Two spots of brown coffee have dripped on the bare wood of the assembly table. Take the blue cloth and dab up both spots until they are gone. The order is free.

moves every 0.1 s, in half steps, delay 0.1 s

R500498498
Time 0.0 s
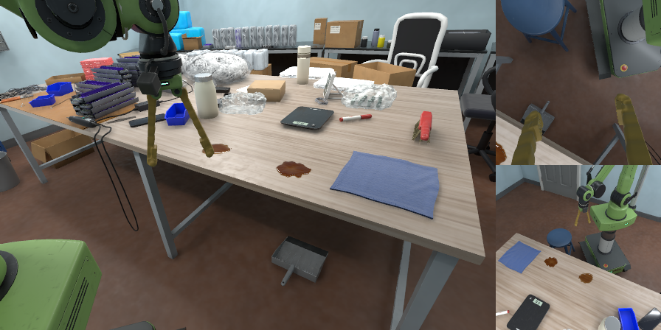C531 R462564365500600500403500478096e370420301

R516500501500498500500
R539502507500494500500
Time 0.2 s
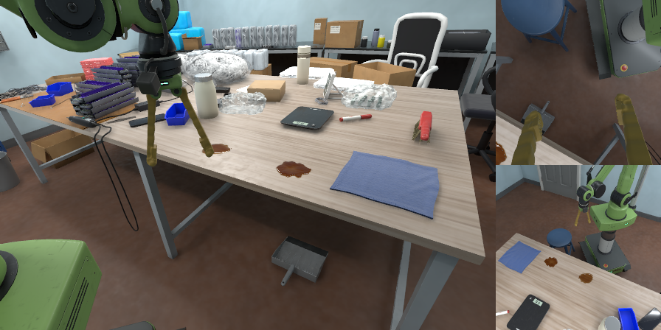C531 R463564365500600500403500477096e371420302

R568504517500488500500
R589506522500484500500
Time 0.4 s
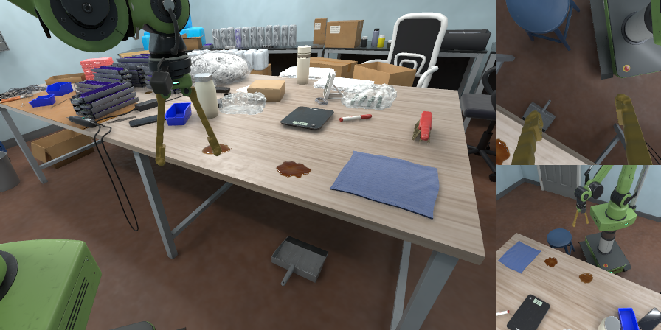C531 R470565367500600500404500473096e378420306

R601506525500484500500
R603506525500484500500
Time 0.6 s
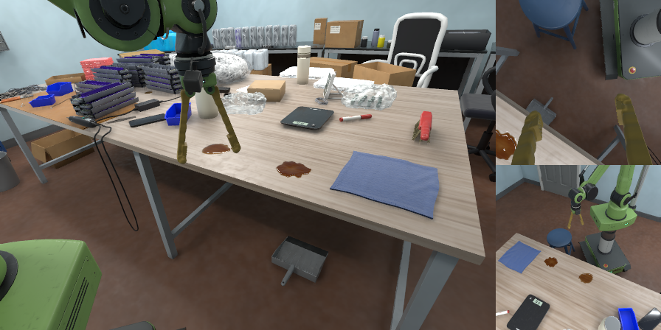C531 R481566370499600500406499467096e388420311

R601506525500484498500
R603506527500482498500
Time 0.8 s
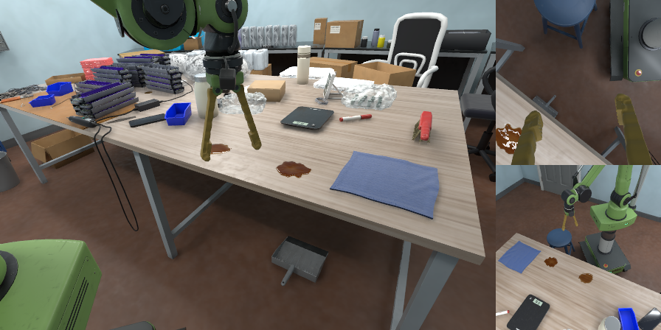C531 R493567373499600500408499461096e397422316

R601504527500482498500
R603506525500484498500
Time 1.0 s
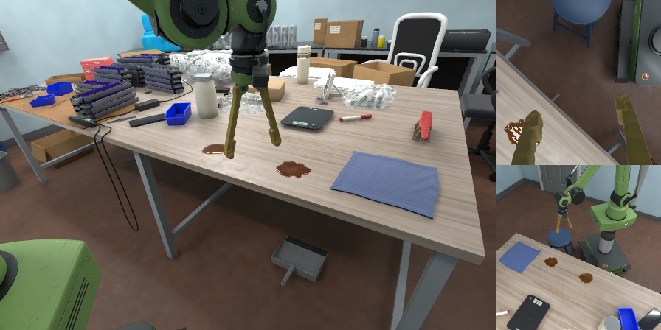C531 R504567377499600500411499454096e406424320

R603506525500484498500
R603506527500482498500
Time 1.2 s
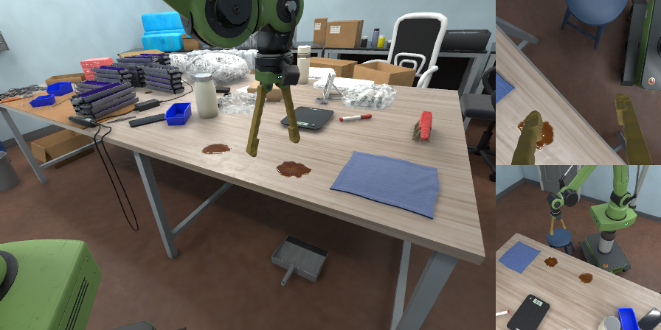C531 R515568380499600500414499449096e415428324

R601506527500482498500
R603506525500484498500
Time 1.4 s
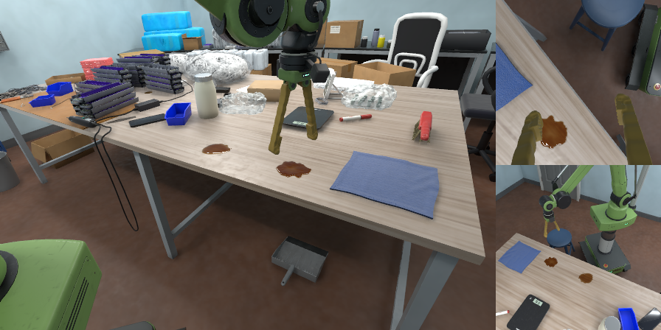C531 R527569383499600500418499443096e424431328

R605506525500484498500
R601506527500482498500
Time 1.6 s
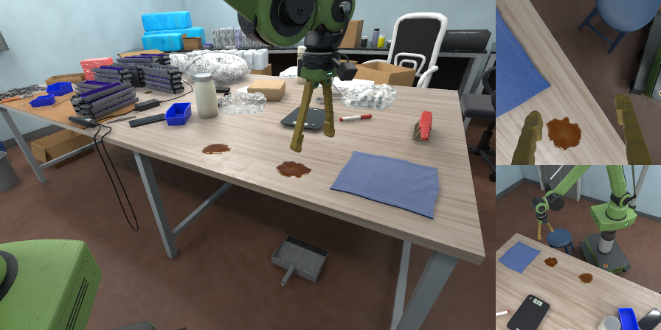C531 R538570386499600499422499438096e432436331

R599504526502482498500
R601506527502484498500
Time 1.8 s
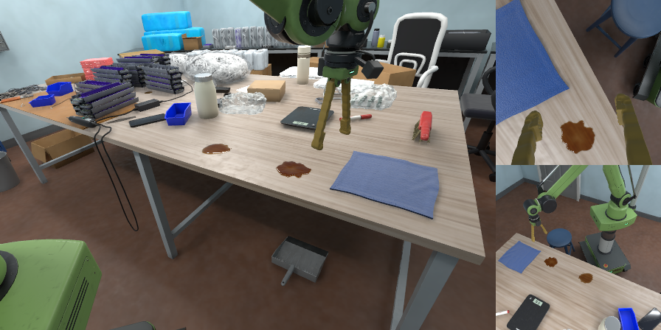C531 R549570389499600500426499432096e440441334

R603512525501484496500
R601518525501482496500
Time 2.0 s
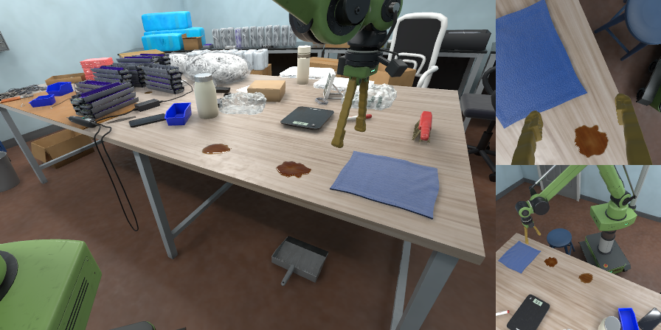C531 R561572393499600500431499428096e448448337

R593530523500482498500
R585548522500484498500
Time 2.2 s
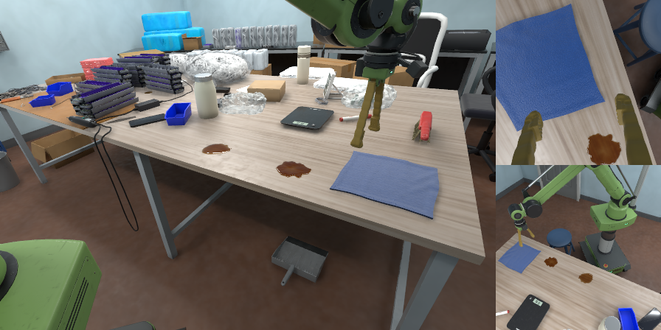C531 R572575395499600500436499423096e456456340

R568560518502486498500
R550562513502486498500
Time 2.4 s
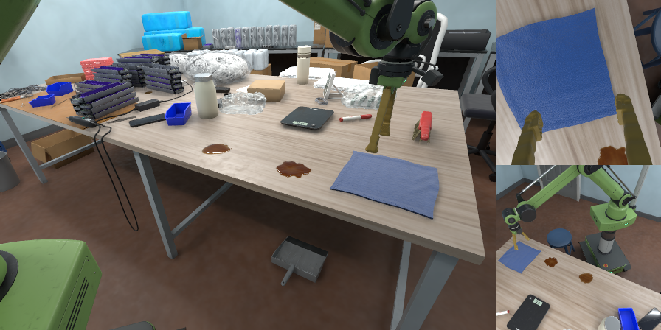C531 R580581398499600500440499420096e463464343

R535554508501490496500
R522538504500494498500
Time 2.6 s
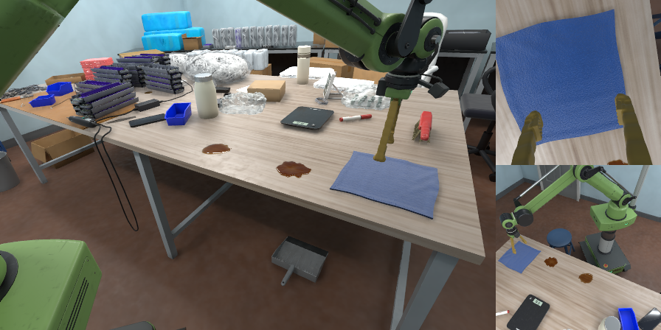C531 R584588399500600500444500417096e467469344

R510518500500496498500
R504506499
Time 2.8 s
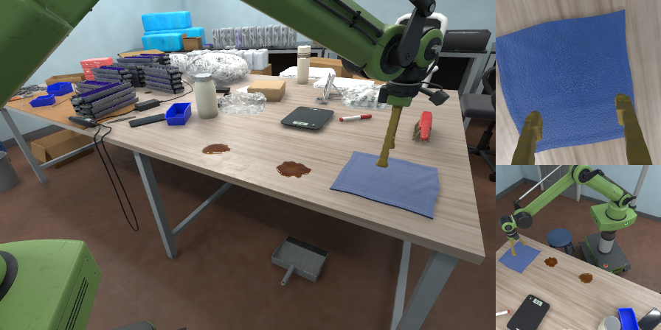C531 R585591399500600500445500416096e469471345

hold
hold
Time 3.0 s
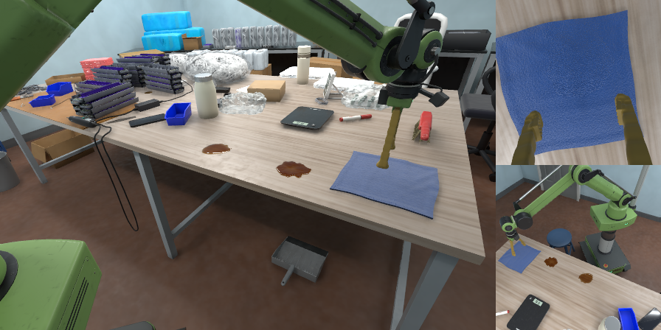C531 R585591399500600500445500416096e469471345

hold
hold
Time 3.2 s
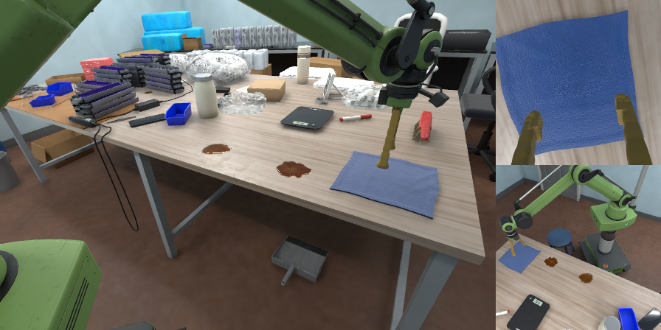C531 R585591399500600500445500416096e469471345

hold
R501498496
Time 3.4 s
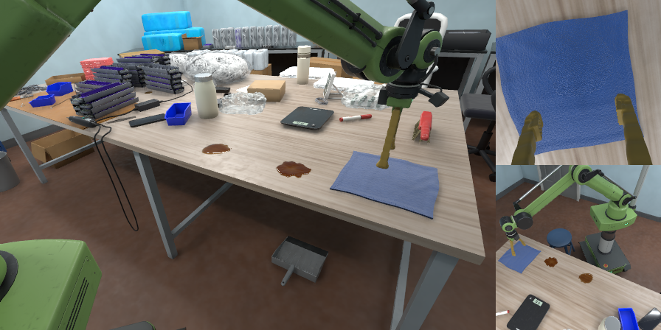C531 R585591399500600500445500416096e469471345

hold
hold
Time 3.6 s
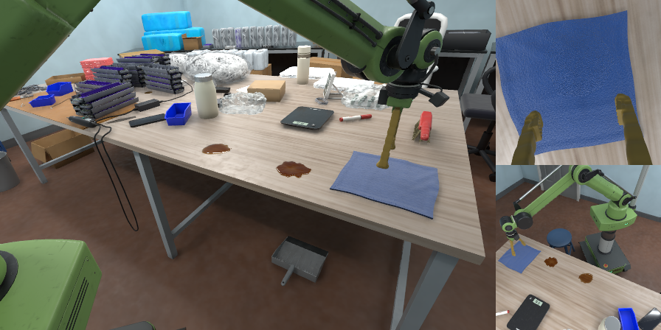C531 R585590399500600500445500416096e469471345

R502502498
R508524501
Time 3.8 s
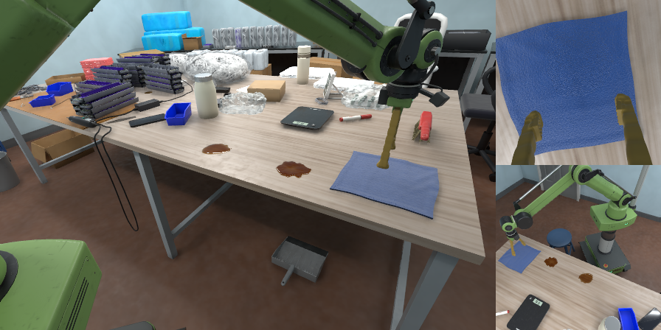C531 R585591399500600500445500416096e469471345

R513548504
R517558505
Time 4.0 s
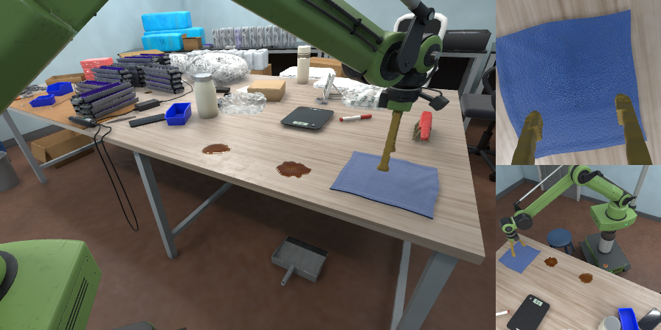C531 R587596400500600500445500416096e471475346

R515554505
R511544504
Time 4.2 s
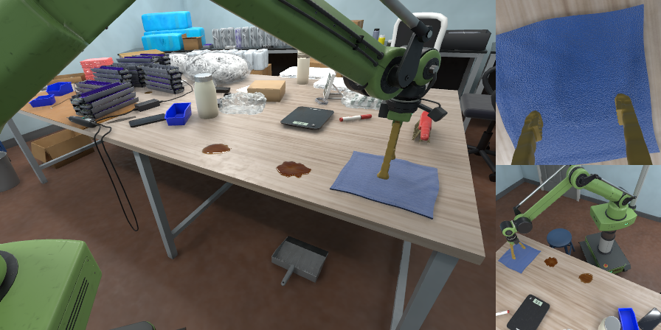C531 R589602401500600500445500416096e474479347

R508530503
R504514499
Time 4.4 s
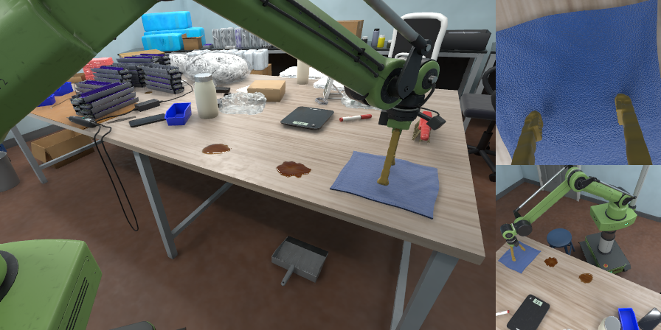C531 R589606401500600500445500416096e475482348

hold
R500498498
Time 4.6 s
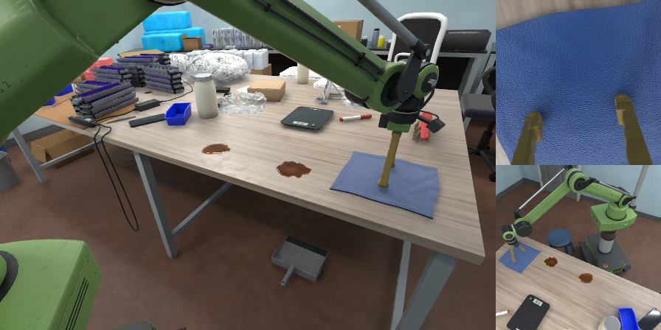C531 R590607401500600500445500416096e475482348

hold
hold
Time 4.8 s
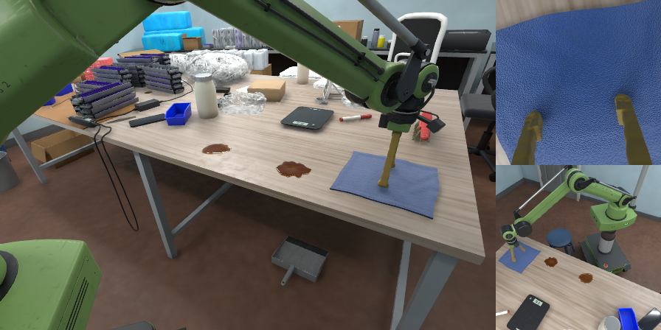C531 R590606401500600500445500416096e475482348

R500504498
R500508498
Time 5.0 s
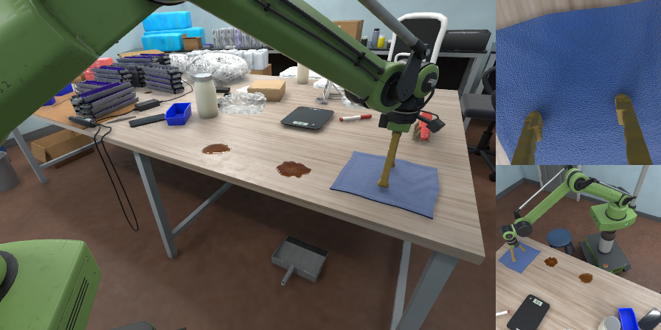C531 R590607401500600500445500416096e475482348

R500510498
R500510498
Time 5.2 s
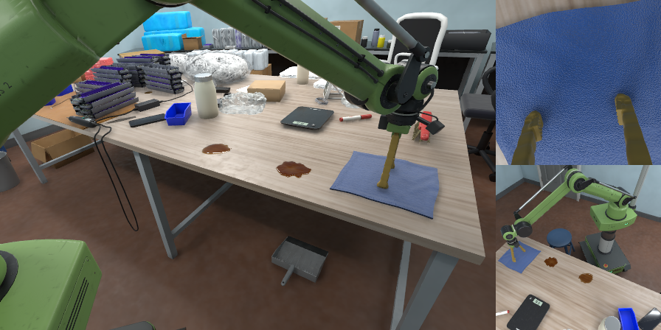C531 R590608401500600500445500416096e476483348

R500498498
hold
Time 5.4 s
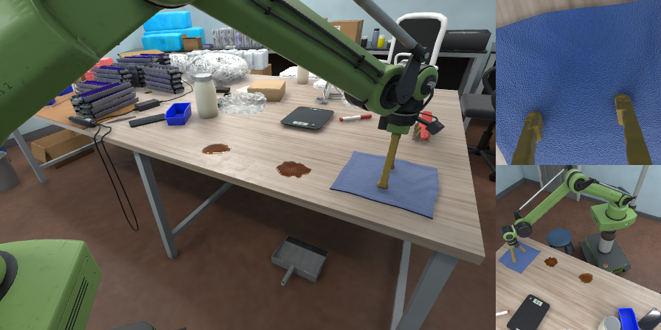C531 R590607401500600500445500416096e476483348

hold
hold
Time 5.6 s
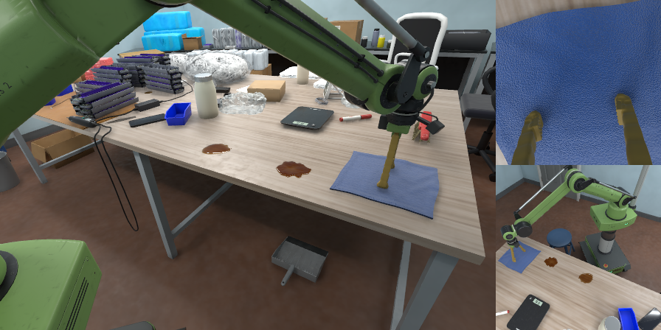C531 R590608401500600500445500416096e476483348

hold
hold
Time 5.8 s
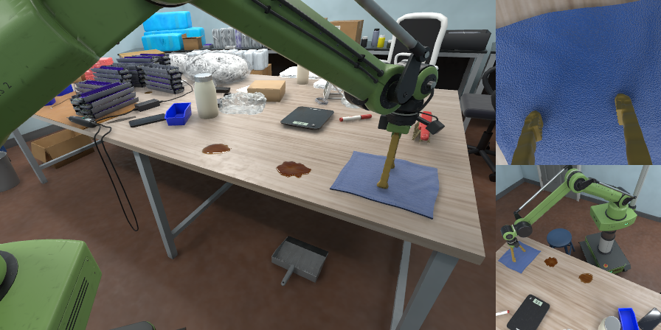C531 R590607401500600500445500416096e476483348

hold
R500502498
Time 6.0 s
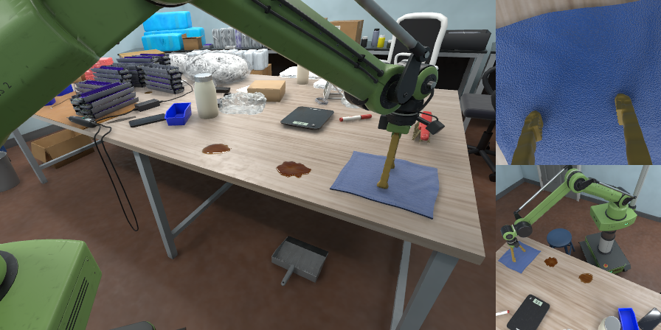C531 R590607401500600500445500416096e476483348

R500504498500500500490
R502504498500500500490
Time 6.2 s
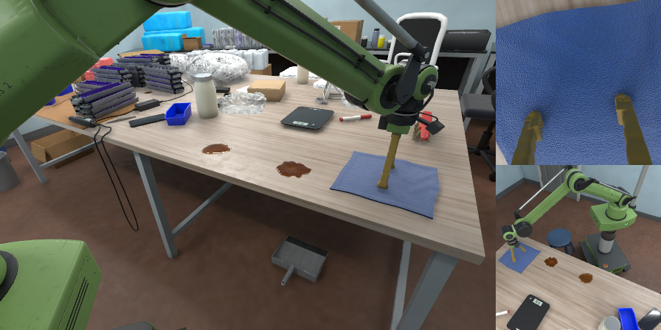C531 R590608401500600500445500416096e476483348

R502504500502500500490
R500504498502500500490
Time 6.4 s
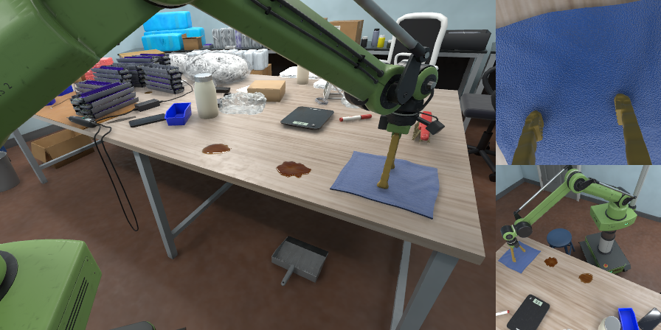C531 R590608401500600500445500416089e476483348

R500504498500500500490
R500506500500500500490
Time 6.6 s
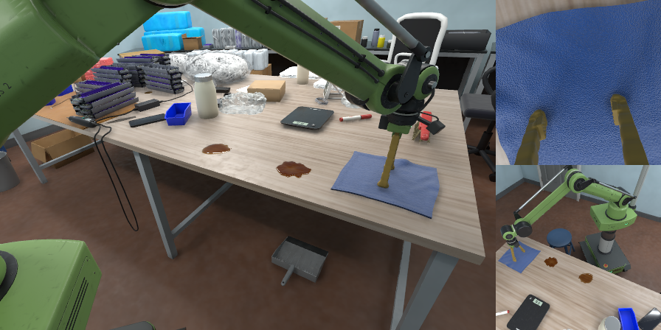C531 R590607401500600500445500416081e476483348

R500506500502500500490
R500506498502500500490
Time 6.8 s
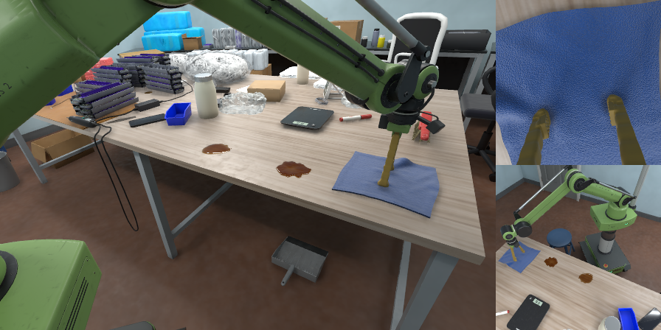C531 R590607401500600500445500416073e476483348

R502506498500500500490
R502506500500500498490
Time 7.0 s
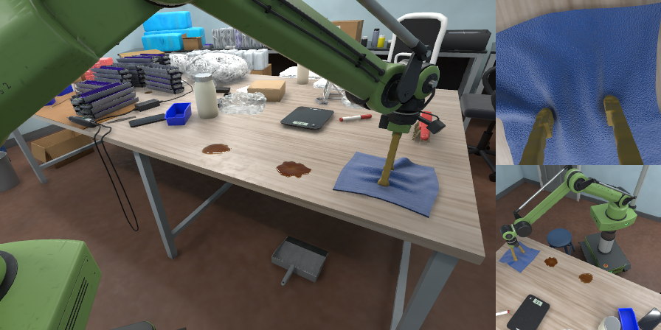C531 R590607401500600500445500416064e476483348

R500506500500498498490
R500506498500500500490
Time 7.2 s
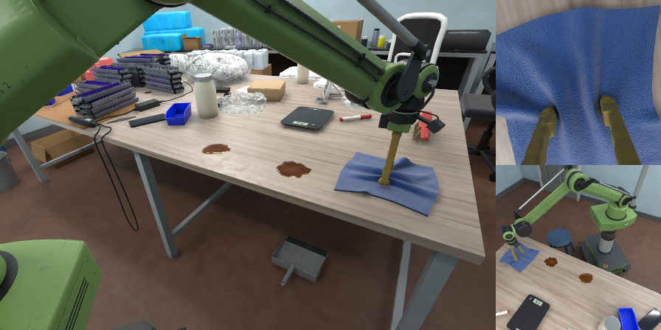C531 R590607401500600500446500416055e475483348

R502506498502500500490
R500506498502500500490
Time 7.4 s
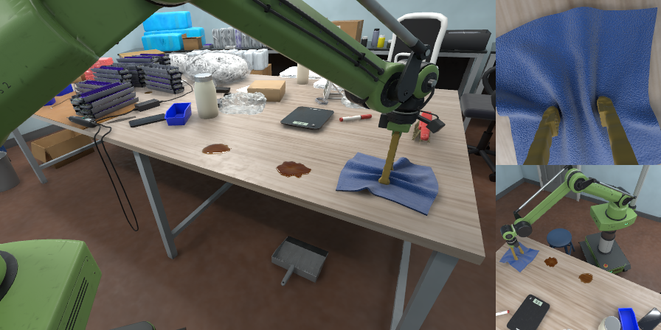C531 R590607401500600500446500416046e476483348

R500506498500500500490
R502506500500500500490
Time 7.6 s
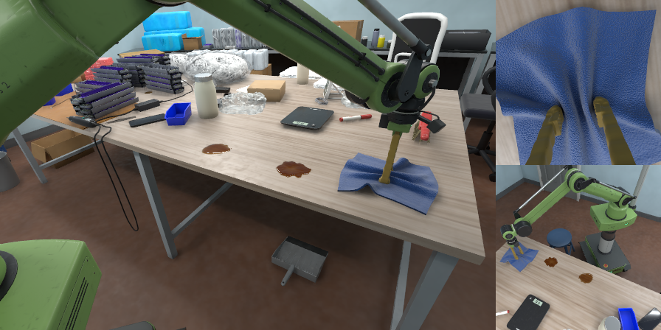C531 R590607401500600500446500416038e475483348

R500506500500500500490
R500506498500500500490
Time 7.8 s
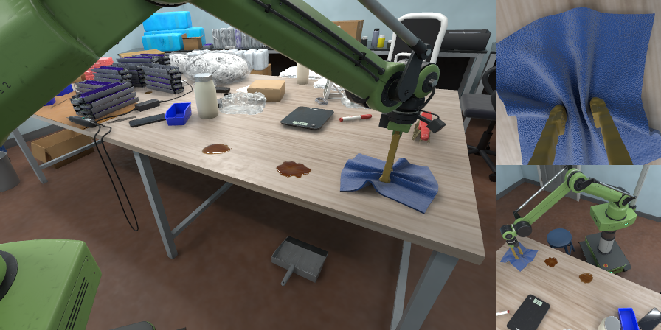C531 R590606401500600500445500416029e476483348

R500506498502500500490
R500506498502500500490
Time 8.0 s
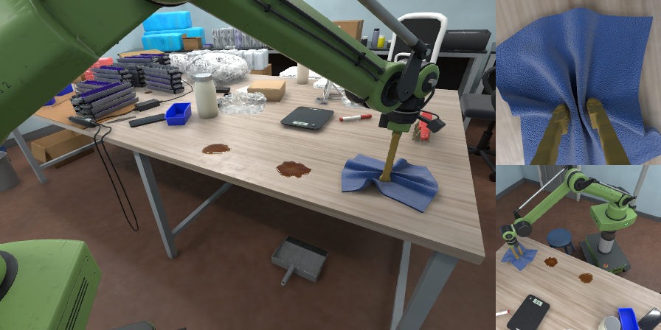C531 R590606401500600500445500416020e476483348

R500504498500500500490
R502504500500500500492
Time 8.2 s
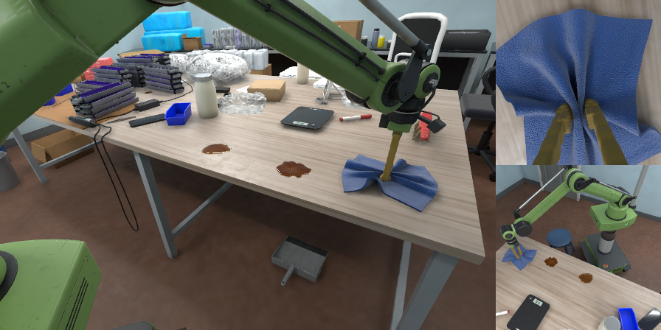C531 R590606401500600500445500416012e475483348

R500506500500500500494
R500506498500500500494
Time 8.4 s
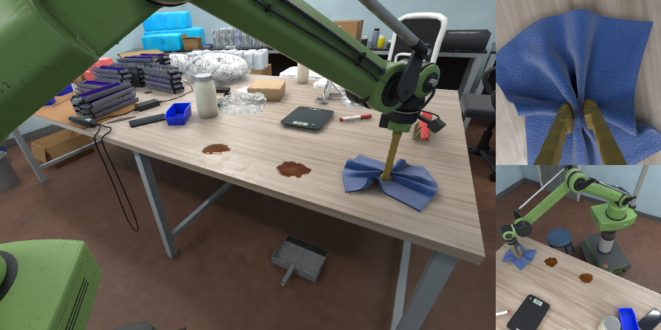C531 R590606401500600500445500416010e475483348

R500504498500500500495
hold
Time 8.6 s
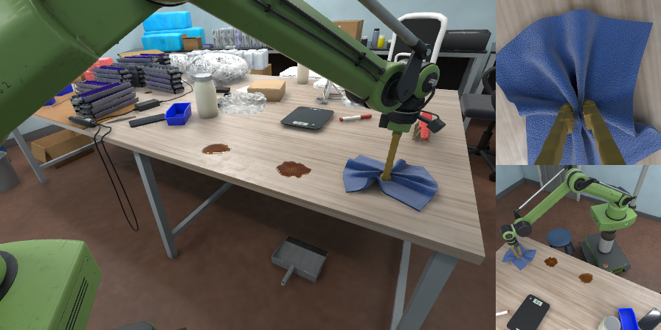C531 R590606401500600500445500416008e475483348

hold
hold
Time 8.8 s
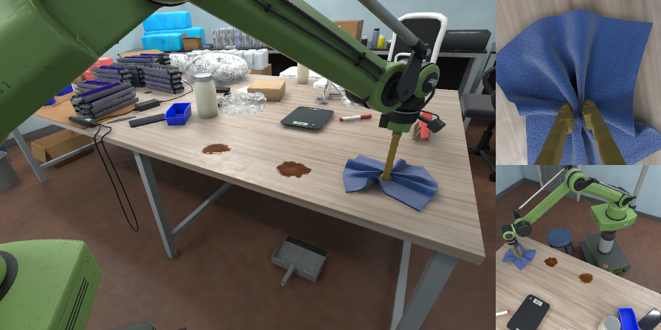C531 R590606401500600500446500416008e475483348

hold
R500478498
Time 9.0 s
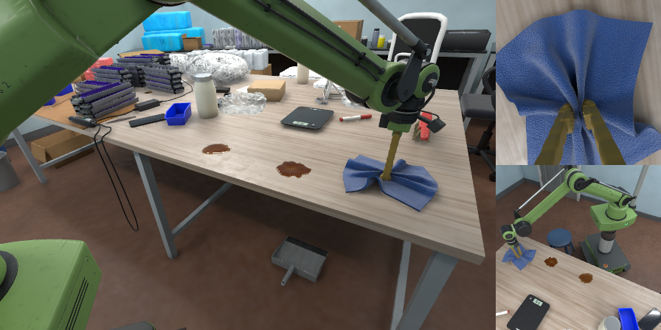C531 R590606401500600500446500416008e475483348

R500454498
R500430498
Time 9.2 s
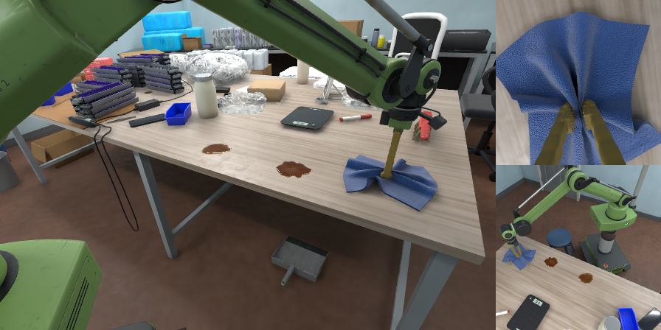C531 R590602401500600500446500416008e474480347

R500412500
R494404501
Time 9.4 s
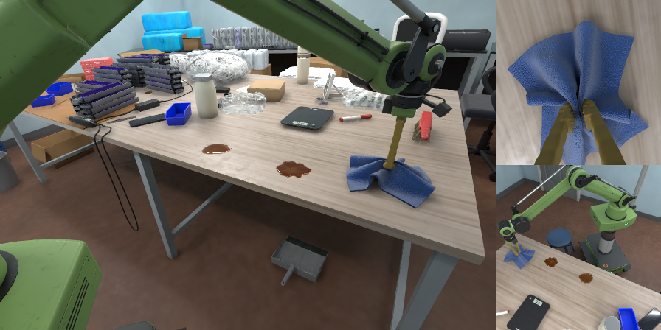C531 R590592401500600500446500416008e472476346

R483406503
R455428510
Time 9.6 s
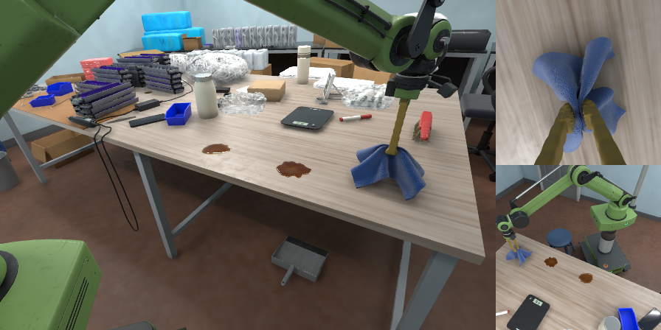C531 R588582402500600500446500416008e468471345

R430454518
R414476523
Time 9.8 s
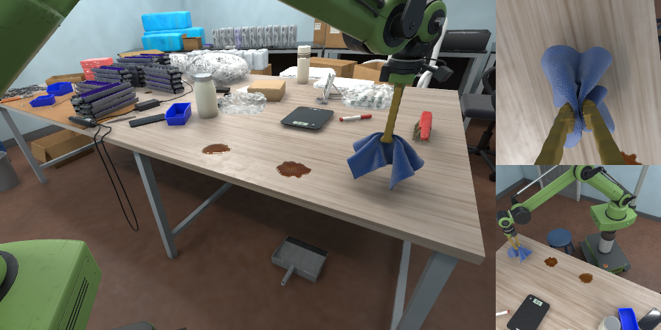C531 R580576404501600500446500416008e462463345

R410492524
R406498526
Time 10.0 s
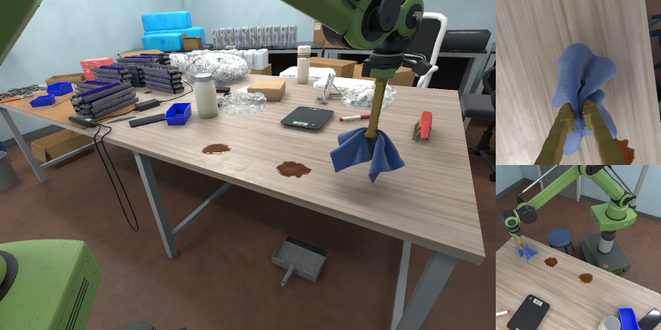C531 R570575407501600500446501416008e456457345

R406498526
R408498526
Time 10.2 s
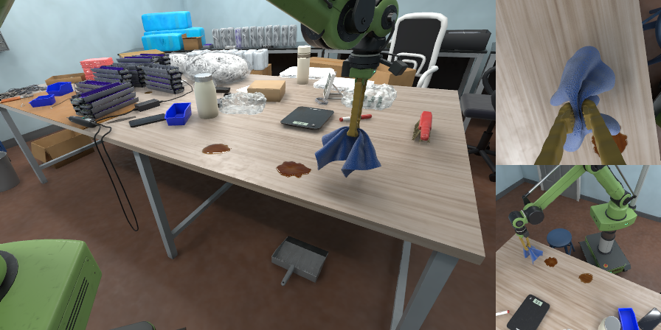C531 R559575410501600500445501416008e449452345

R408498526
R406498526
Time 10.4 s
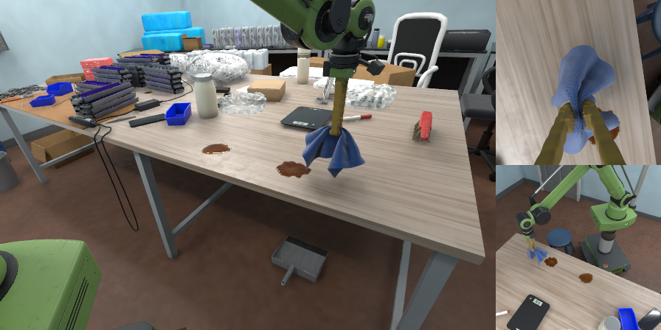C531 R549575413501600500445500416008e444448345

R406502526
R414520523
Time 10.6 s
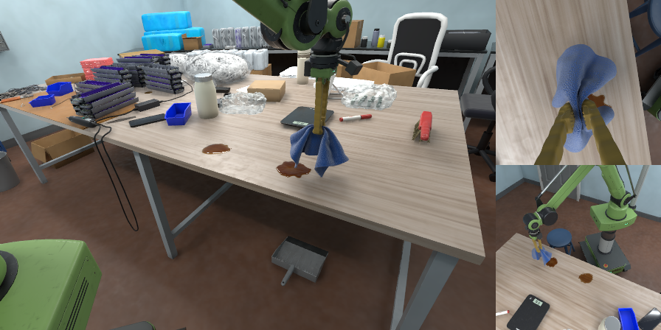C531 R538576416501600500446500416008e438444345

R429540522
R453566514
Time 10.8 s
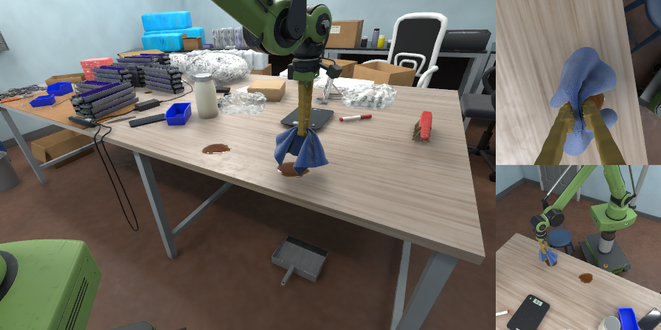C531 R530580418501600500446500416008e435443347

R481582505
R496582499
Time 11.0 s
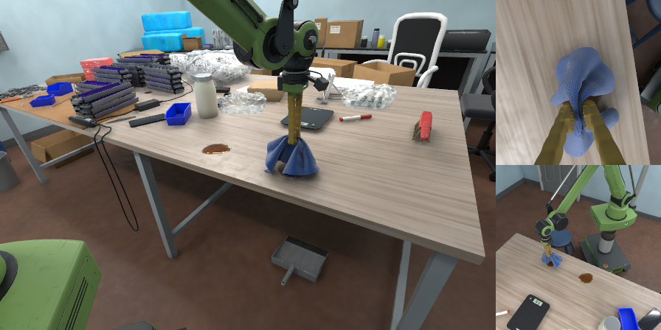C531 R527590419501600500445500416008e438446350

R498568498
R500550498
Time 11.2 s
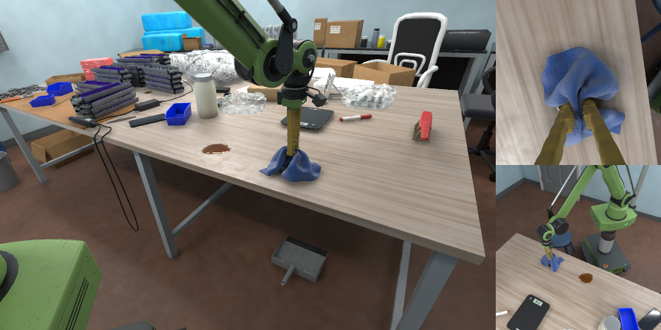C531 R527597419500600500446500416008e441449352

R502534498
R500516498
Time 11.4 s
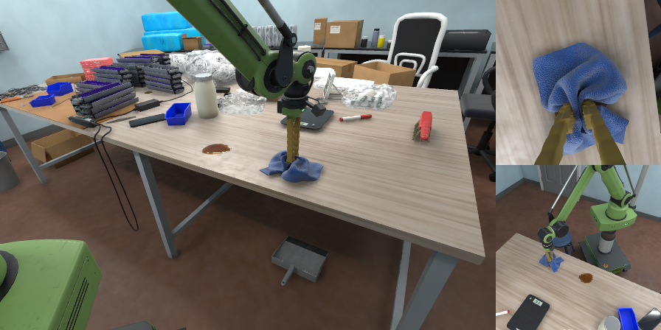C531 R527602419500600500446500416008e443451353

hold
hold
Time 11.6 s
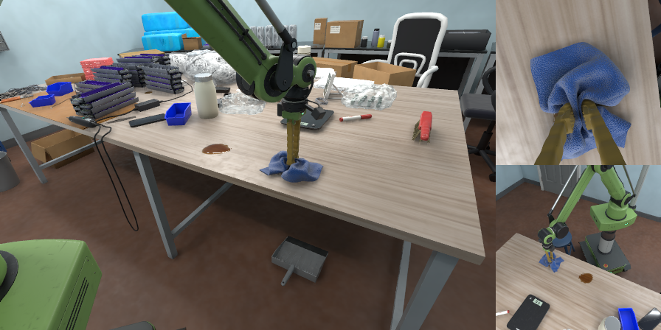C531 R527602419500600500446500416008e443451354

hold
hold
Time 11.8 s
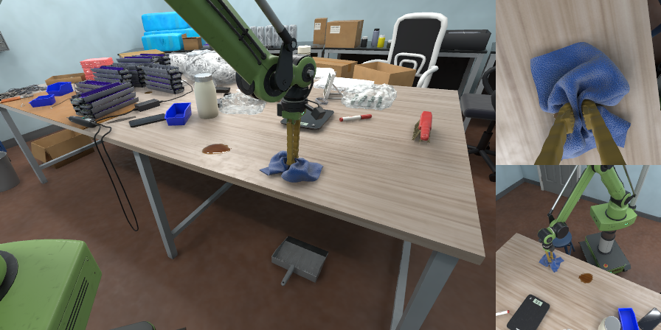C531 R527602419500600500446500416008e443451354

R500502498
hold
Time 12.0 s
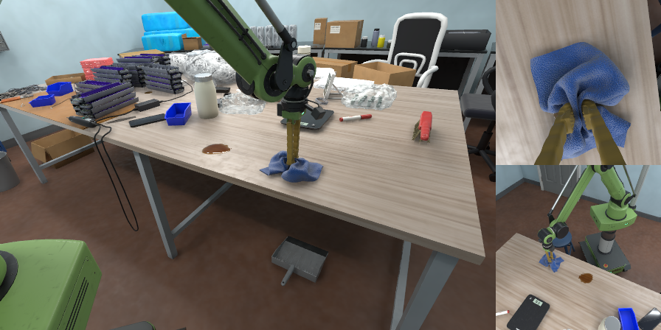C531 R527602419500600500446500416008e443451354

R500502498
hold
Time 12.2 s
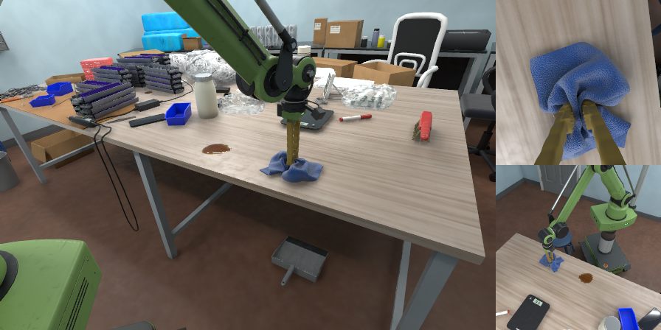C531 R527602419500600500446500416008e443451354

R500502498
R500502498
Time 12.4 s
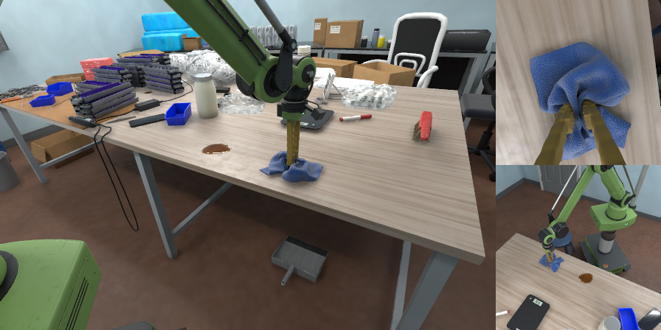C531 R527603419500600500446500416008e443451354

R502504498
R500502500
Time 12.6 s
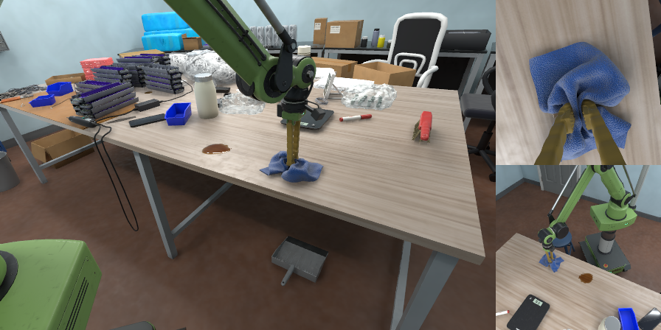C531 R527603419500600500446500416008e443452354

R499502508
R495502515
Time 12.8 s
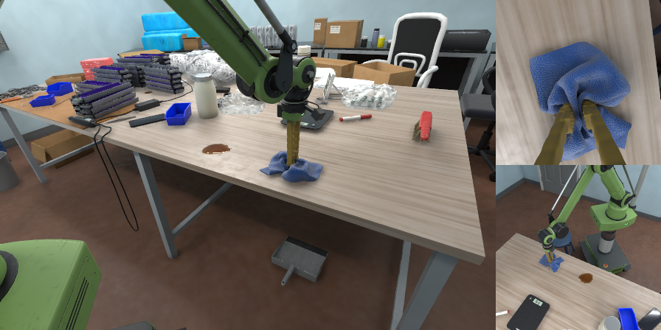C531 R527603420500600500446500416008e443452354

R490504512
R483502503
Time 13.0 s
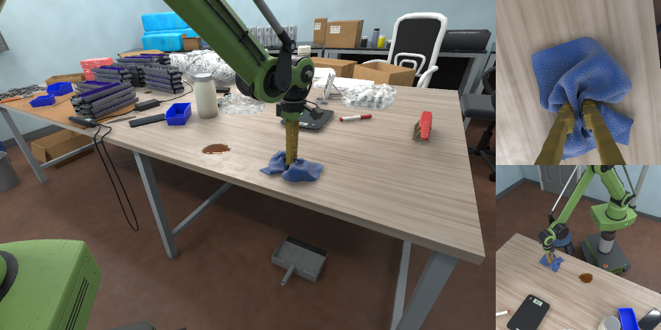C531 R526603421500600500446500416008e443452355

R479502490
R481502482
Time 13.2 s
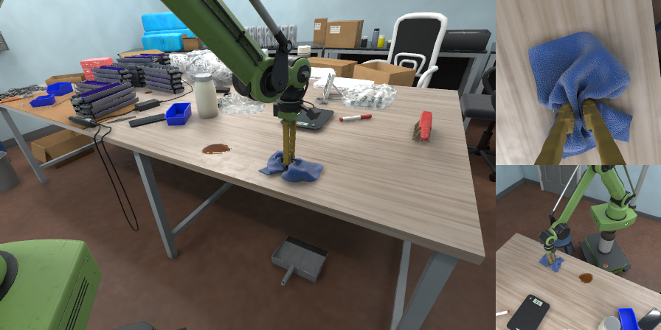C531 R524603421500600500446500416008e442451355

R487502473
R498504467500500502500
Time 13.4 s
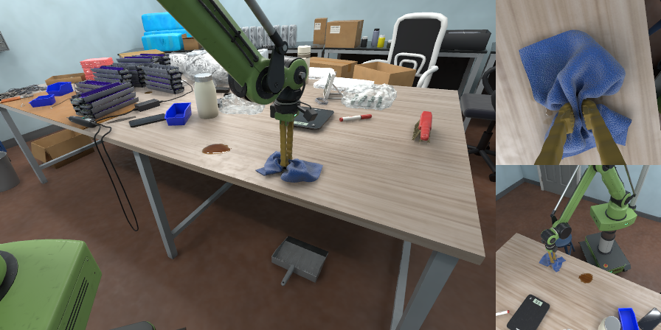C531 R522603418500600500446500416008e441450353

R510502465
R521502465
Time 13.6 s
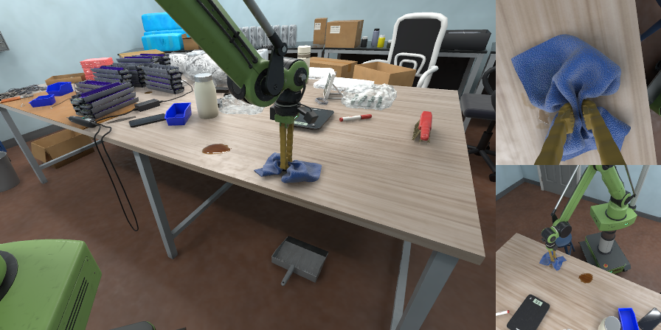C531 R523604415500600500446500416008e442449352

R532504469
R543504475
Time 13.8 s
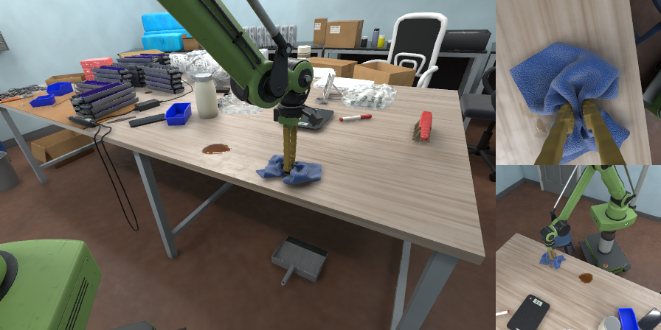C531 R526604412500600500446500416008e443450351

R550504491
R553504508
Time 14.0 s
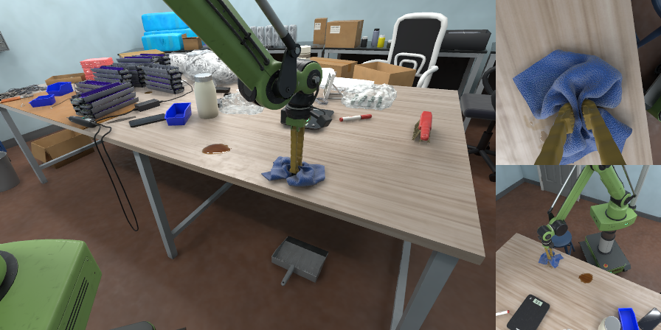C531 R531604411499600500446500416008e446452350

R549504531
R536504547
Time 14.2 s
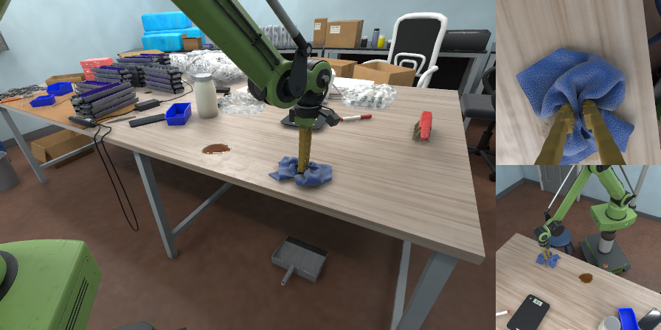C531 R536604414499600500446499416008e449455352

R507504552
R480504551
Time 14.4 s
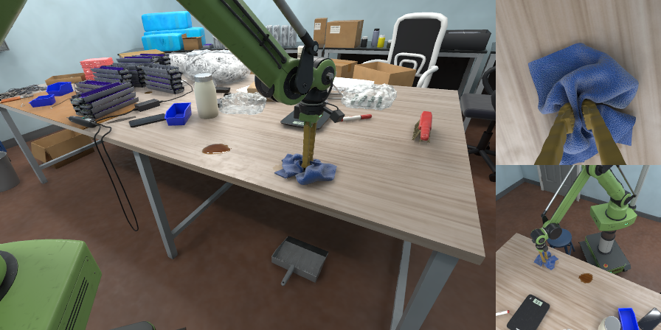C531 R538604420499600499446499416008e449457355

R465504546
R459504537
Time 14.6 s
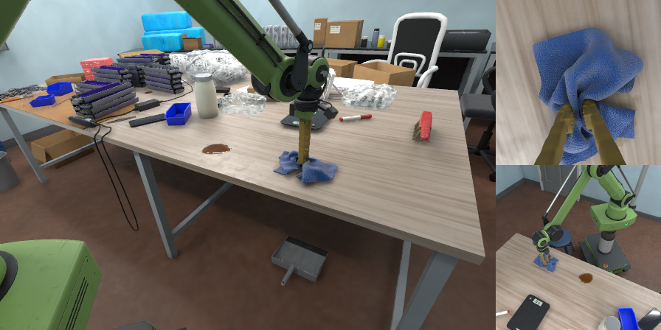C531 R534604425500600499446500416008e447457357

R450504528
R446504517
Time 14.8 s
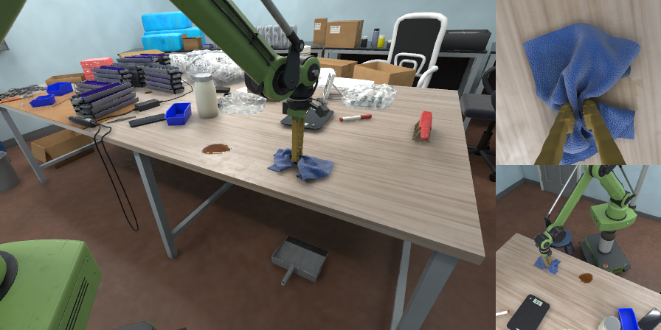C531 R529604428500600500446500416008e445456359

R446502494
R450504473
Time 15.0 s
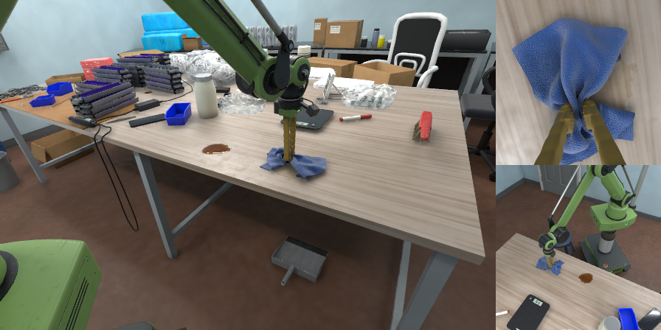C531 R523604428501600500446500416008e442453358

R459504456
R471504448
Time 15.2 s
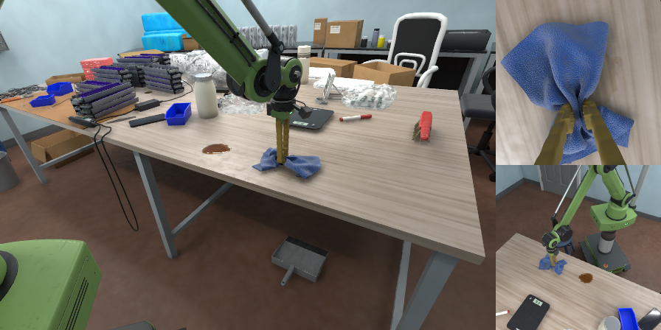C531 R518604424501600501446501416008e440450356

R492504444
R513504441
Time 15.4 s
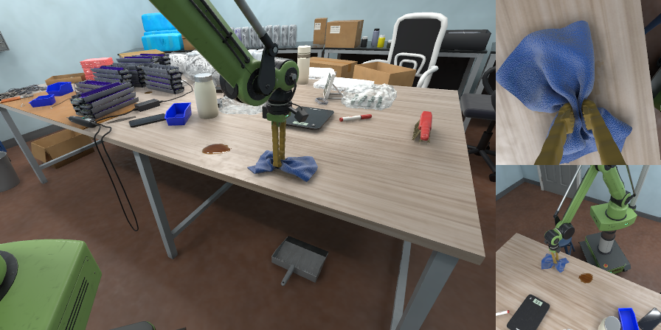C531 R517604418500600501446501416008e439448353

R530504449
R542504457
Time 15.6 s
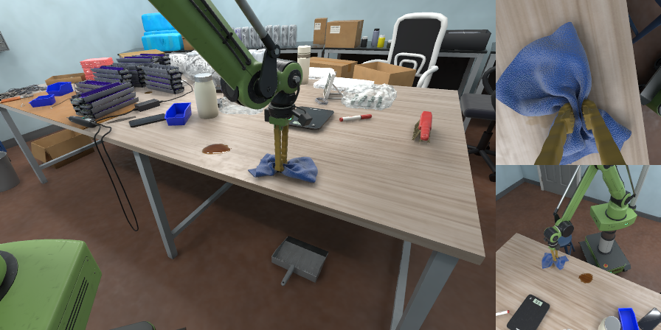C531 R520604413500600501446500416008e441448351

R550504469
R558504482
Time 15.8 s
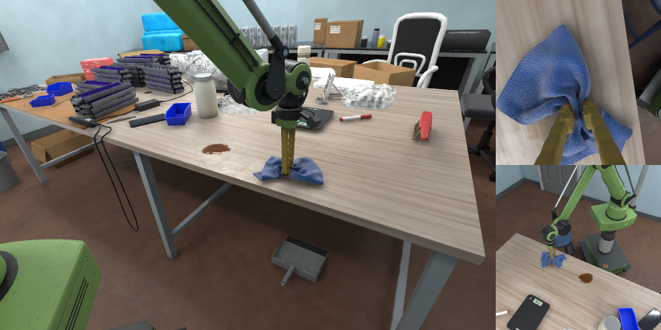C531 R525604410499600501446500416008e443449350

R558506503
R553506520
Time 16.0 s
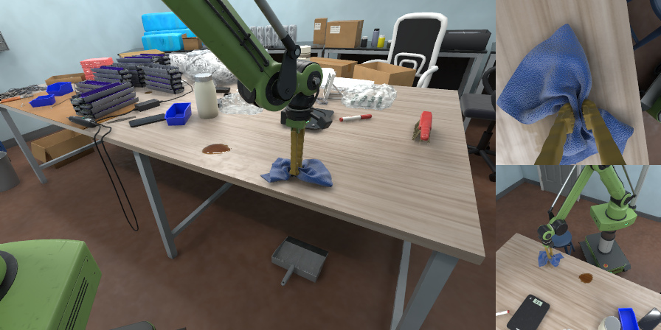C531 R531604410499600500446500416008e446452350

R532504538
R505504550
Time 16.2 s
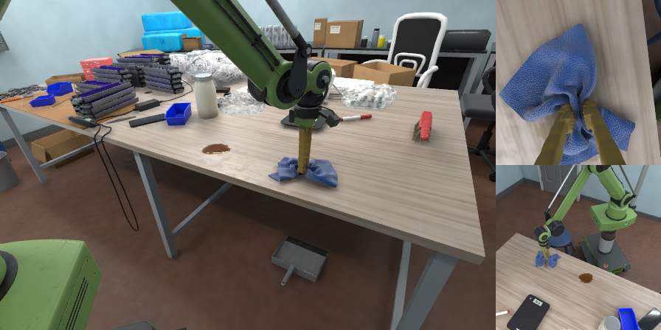C531 R535604414499600500446499416008e448454352

R478504543
R463504526
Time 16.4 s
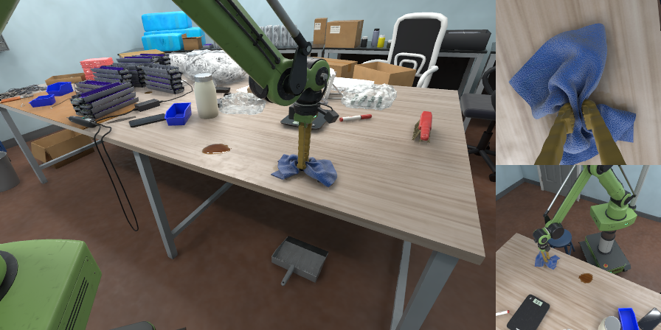C531 R533604419500600499446499416008e447455354

R472504511
R487506502
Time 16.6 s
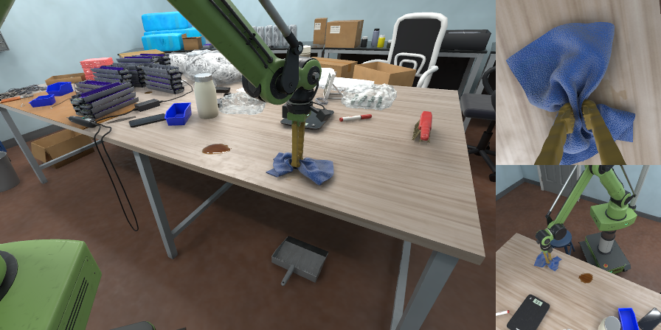C531 R530604420501600500446500416008e445454355

hold
hold
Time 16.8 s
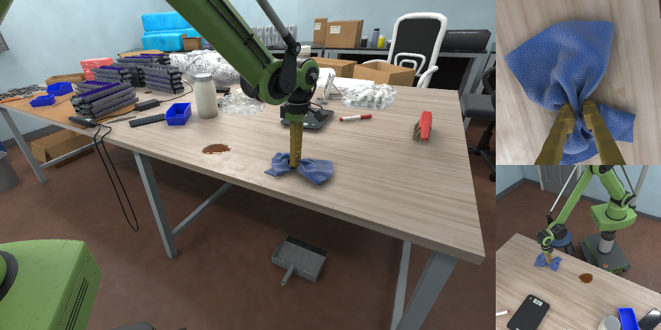C531 R529604420500600500446500416008e445453355

R500476498
R500450498
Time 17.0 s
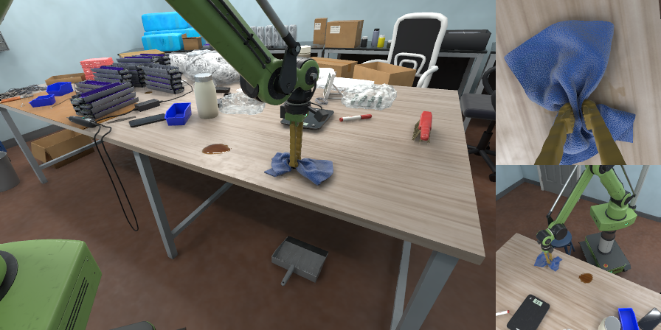C531 R529602420500600500446500416008e444452354

R498424498
R498406500
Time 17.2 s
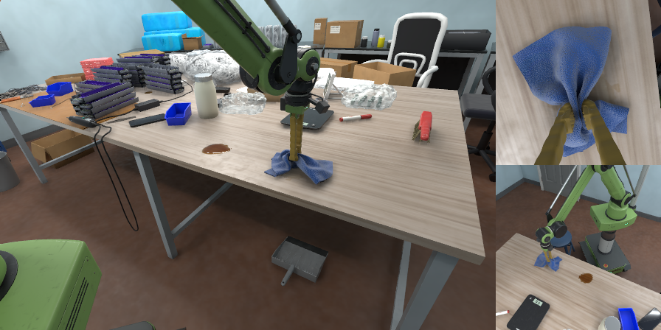C531 R529594420500600500446500416008e441449352

R484398507
R469410517
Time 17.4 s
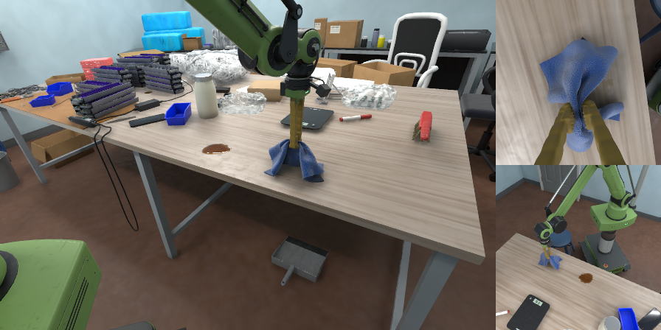C531 R528583421500600500446500416008e436444349

R441442532
R421472544
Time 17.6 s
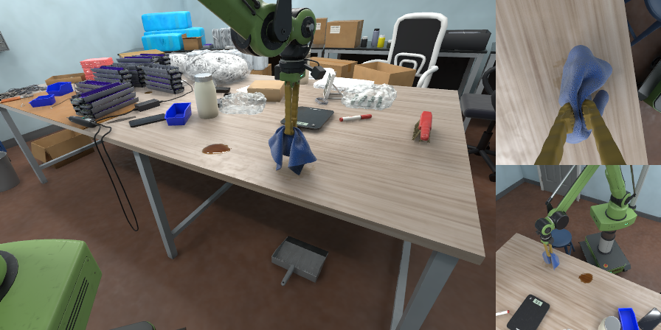C531 R522576424500600500446500416008e430440347

R411490551
R407496550
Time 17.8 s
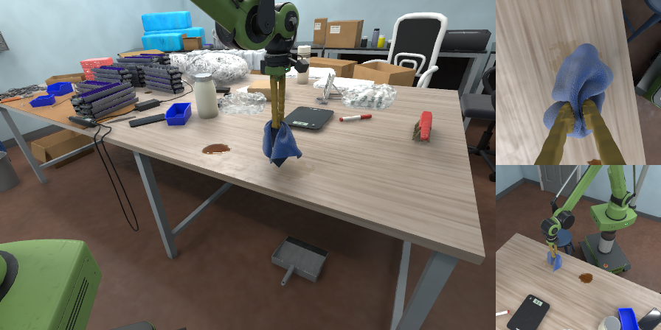C531 R512575430501600499446500416008e425438348

R409498551
R409498551
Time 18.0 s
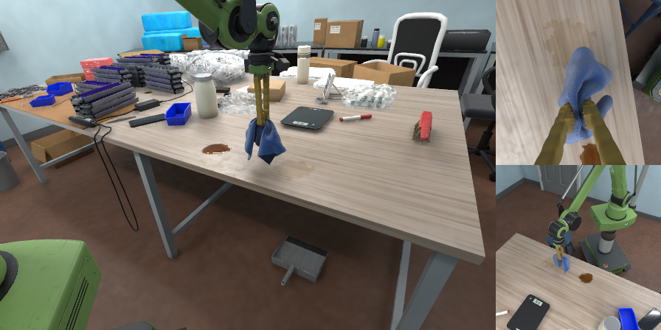C531 R502575436501600499446500416008e420437349

R409498551
R409498553
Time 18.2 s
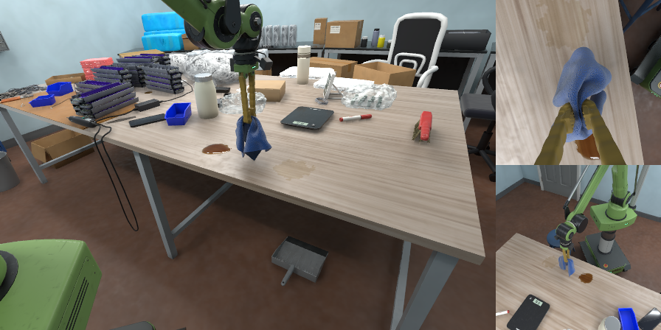C531 R491575442501600499446500416008e416435351

R409498553
R410500549
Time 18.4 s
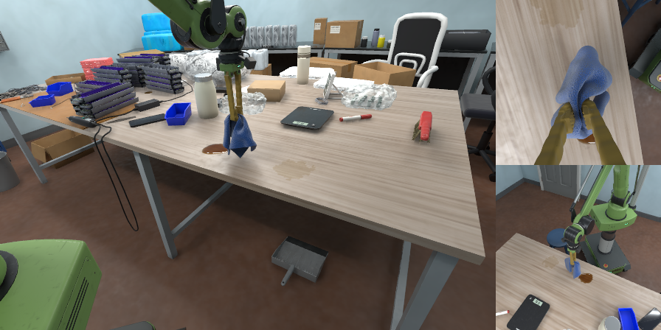C531 R481575448501600499446500416008e412435352

R414514545
R421532544
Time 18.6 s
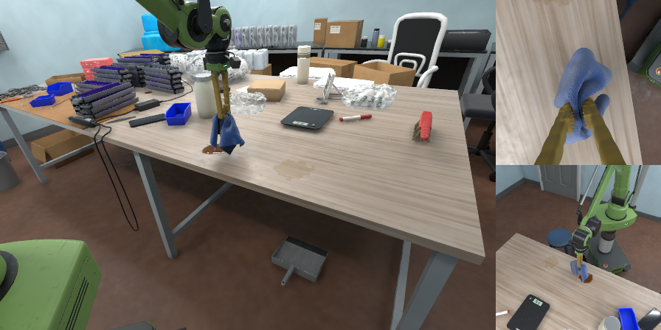C531 R471576453501600499446500416008e409435354

R448560531502500502500
R475584514
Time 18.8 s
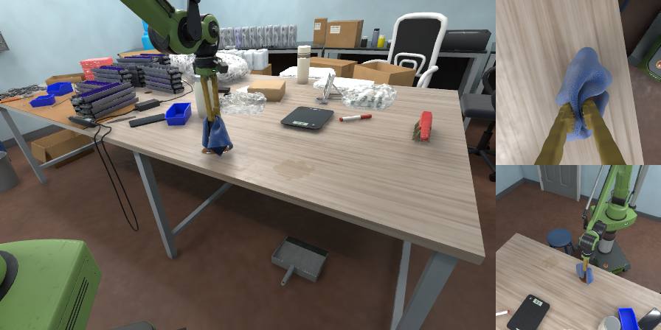C531 R464583457501600500446500416008e408437359

R493586503
R498574500
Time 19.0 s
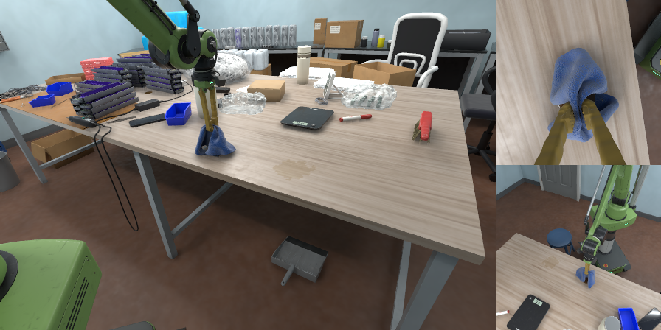C531 R463593457500600500446500416008e411440364

R500554498
R502536498
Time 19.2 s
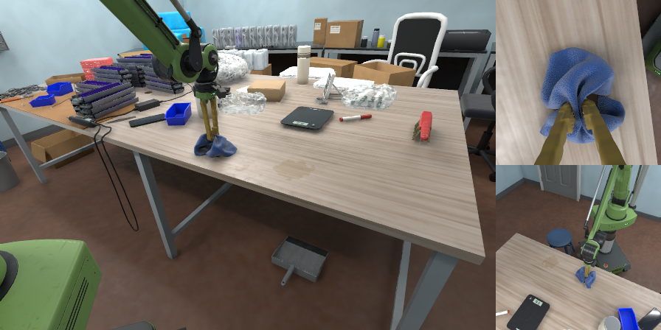C531 R463600458500600500446500416008e413443368

R503516496
hold
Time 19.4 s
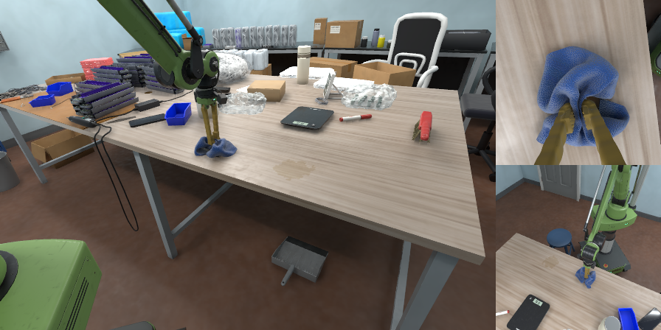C531 R463602457500600500446500416008e414444369

R500498498
hold
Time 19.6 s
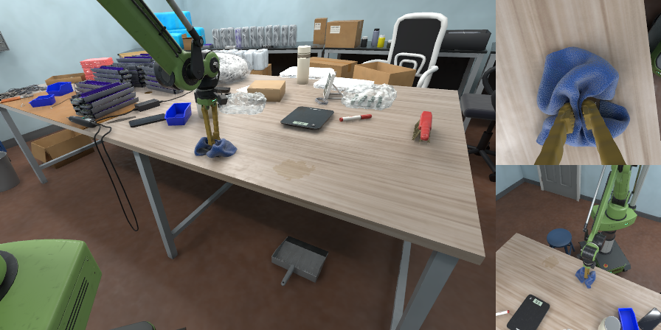C531 R463602457500600500446500416008e414444369

hold
R500500498
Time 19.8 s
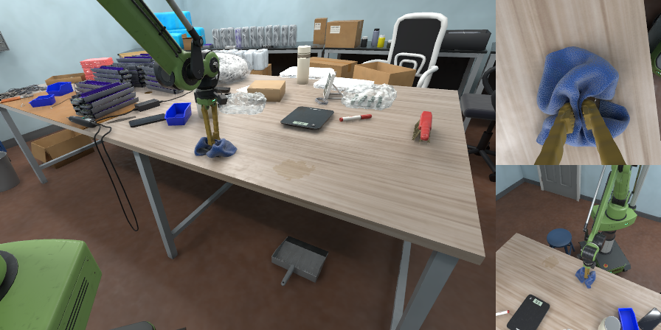C531 R463602457500600500446500416008e414444369

R500502498
R502502498
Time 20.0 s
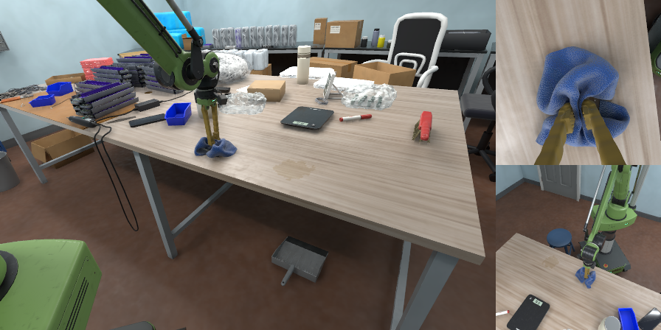C531 R463602457500600500446500416008e414445369

R502502498
R500502498
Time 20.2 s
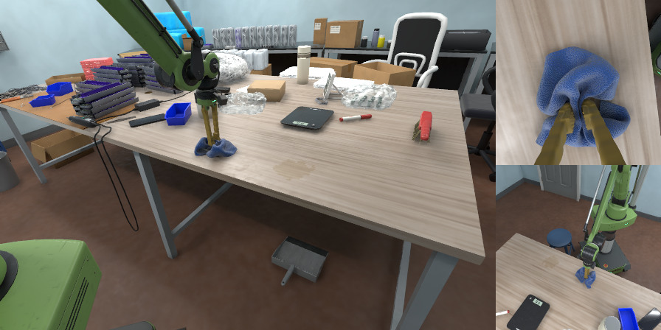C531 R464602457500600500446500416008e414445369

R500502498
hold
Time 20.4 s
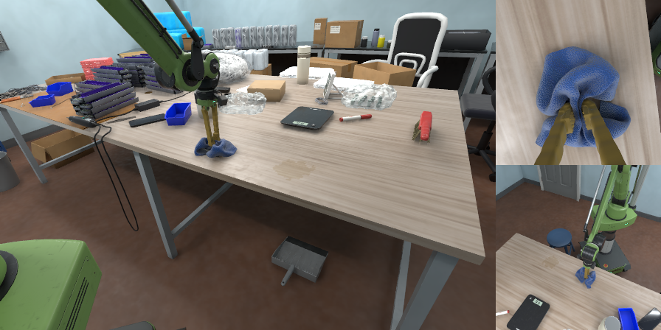C531 R463603457500600500446500416008e414445369

R500502500
R499502506
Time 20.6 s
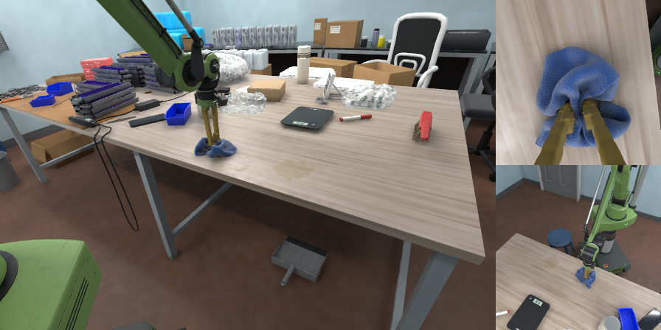C531 R463603457500600500446500416008e414445370

R496502511
R490500510
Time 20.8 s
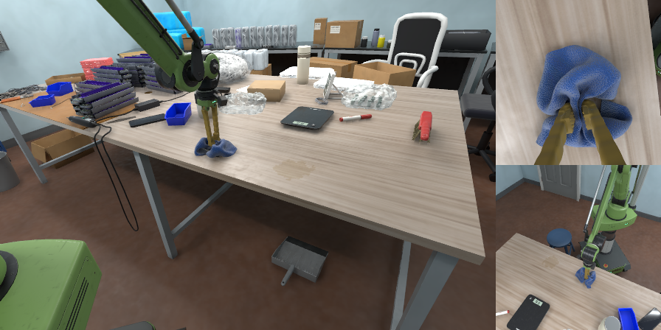C531 R463603459500600500446500416008e414445370

R483500503
R481502494
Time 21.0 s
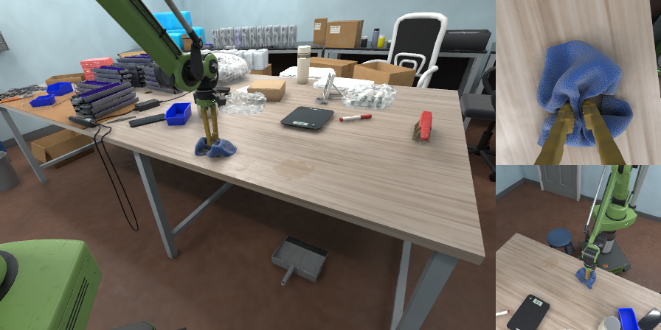C531 R461603459500600500446500416008e413445371

R481502484
R486500475
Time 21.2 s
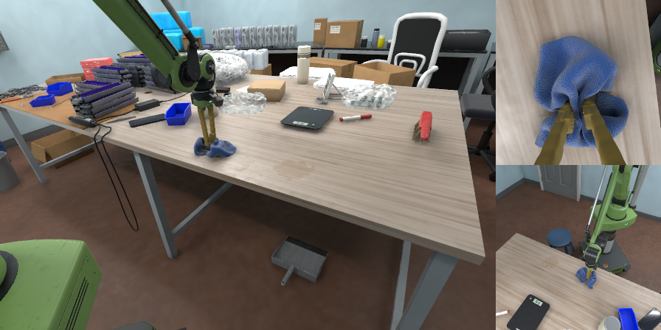C531 R459604458500600500446500416008e412445370

R494500468
R510502467
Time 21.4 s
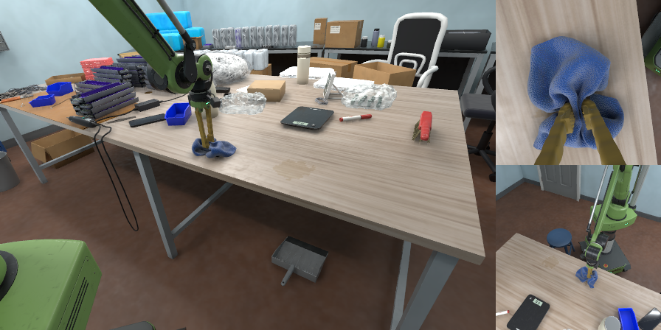C531 R458604455500600500446500416008e412443368

R523502472
R532502481
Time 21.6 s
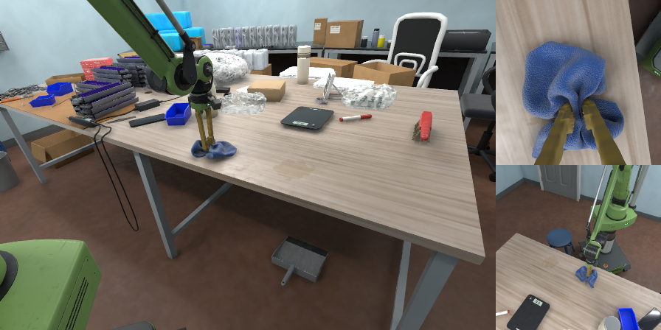C531 R460604452500600500446500416008e413443367

R539502489
R548502493
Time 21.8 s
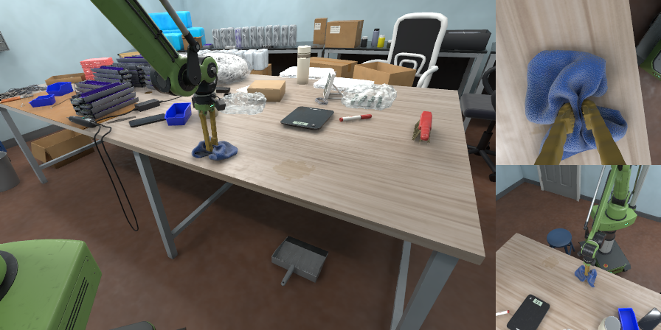C531 R464604451499600500446500416008e415444367

R555502498
R549502519
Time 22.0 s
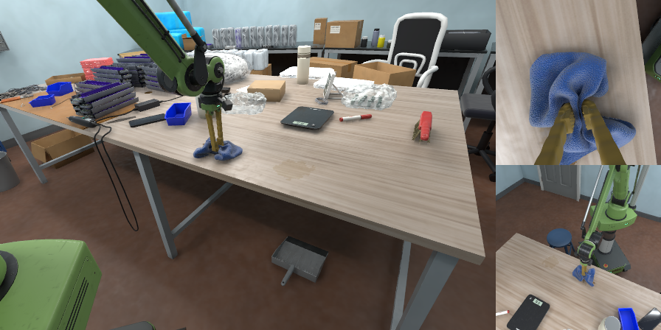C531 R470604451499600500446500416008e418445367

R537502543
R508502554
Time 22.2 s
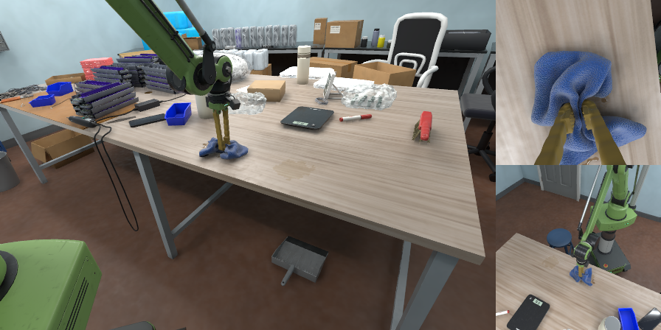C531 R474604455499600500446499416008e420448370

R482502554
R463502544
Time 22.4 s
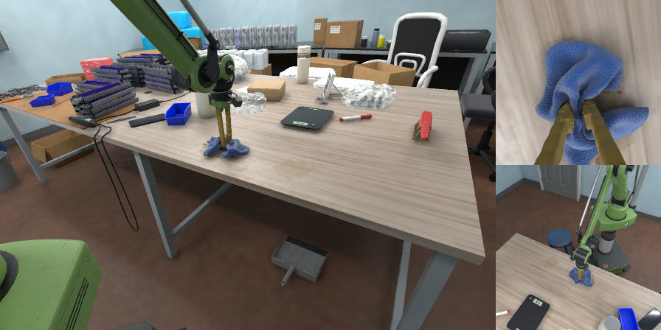C531 R473605461500600499446499416008e419449373

R455502534
R449500521
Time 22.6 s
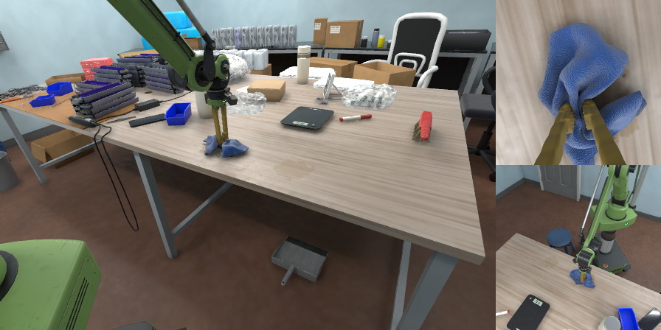C531 R468605465500600500446500416008e417450375

R448502507
R448502493
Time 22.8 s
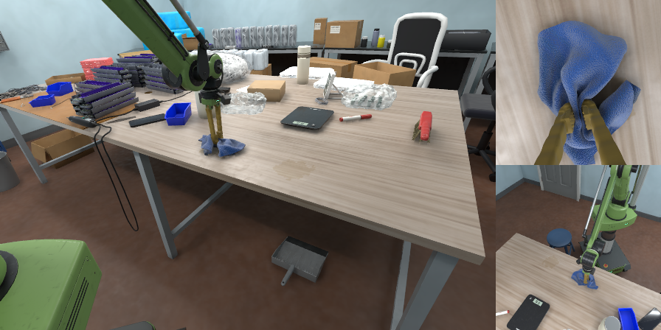C531 R463605466500600500446500416008e415449375

R453502479
R459502466
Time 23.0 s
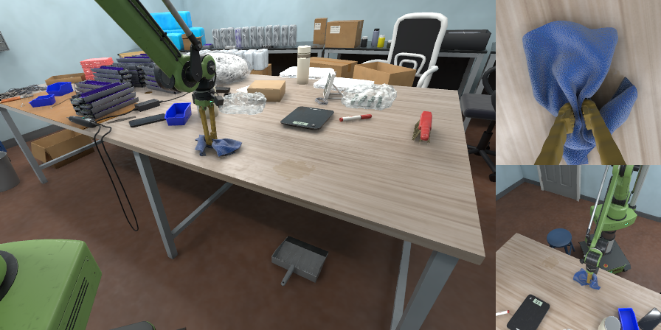C531 R458605464500600500446500416008e412447374

R468502453
R486502445
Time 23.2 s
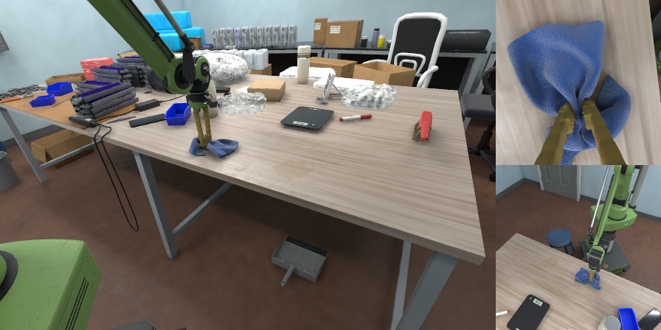C531 R454605459500600500446501416008e411445371

R505502442
R529502452
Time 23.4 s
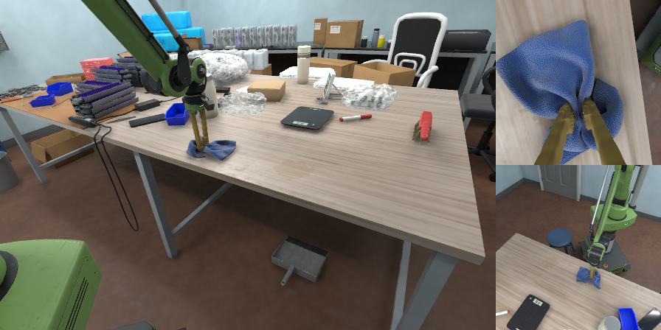C531 R454605453500600501446501416008e411443368

R545504467
R552504485
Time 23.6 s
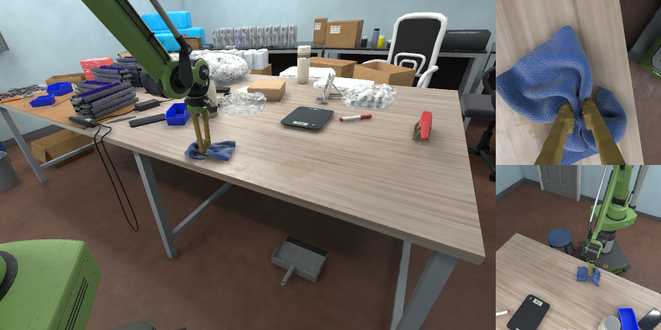C531 R459605450499600500446500416008e413443367

R554502496
R557504502
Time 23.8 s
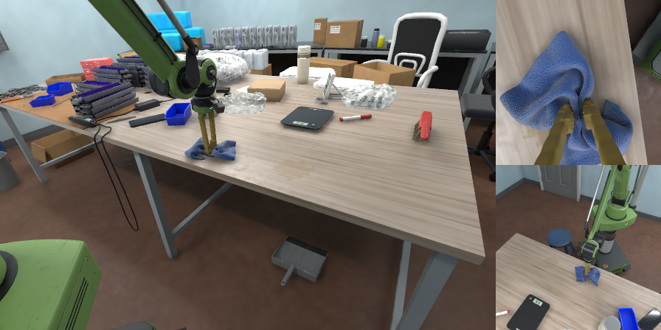C531 R464605449499600500446500416008e416444367

R553504510
R533504528
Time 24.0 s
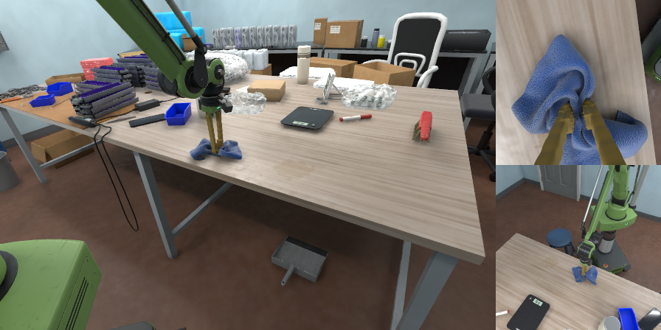C531 R470605450499600500446499416008e418446368

R508504544
R478504541
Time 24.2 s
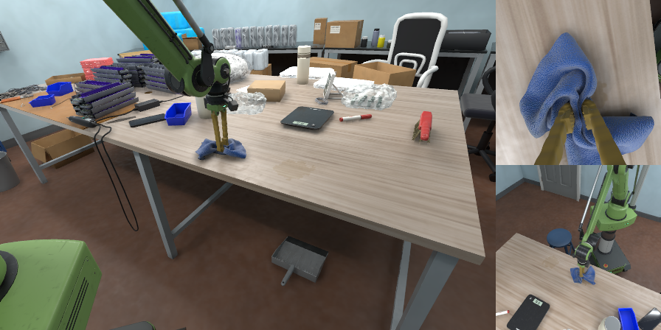C531 R471605455499600499446499416008e419447370

R462504528
R469502513
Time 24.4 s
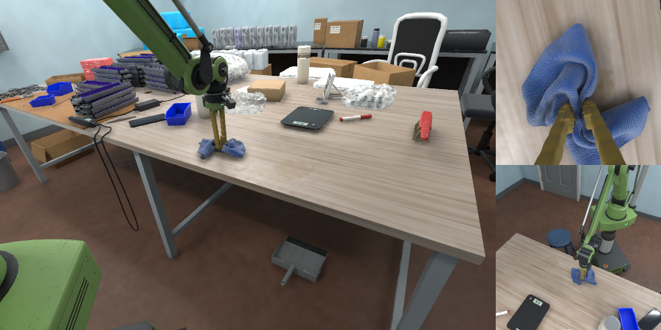C531 R467605458500600499446500416008e417447372

hold
hold
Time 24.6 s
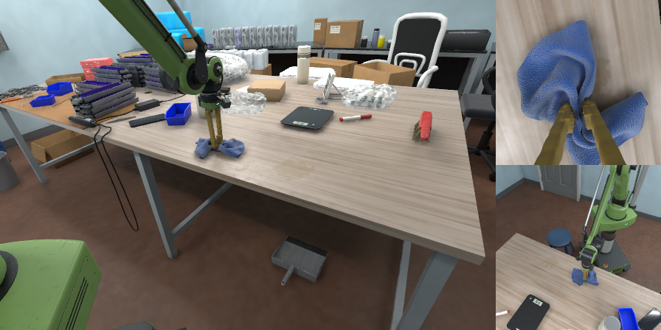C531 R466605459500600500446500416008e416447372

hold
R498476500
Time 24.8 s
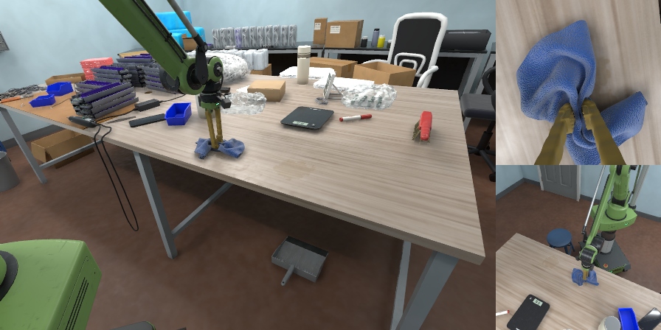C531 R466605459500600500446500416008e416447372

R498448500
R498422498
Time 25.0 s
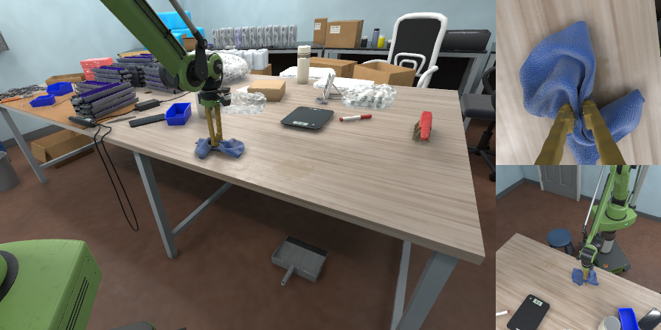C531 R466600459500600500446500416008e415445369

R503404496
R516396491
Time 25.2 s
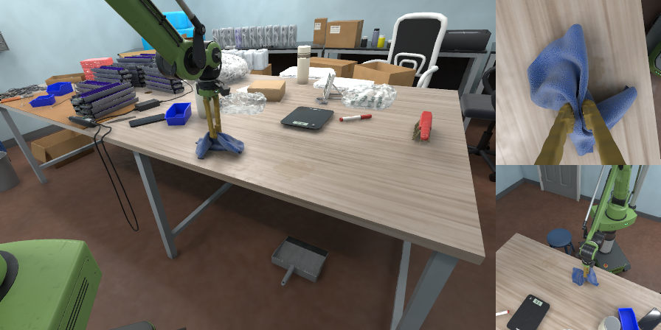C531 R466590459500600500446500416008e411440363

R534406482
R562440471
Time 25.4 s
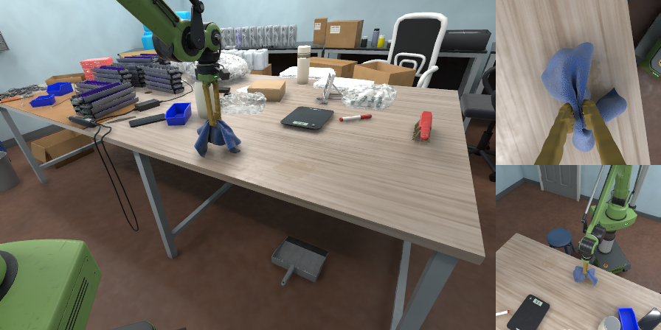C531 R469579457500600500446500416008e410436357

R585470459
R598490455
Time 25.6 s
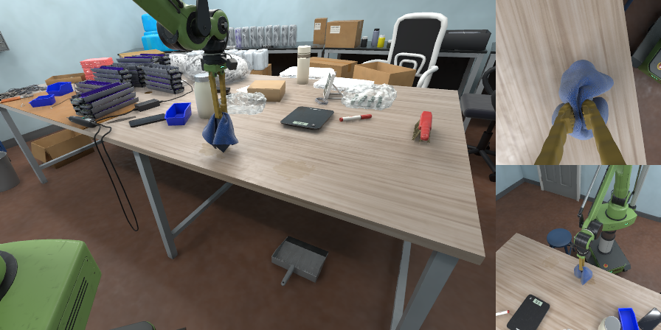C531 R478576453499600500446500416008e412436355

R598496453
R598500453
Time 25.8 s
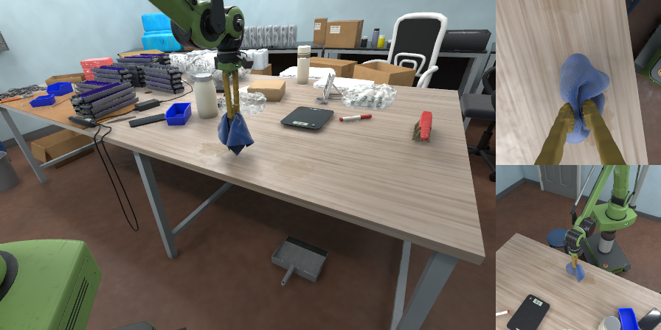C531 R489575448499600500446500416008e416437354

R598500451
R598498451
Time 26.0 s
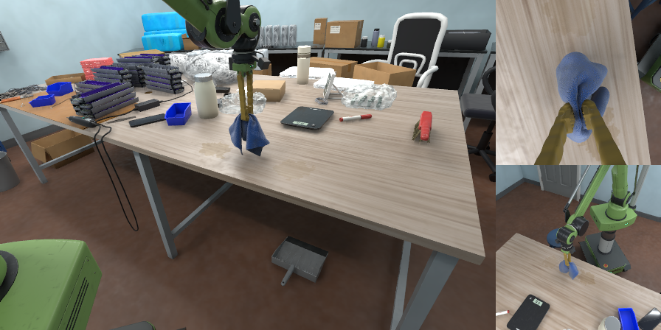C531 R500575443499600500446500416008e421438353

R598500453
R596500452
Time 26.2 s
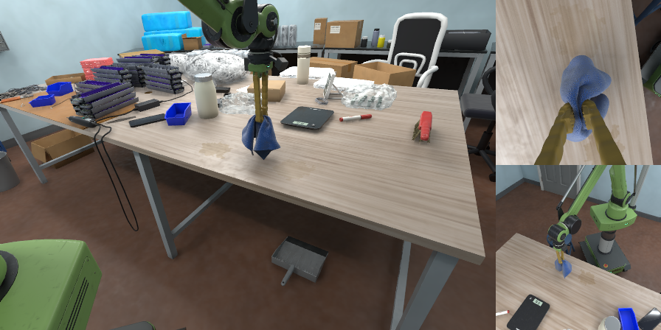C531 R511575438499600500446500416008e426440352

R596498452
R596498452
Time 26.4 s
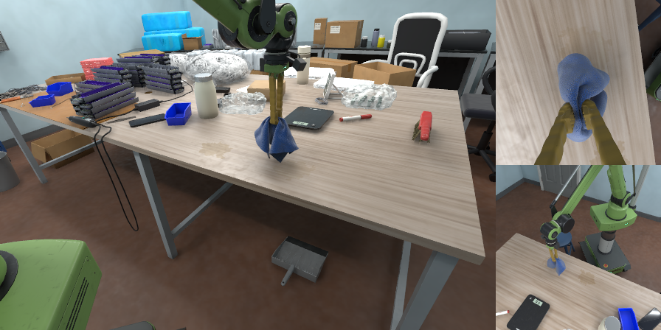C531 R522575433499600500446500416008e431443351

R596500454
R598500453
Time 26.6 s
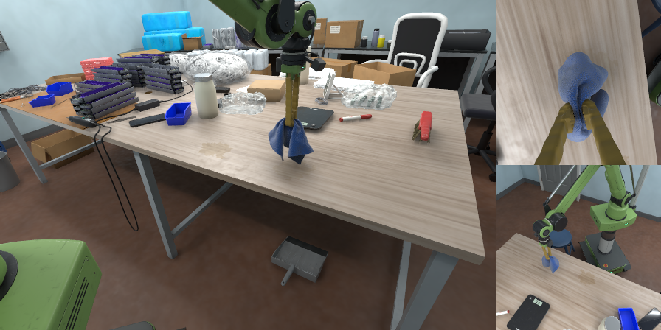C531 R532575428499600500446500416008e437445350

R598500451
R596498452
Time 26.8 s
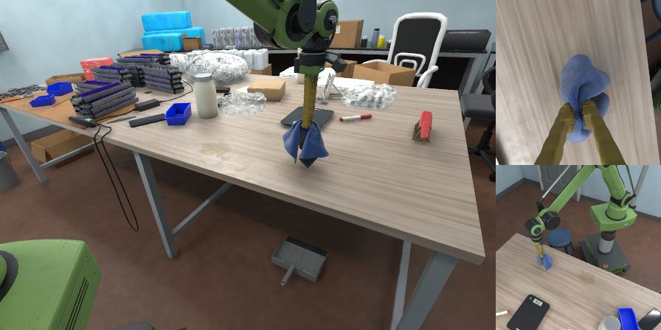C531 R543575423499600500446500416008e442449349

R596500452
R596500452
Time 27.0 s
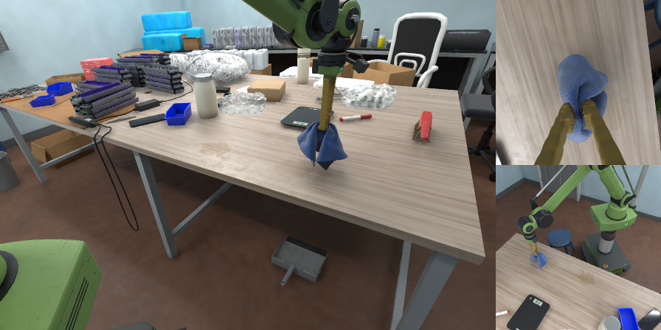C531 R554576418499600500446500416008e448452348

R596500454
R596498454
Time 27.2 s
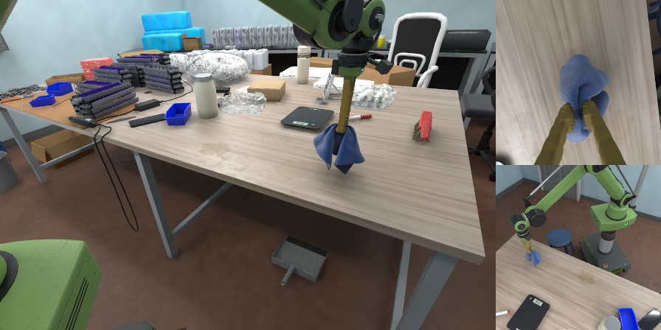C531 R565576413499600500446500416008e454457347

R596500452
R594512452
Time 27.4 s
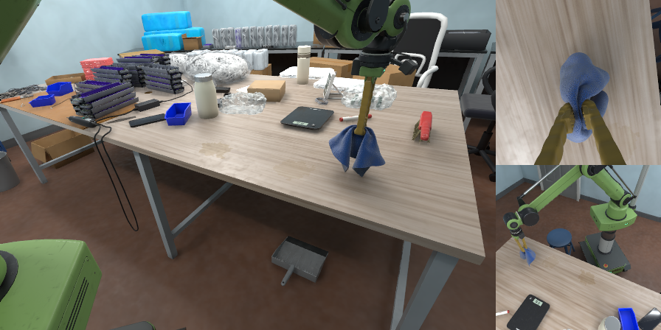C531 R576576408499600500446499416008e460462346

R587528457
R560558470
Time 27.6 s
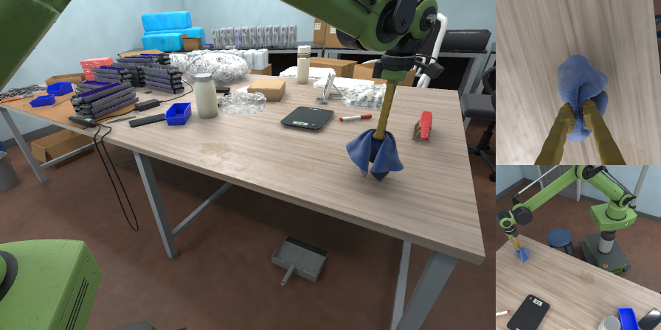C531 R586579403499600500446500416008e467469345

R530584483
R511586494
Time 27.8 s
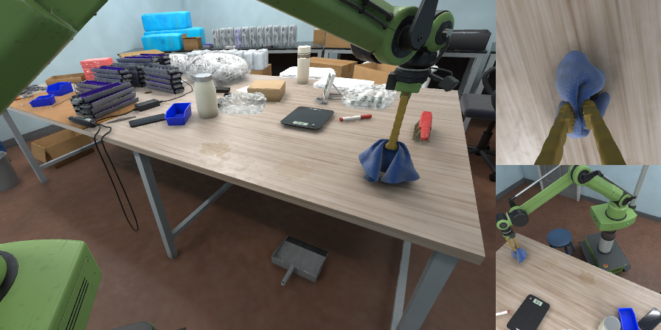C531 R589588402499600501446500416008e471475346

R502576498
R500556500
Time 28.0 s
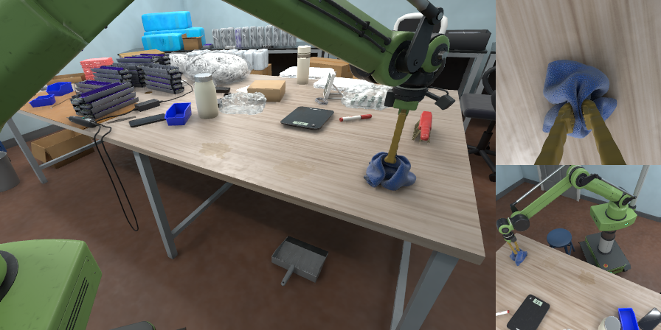C531 R590597401500600500446500416008e473479347

R498536500
R498516498
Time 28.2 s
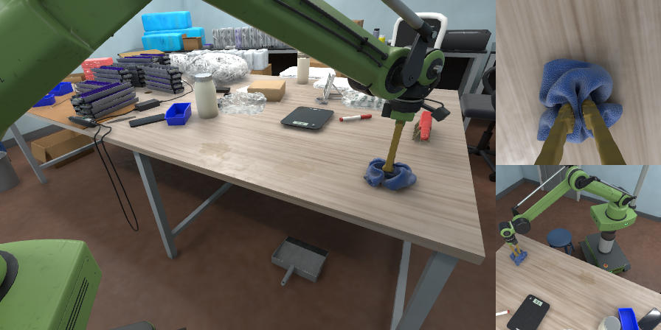C531 R590601402500600500446500416008e474480347

R500504498
hold
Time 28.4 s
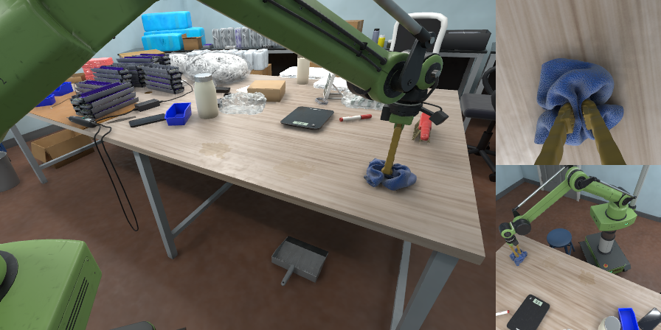C531 R590602402500600500446500416008e474481347

hold
R500500498500500500532
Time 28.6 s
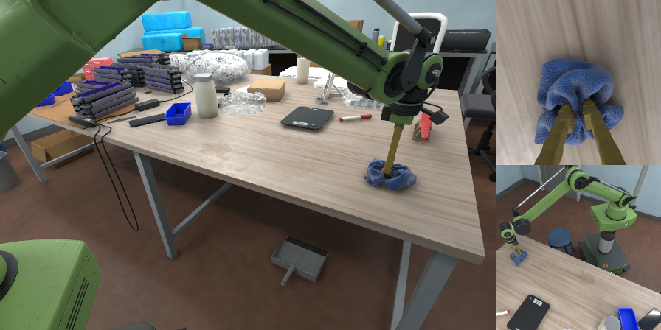C531 R590602402500600500446500416008e474481347

hold
hold
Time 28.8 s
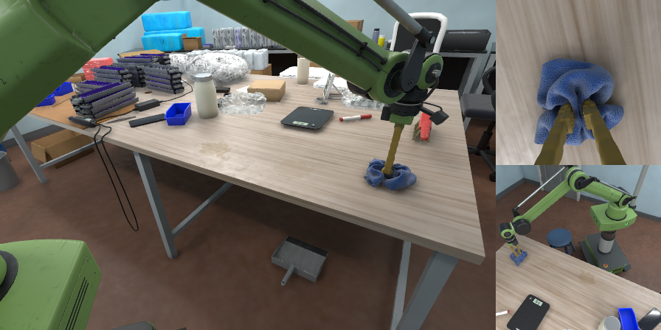C531 R590602402500600500446500416012e474481347

hold
hold
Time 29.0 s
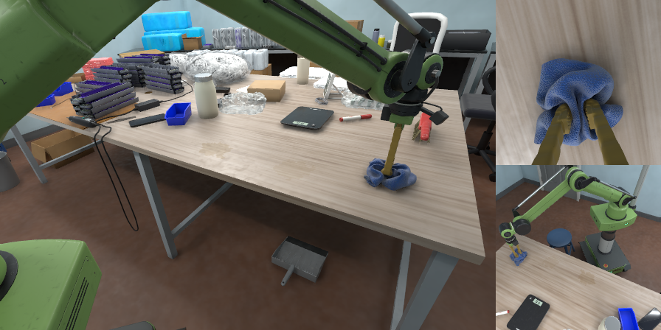C531 R590602402500600500446500416025e474481347

hold
hold
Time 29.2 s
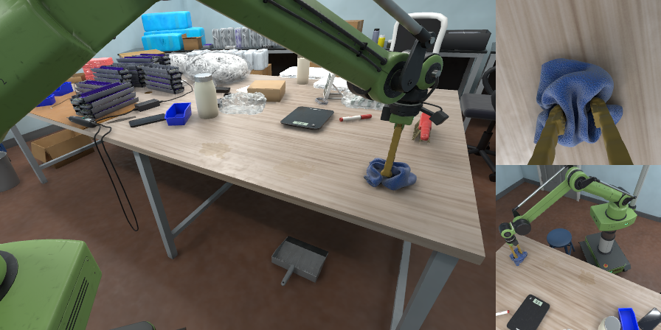C531 R590602402500600500446500416040e474481347

hold
R500486498500500500540
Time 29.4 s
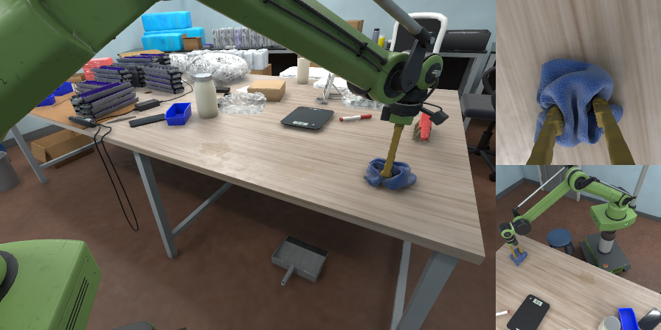C531 R590602402500600500446500416040e475481347

R500464498500500500540
R500440498500500500540
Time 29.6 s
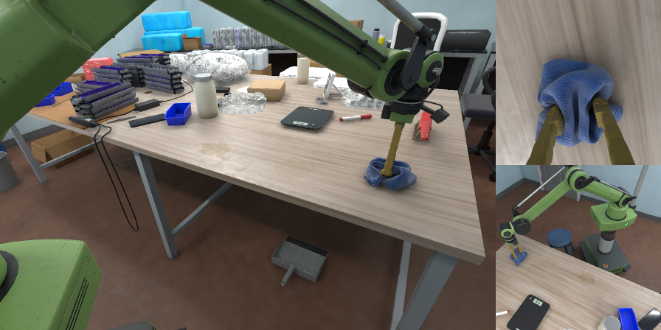C531 R590598402500600500446500416041e474479347

R500418498500500500540
R500406498500500500540
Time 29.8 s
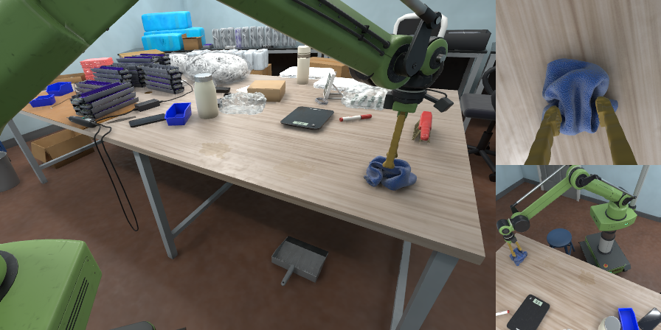C531 R590590402500600500446500416056e471475346

R500402498500500500540
R500416498
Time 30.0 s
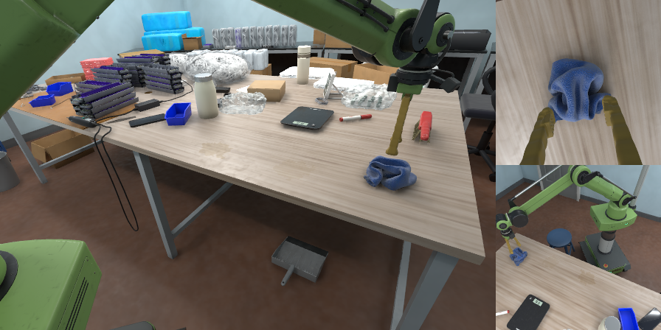C531 R590578402499600500446499416073e469472345

R501438496
R501464496
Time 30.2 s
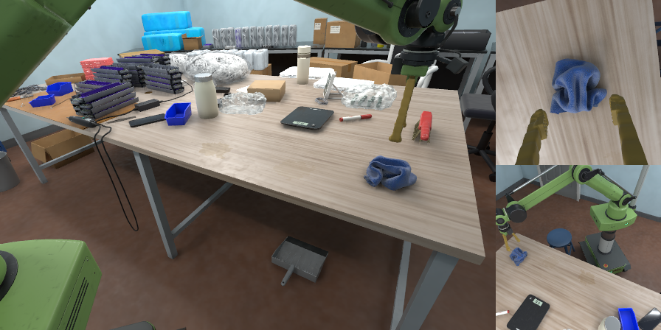C531 R590571401499600500446499416091e467469344

R500486498
hold
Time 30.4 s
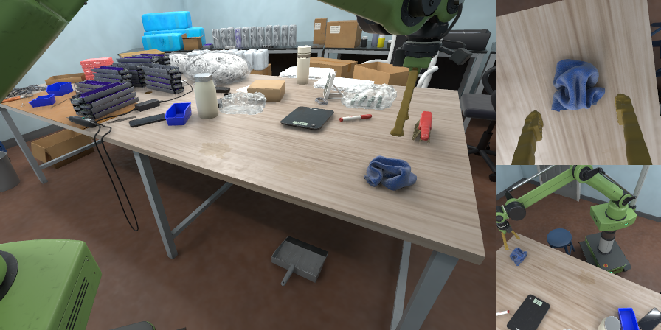C531 R590569401499600500446500416096e467469344

hold
R500498498
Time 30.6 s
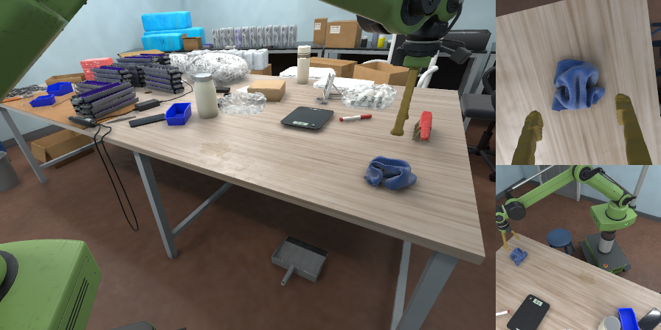C531 R590570401500600500446500416096e467469344

hold
hold
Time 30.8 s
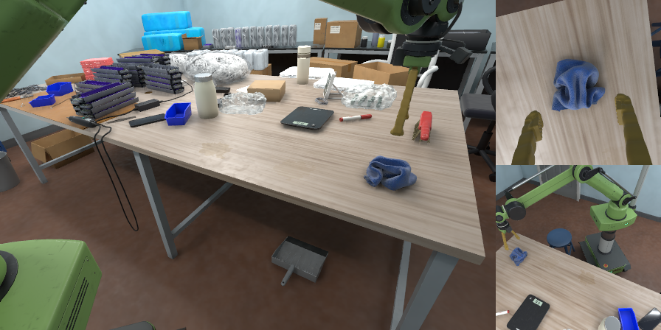C531 R590569401500600500446500416096e467469344

hold
hold
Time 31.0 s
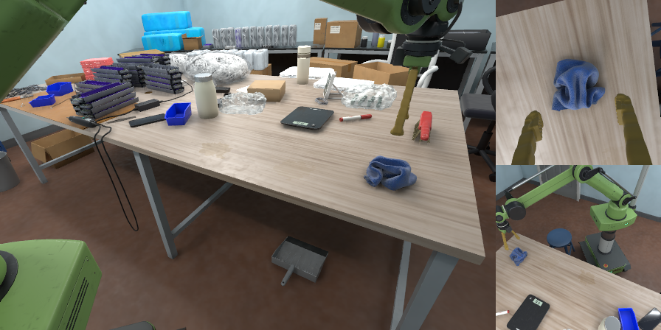C531 R590569401500600500446500416096e467469344

hold
hold
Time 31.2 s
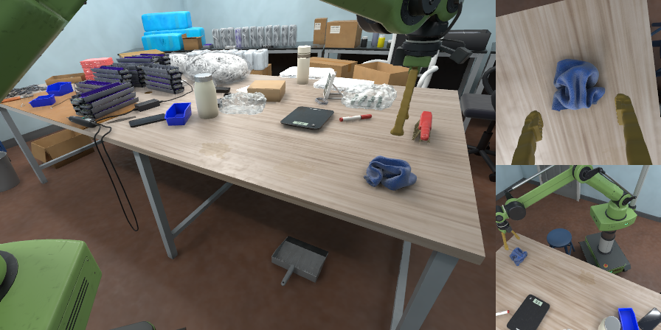C531 R590569401500600500446500416096e467469344

hold
hold
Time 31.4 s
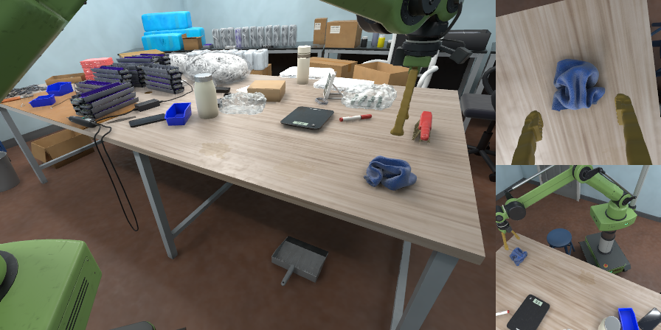C531 R590569401500600500446500416096e467469344

hold
hold
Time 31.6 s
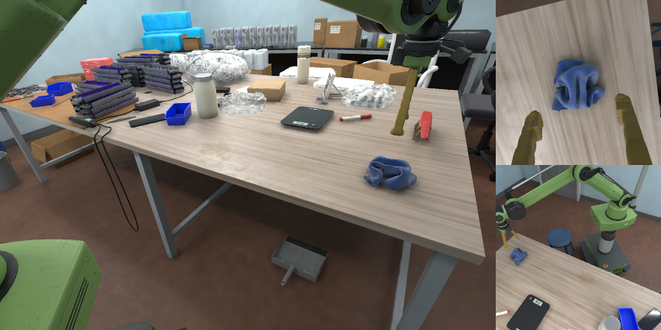C531 R590569401500600500446500416096e467469344

hold
hold
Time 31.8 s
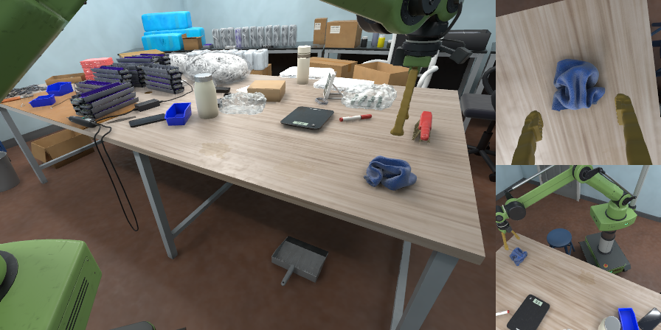C531 R590569401500600500446500416096e467469344

done
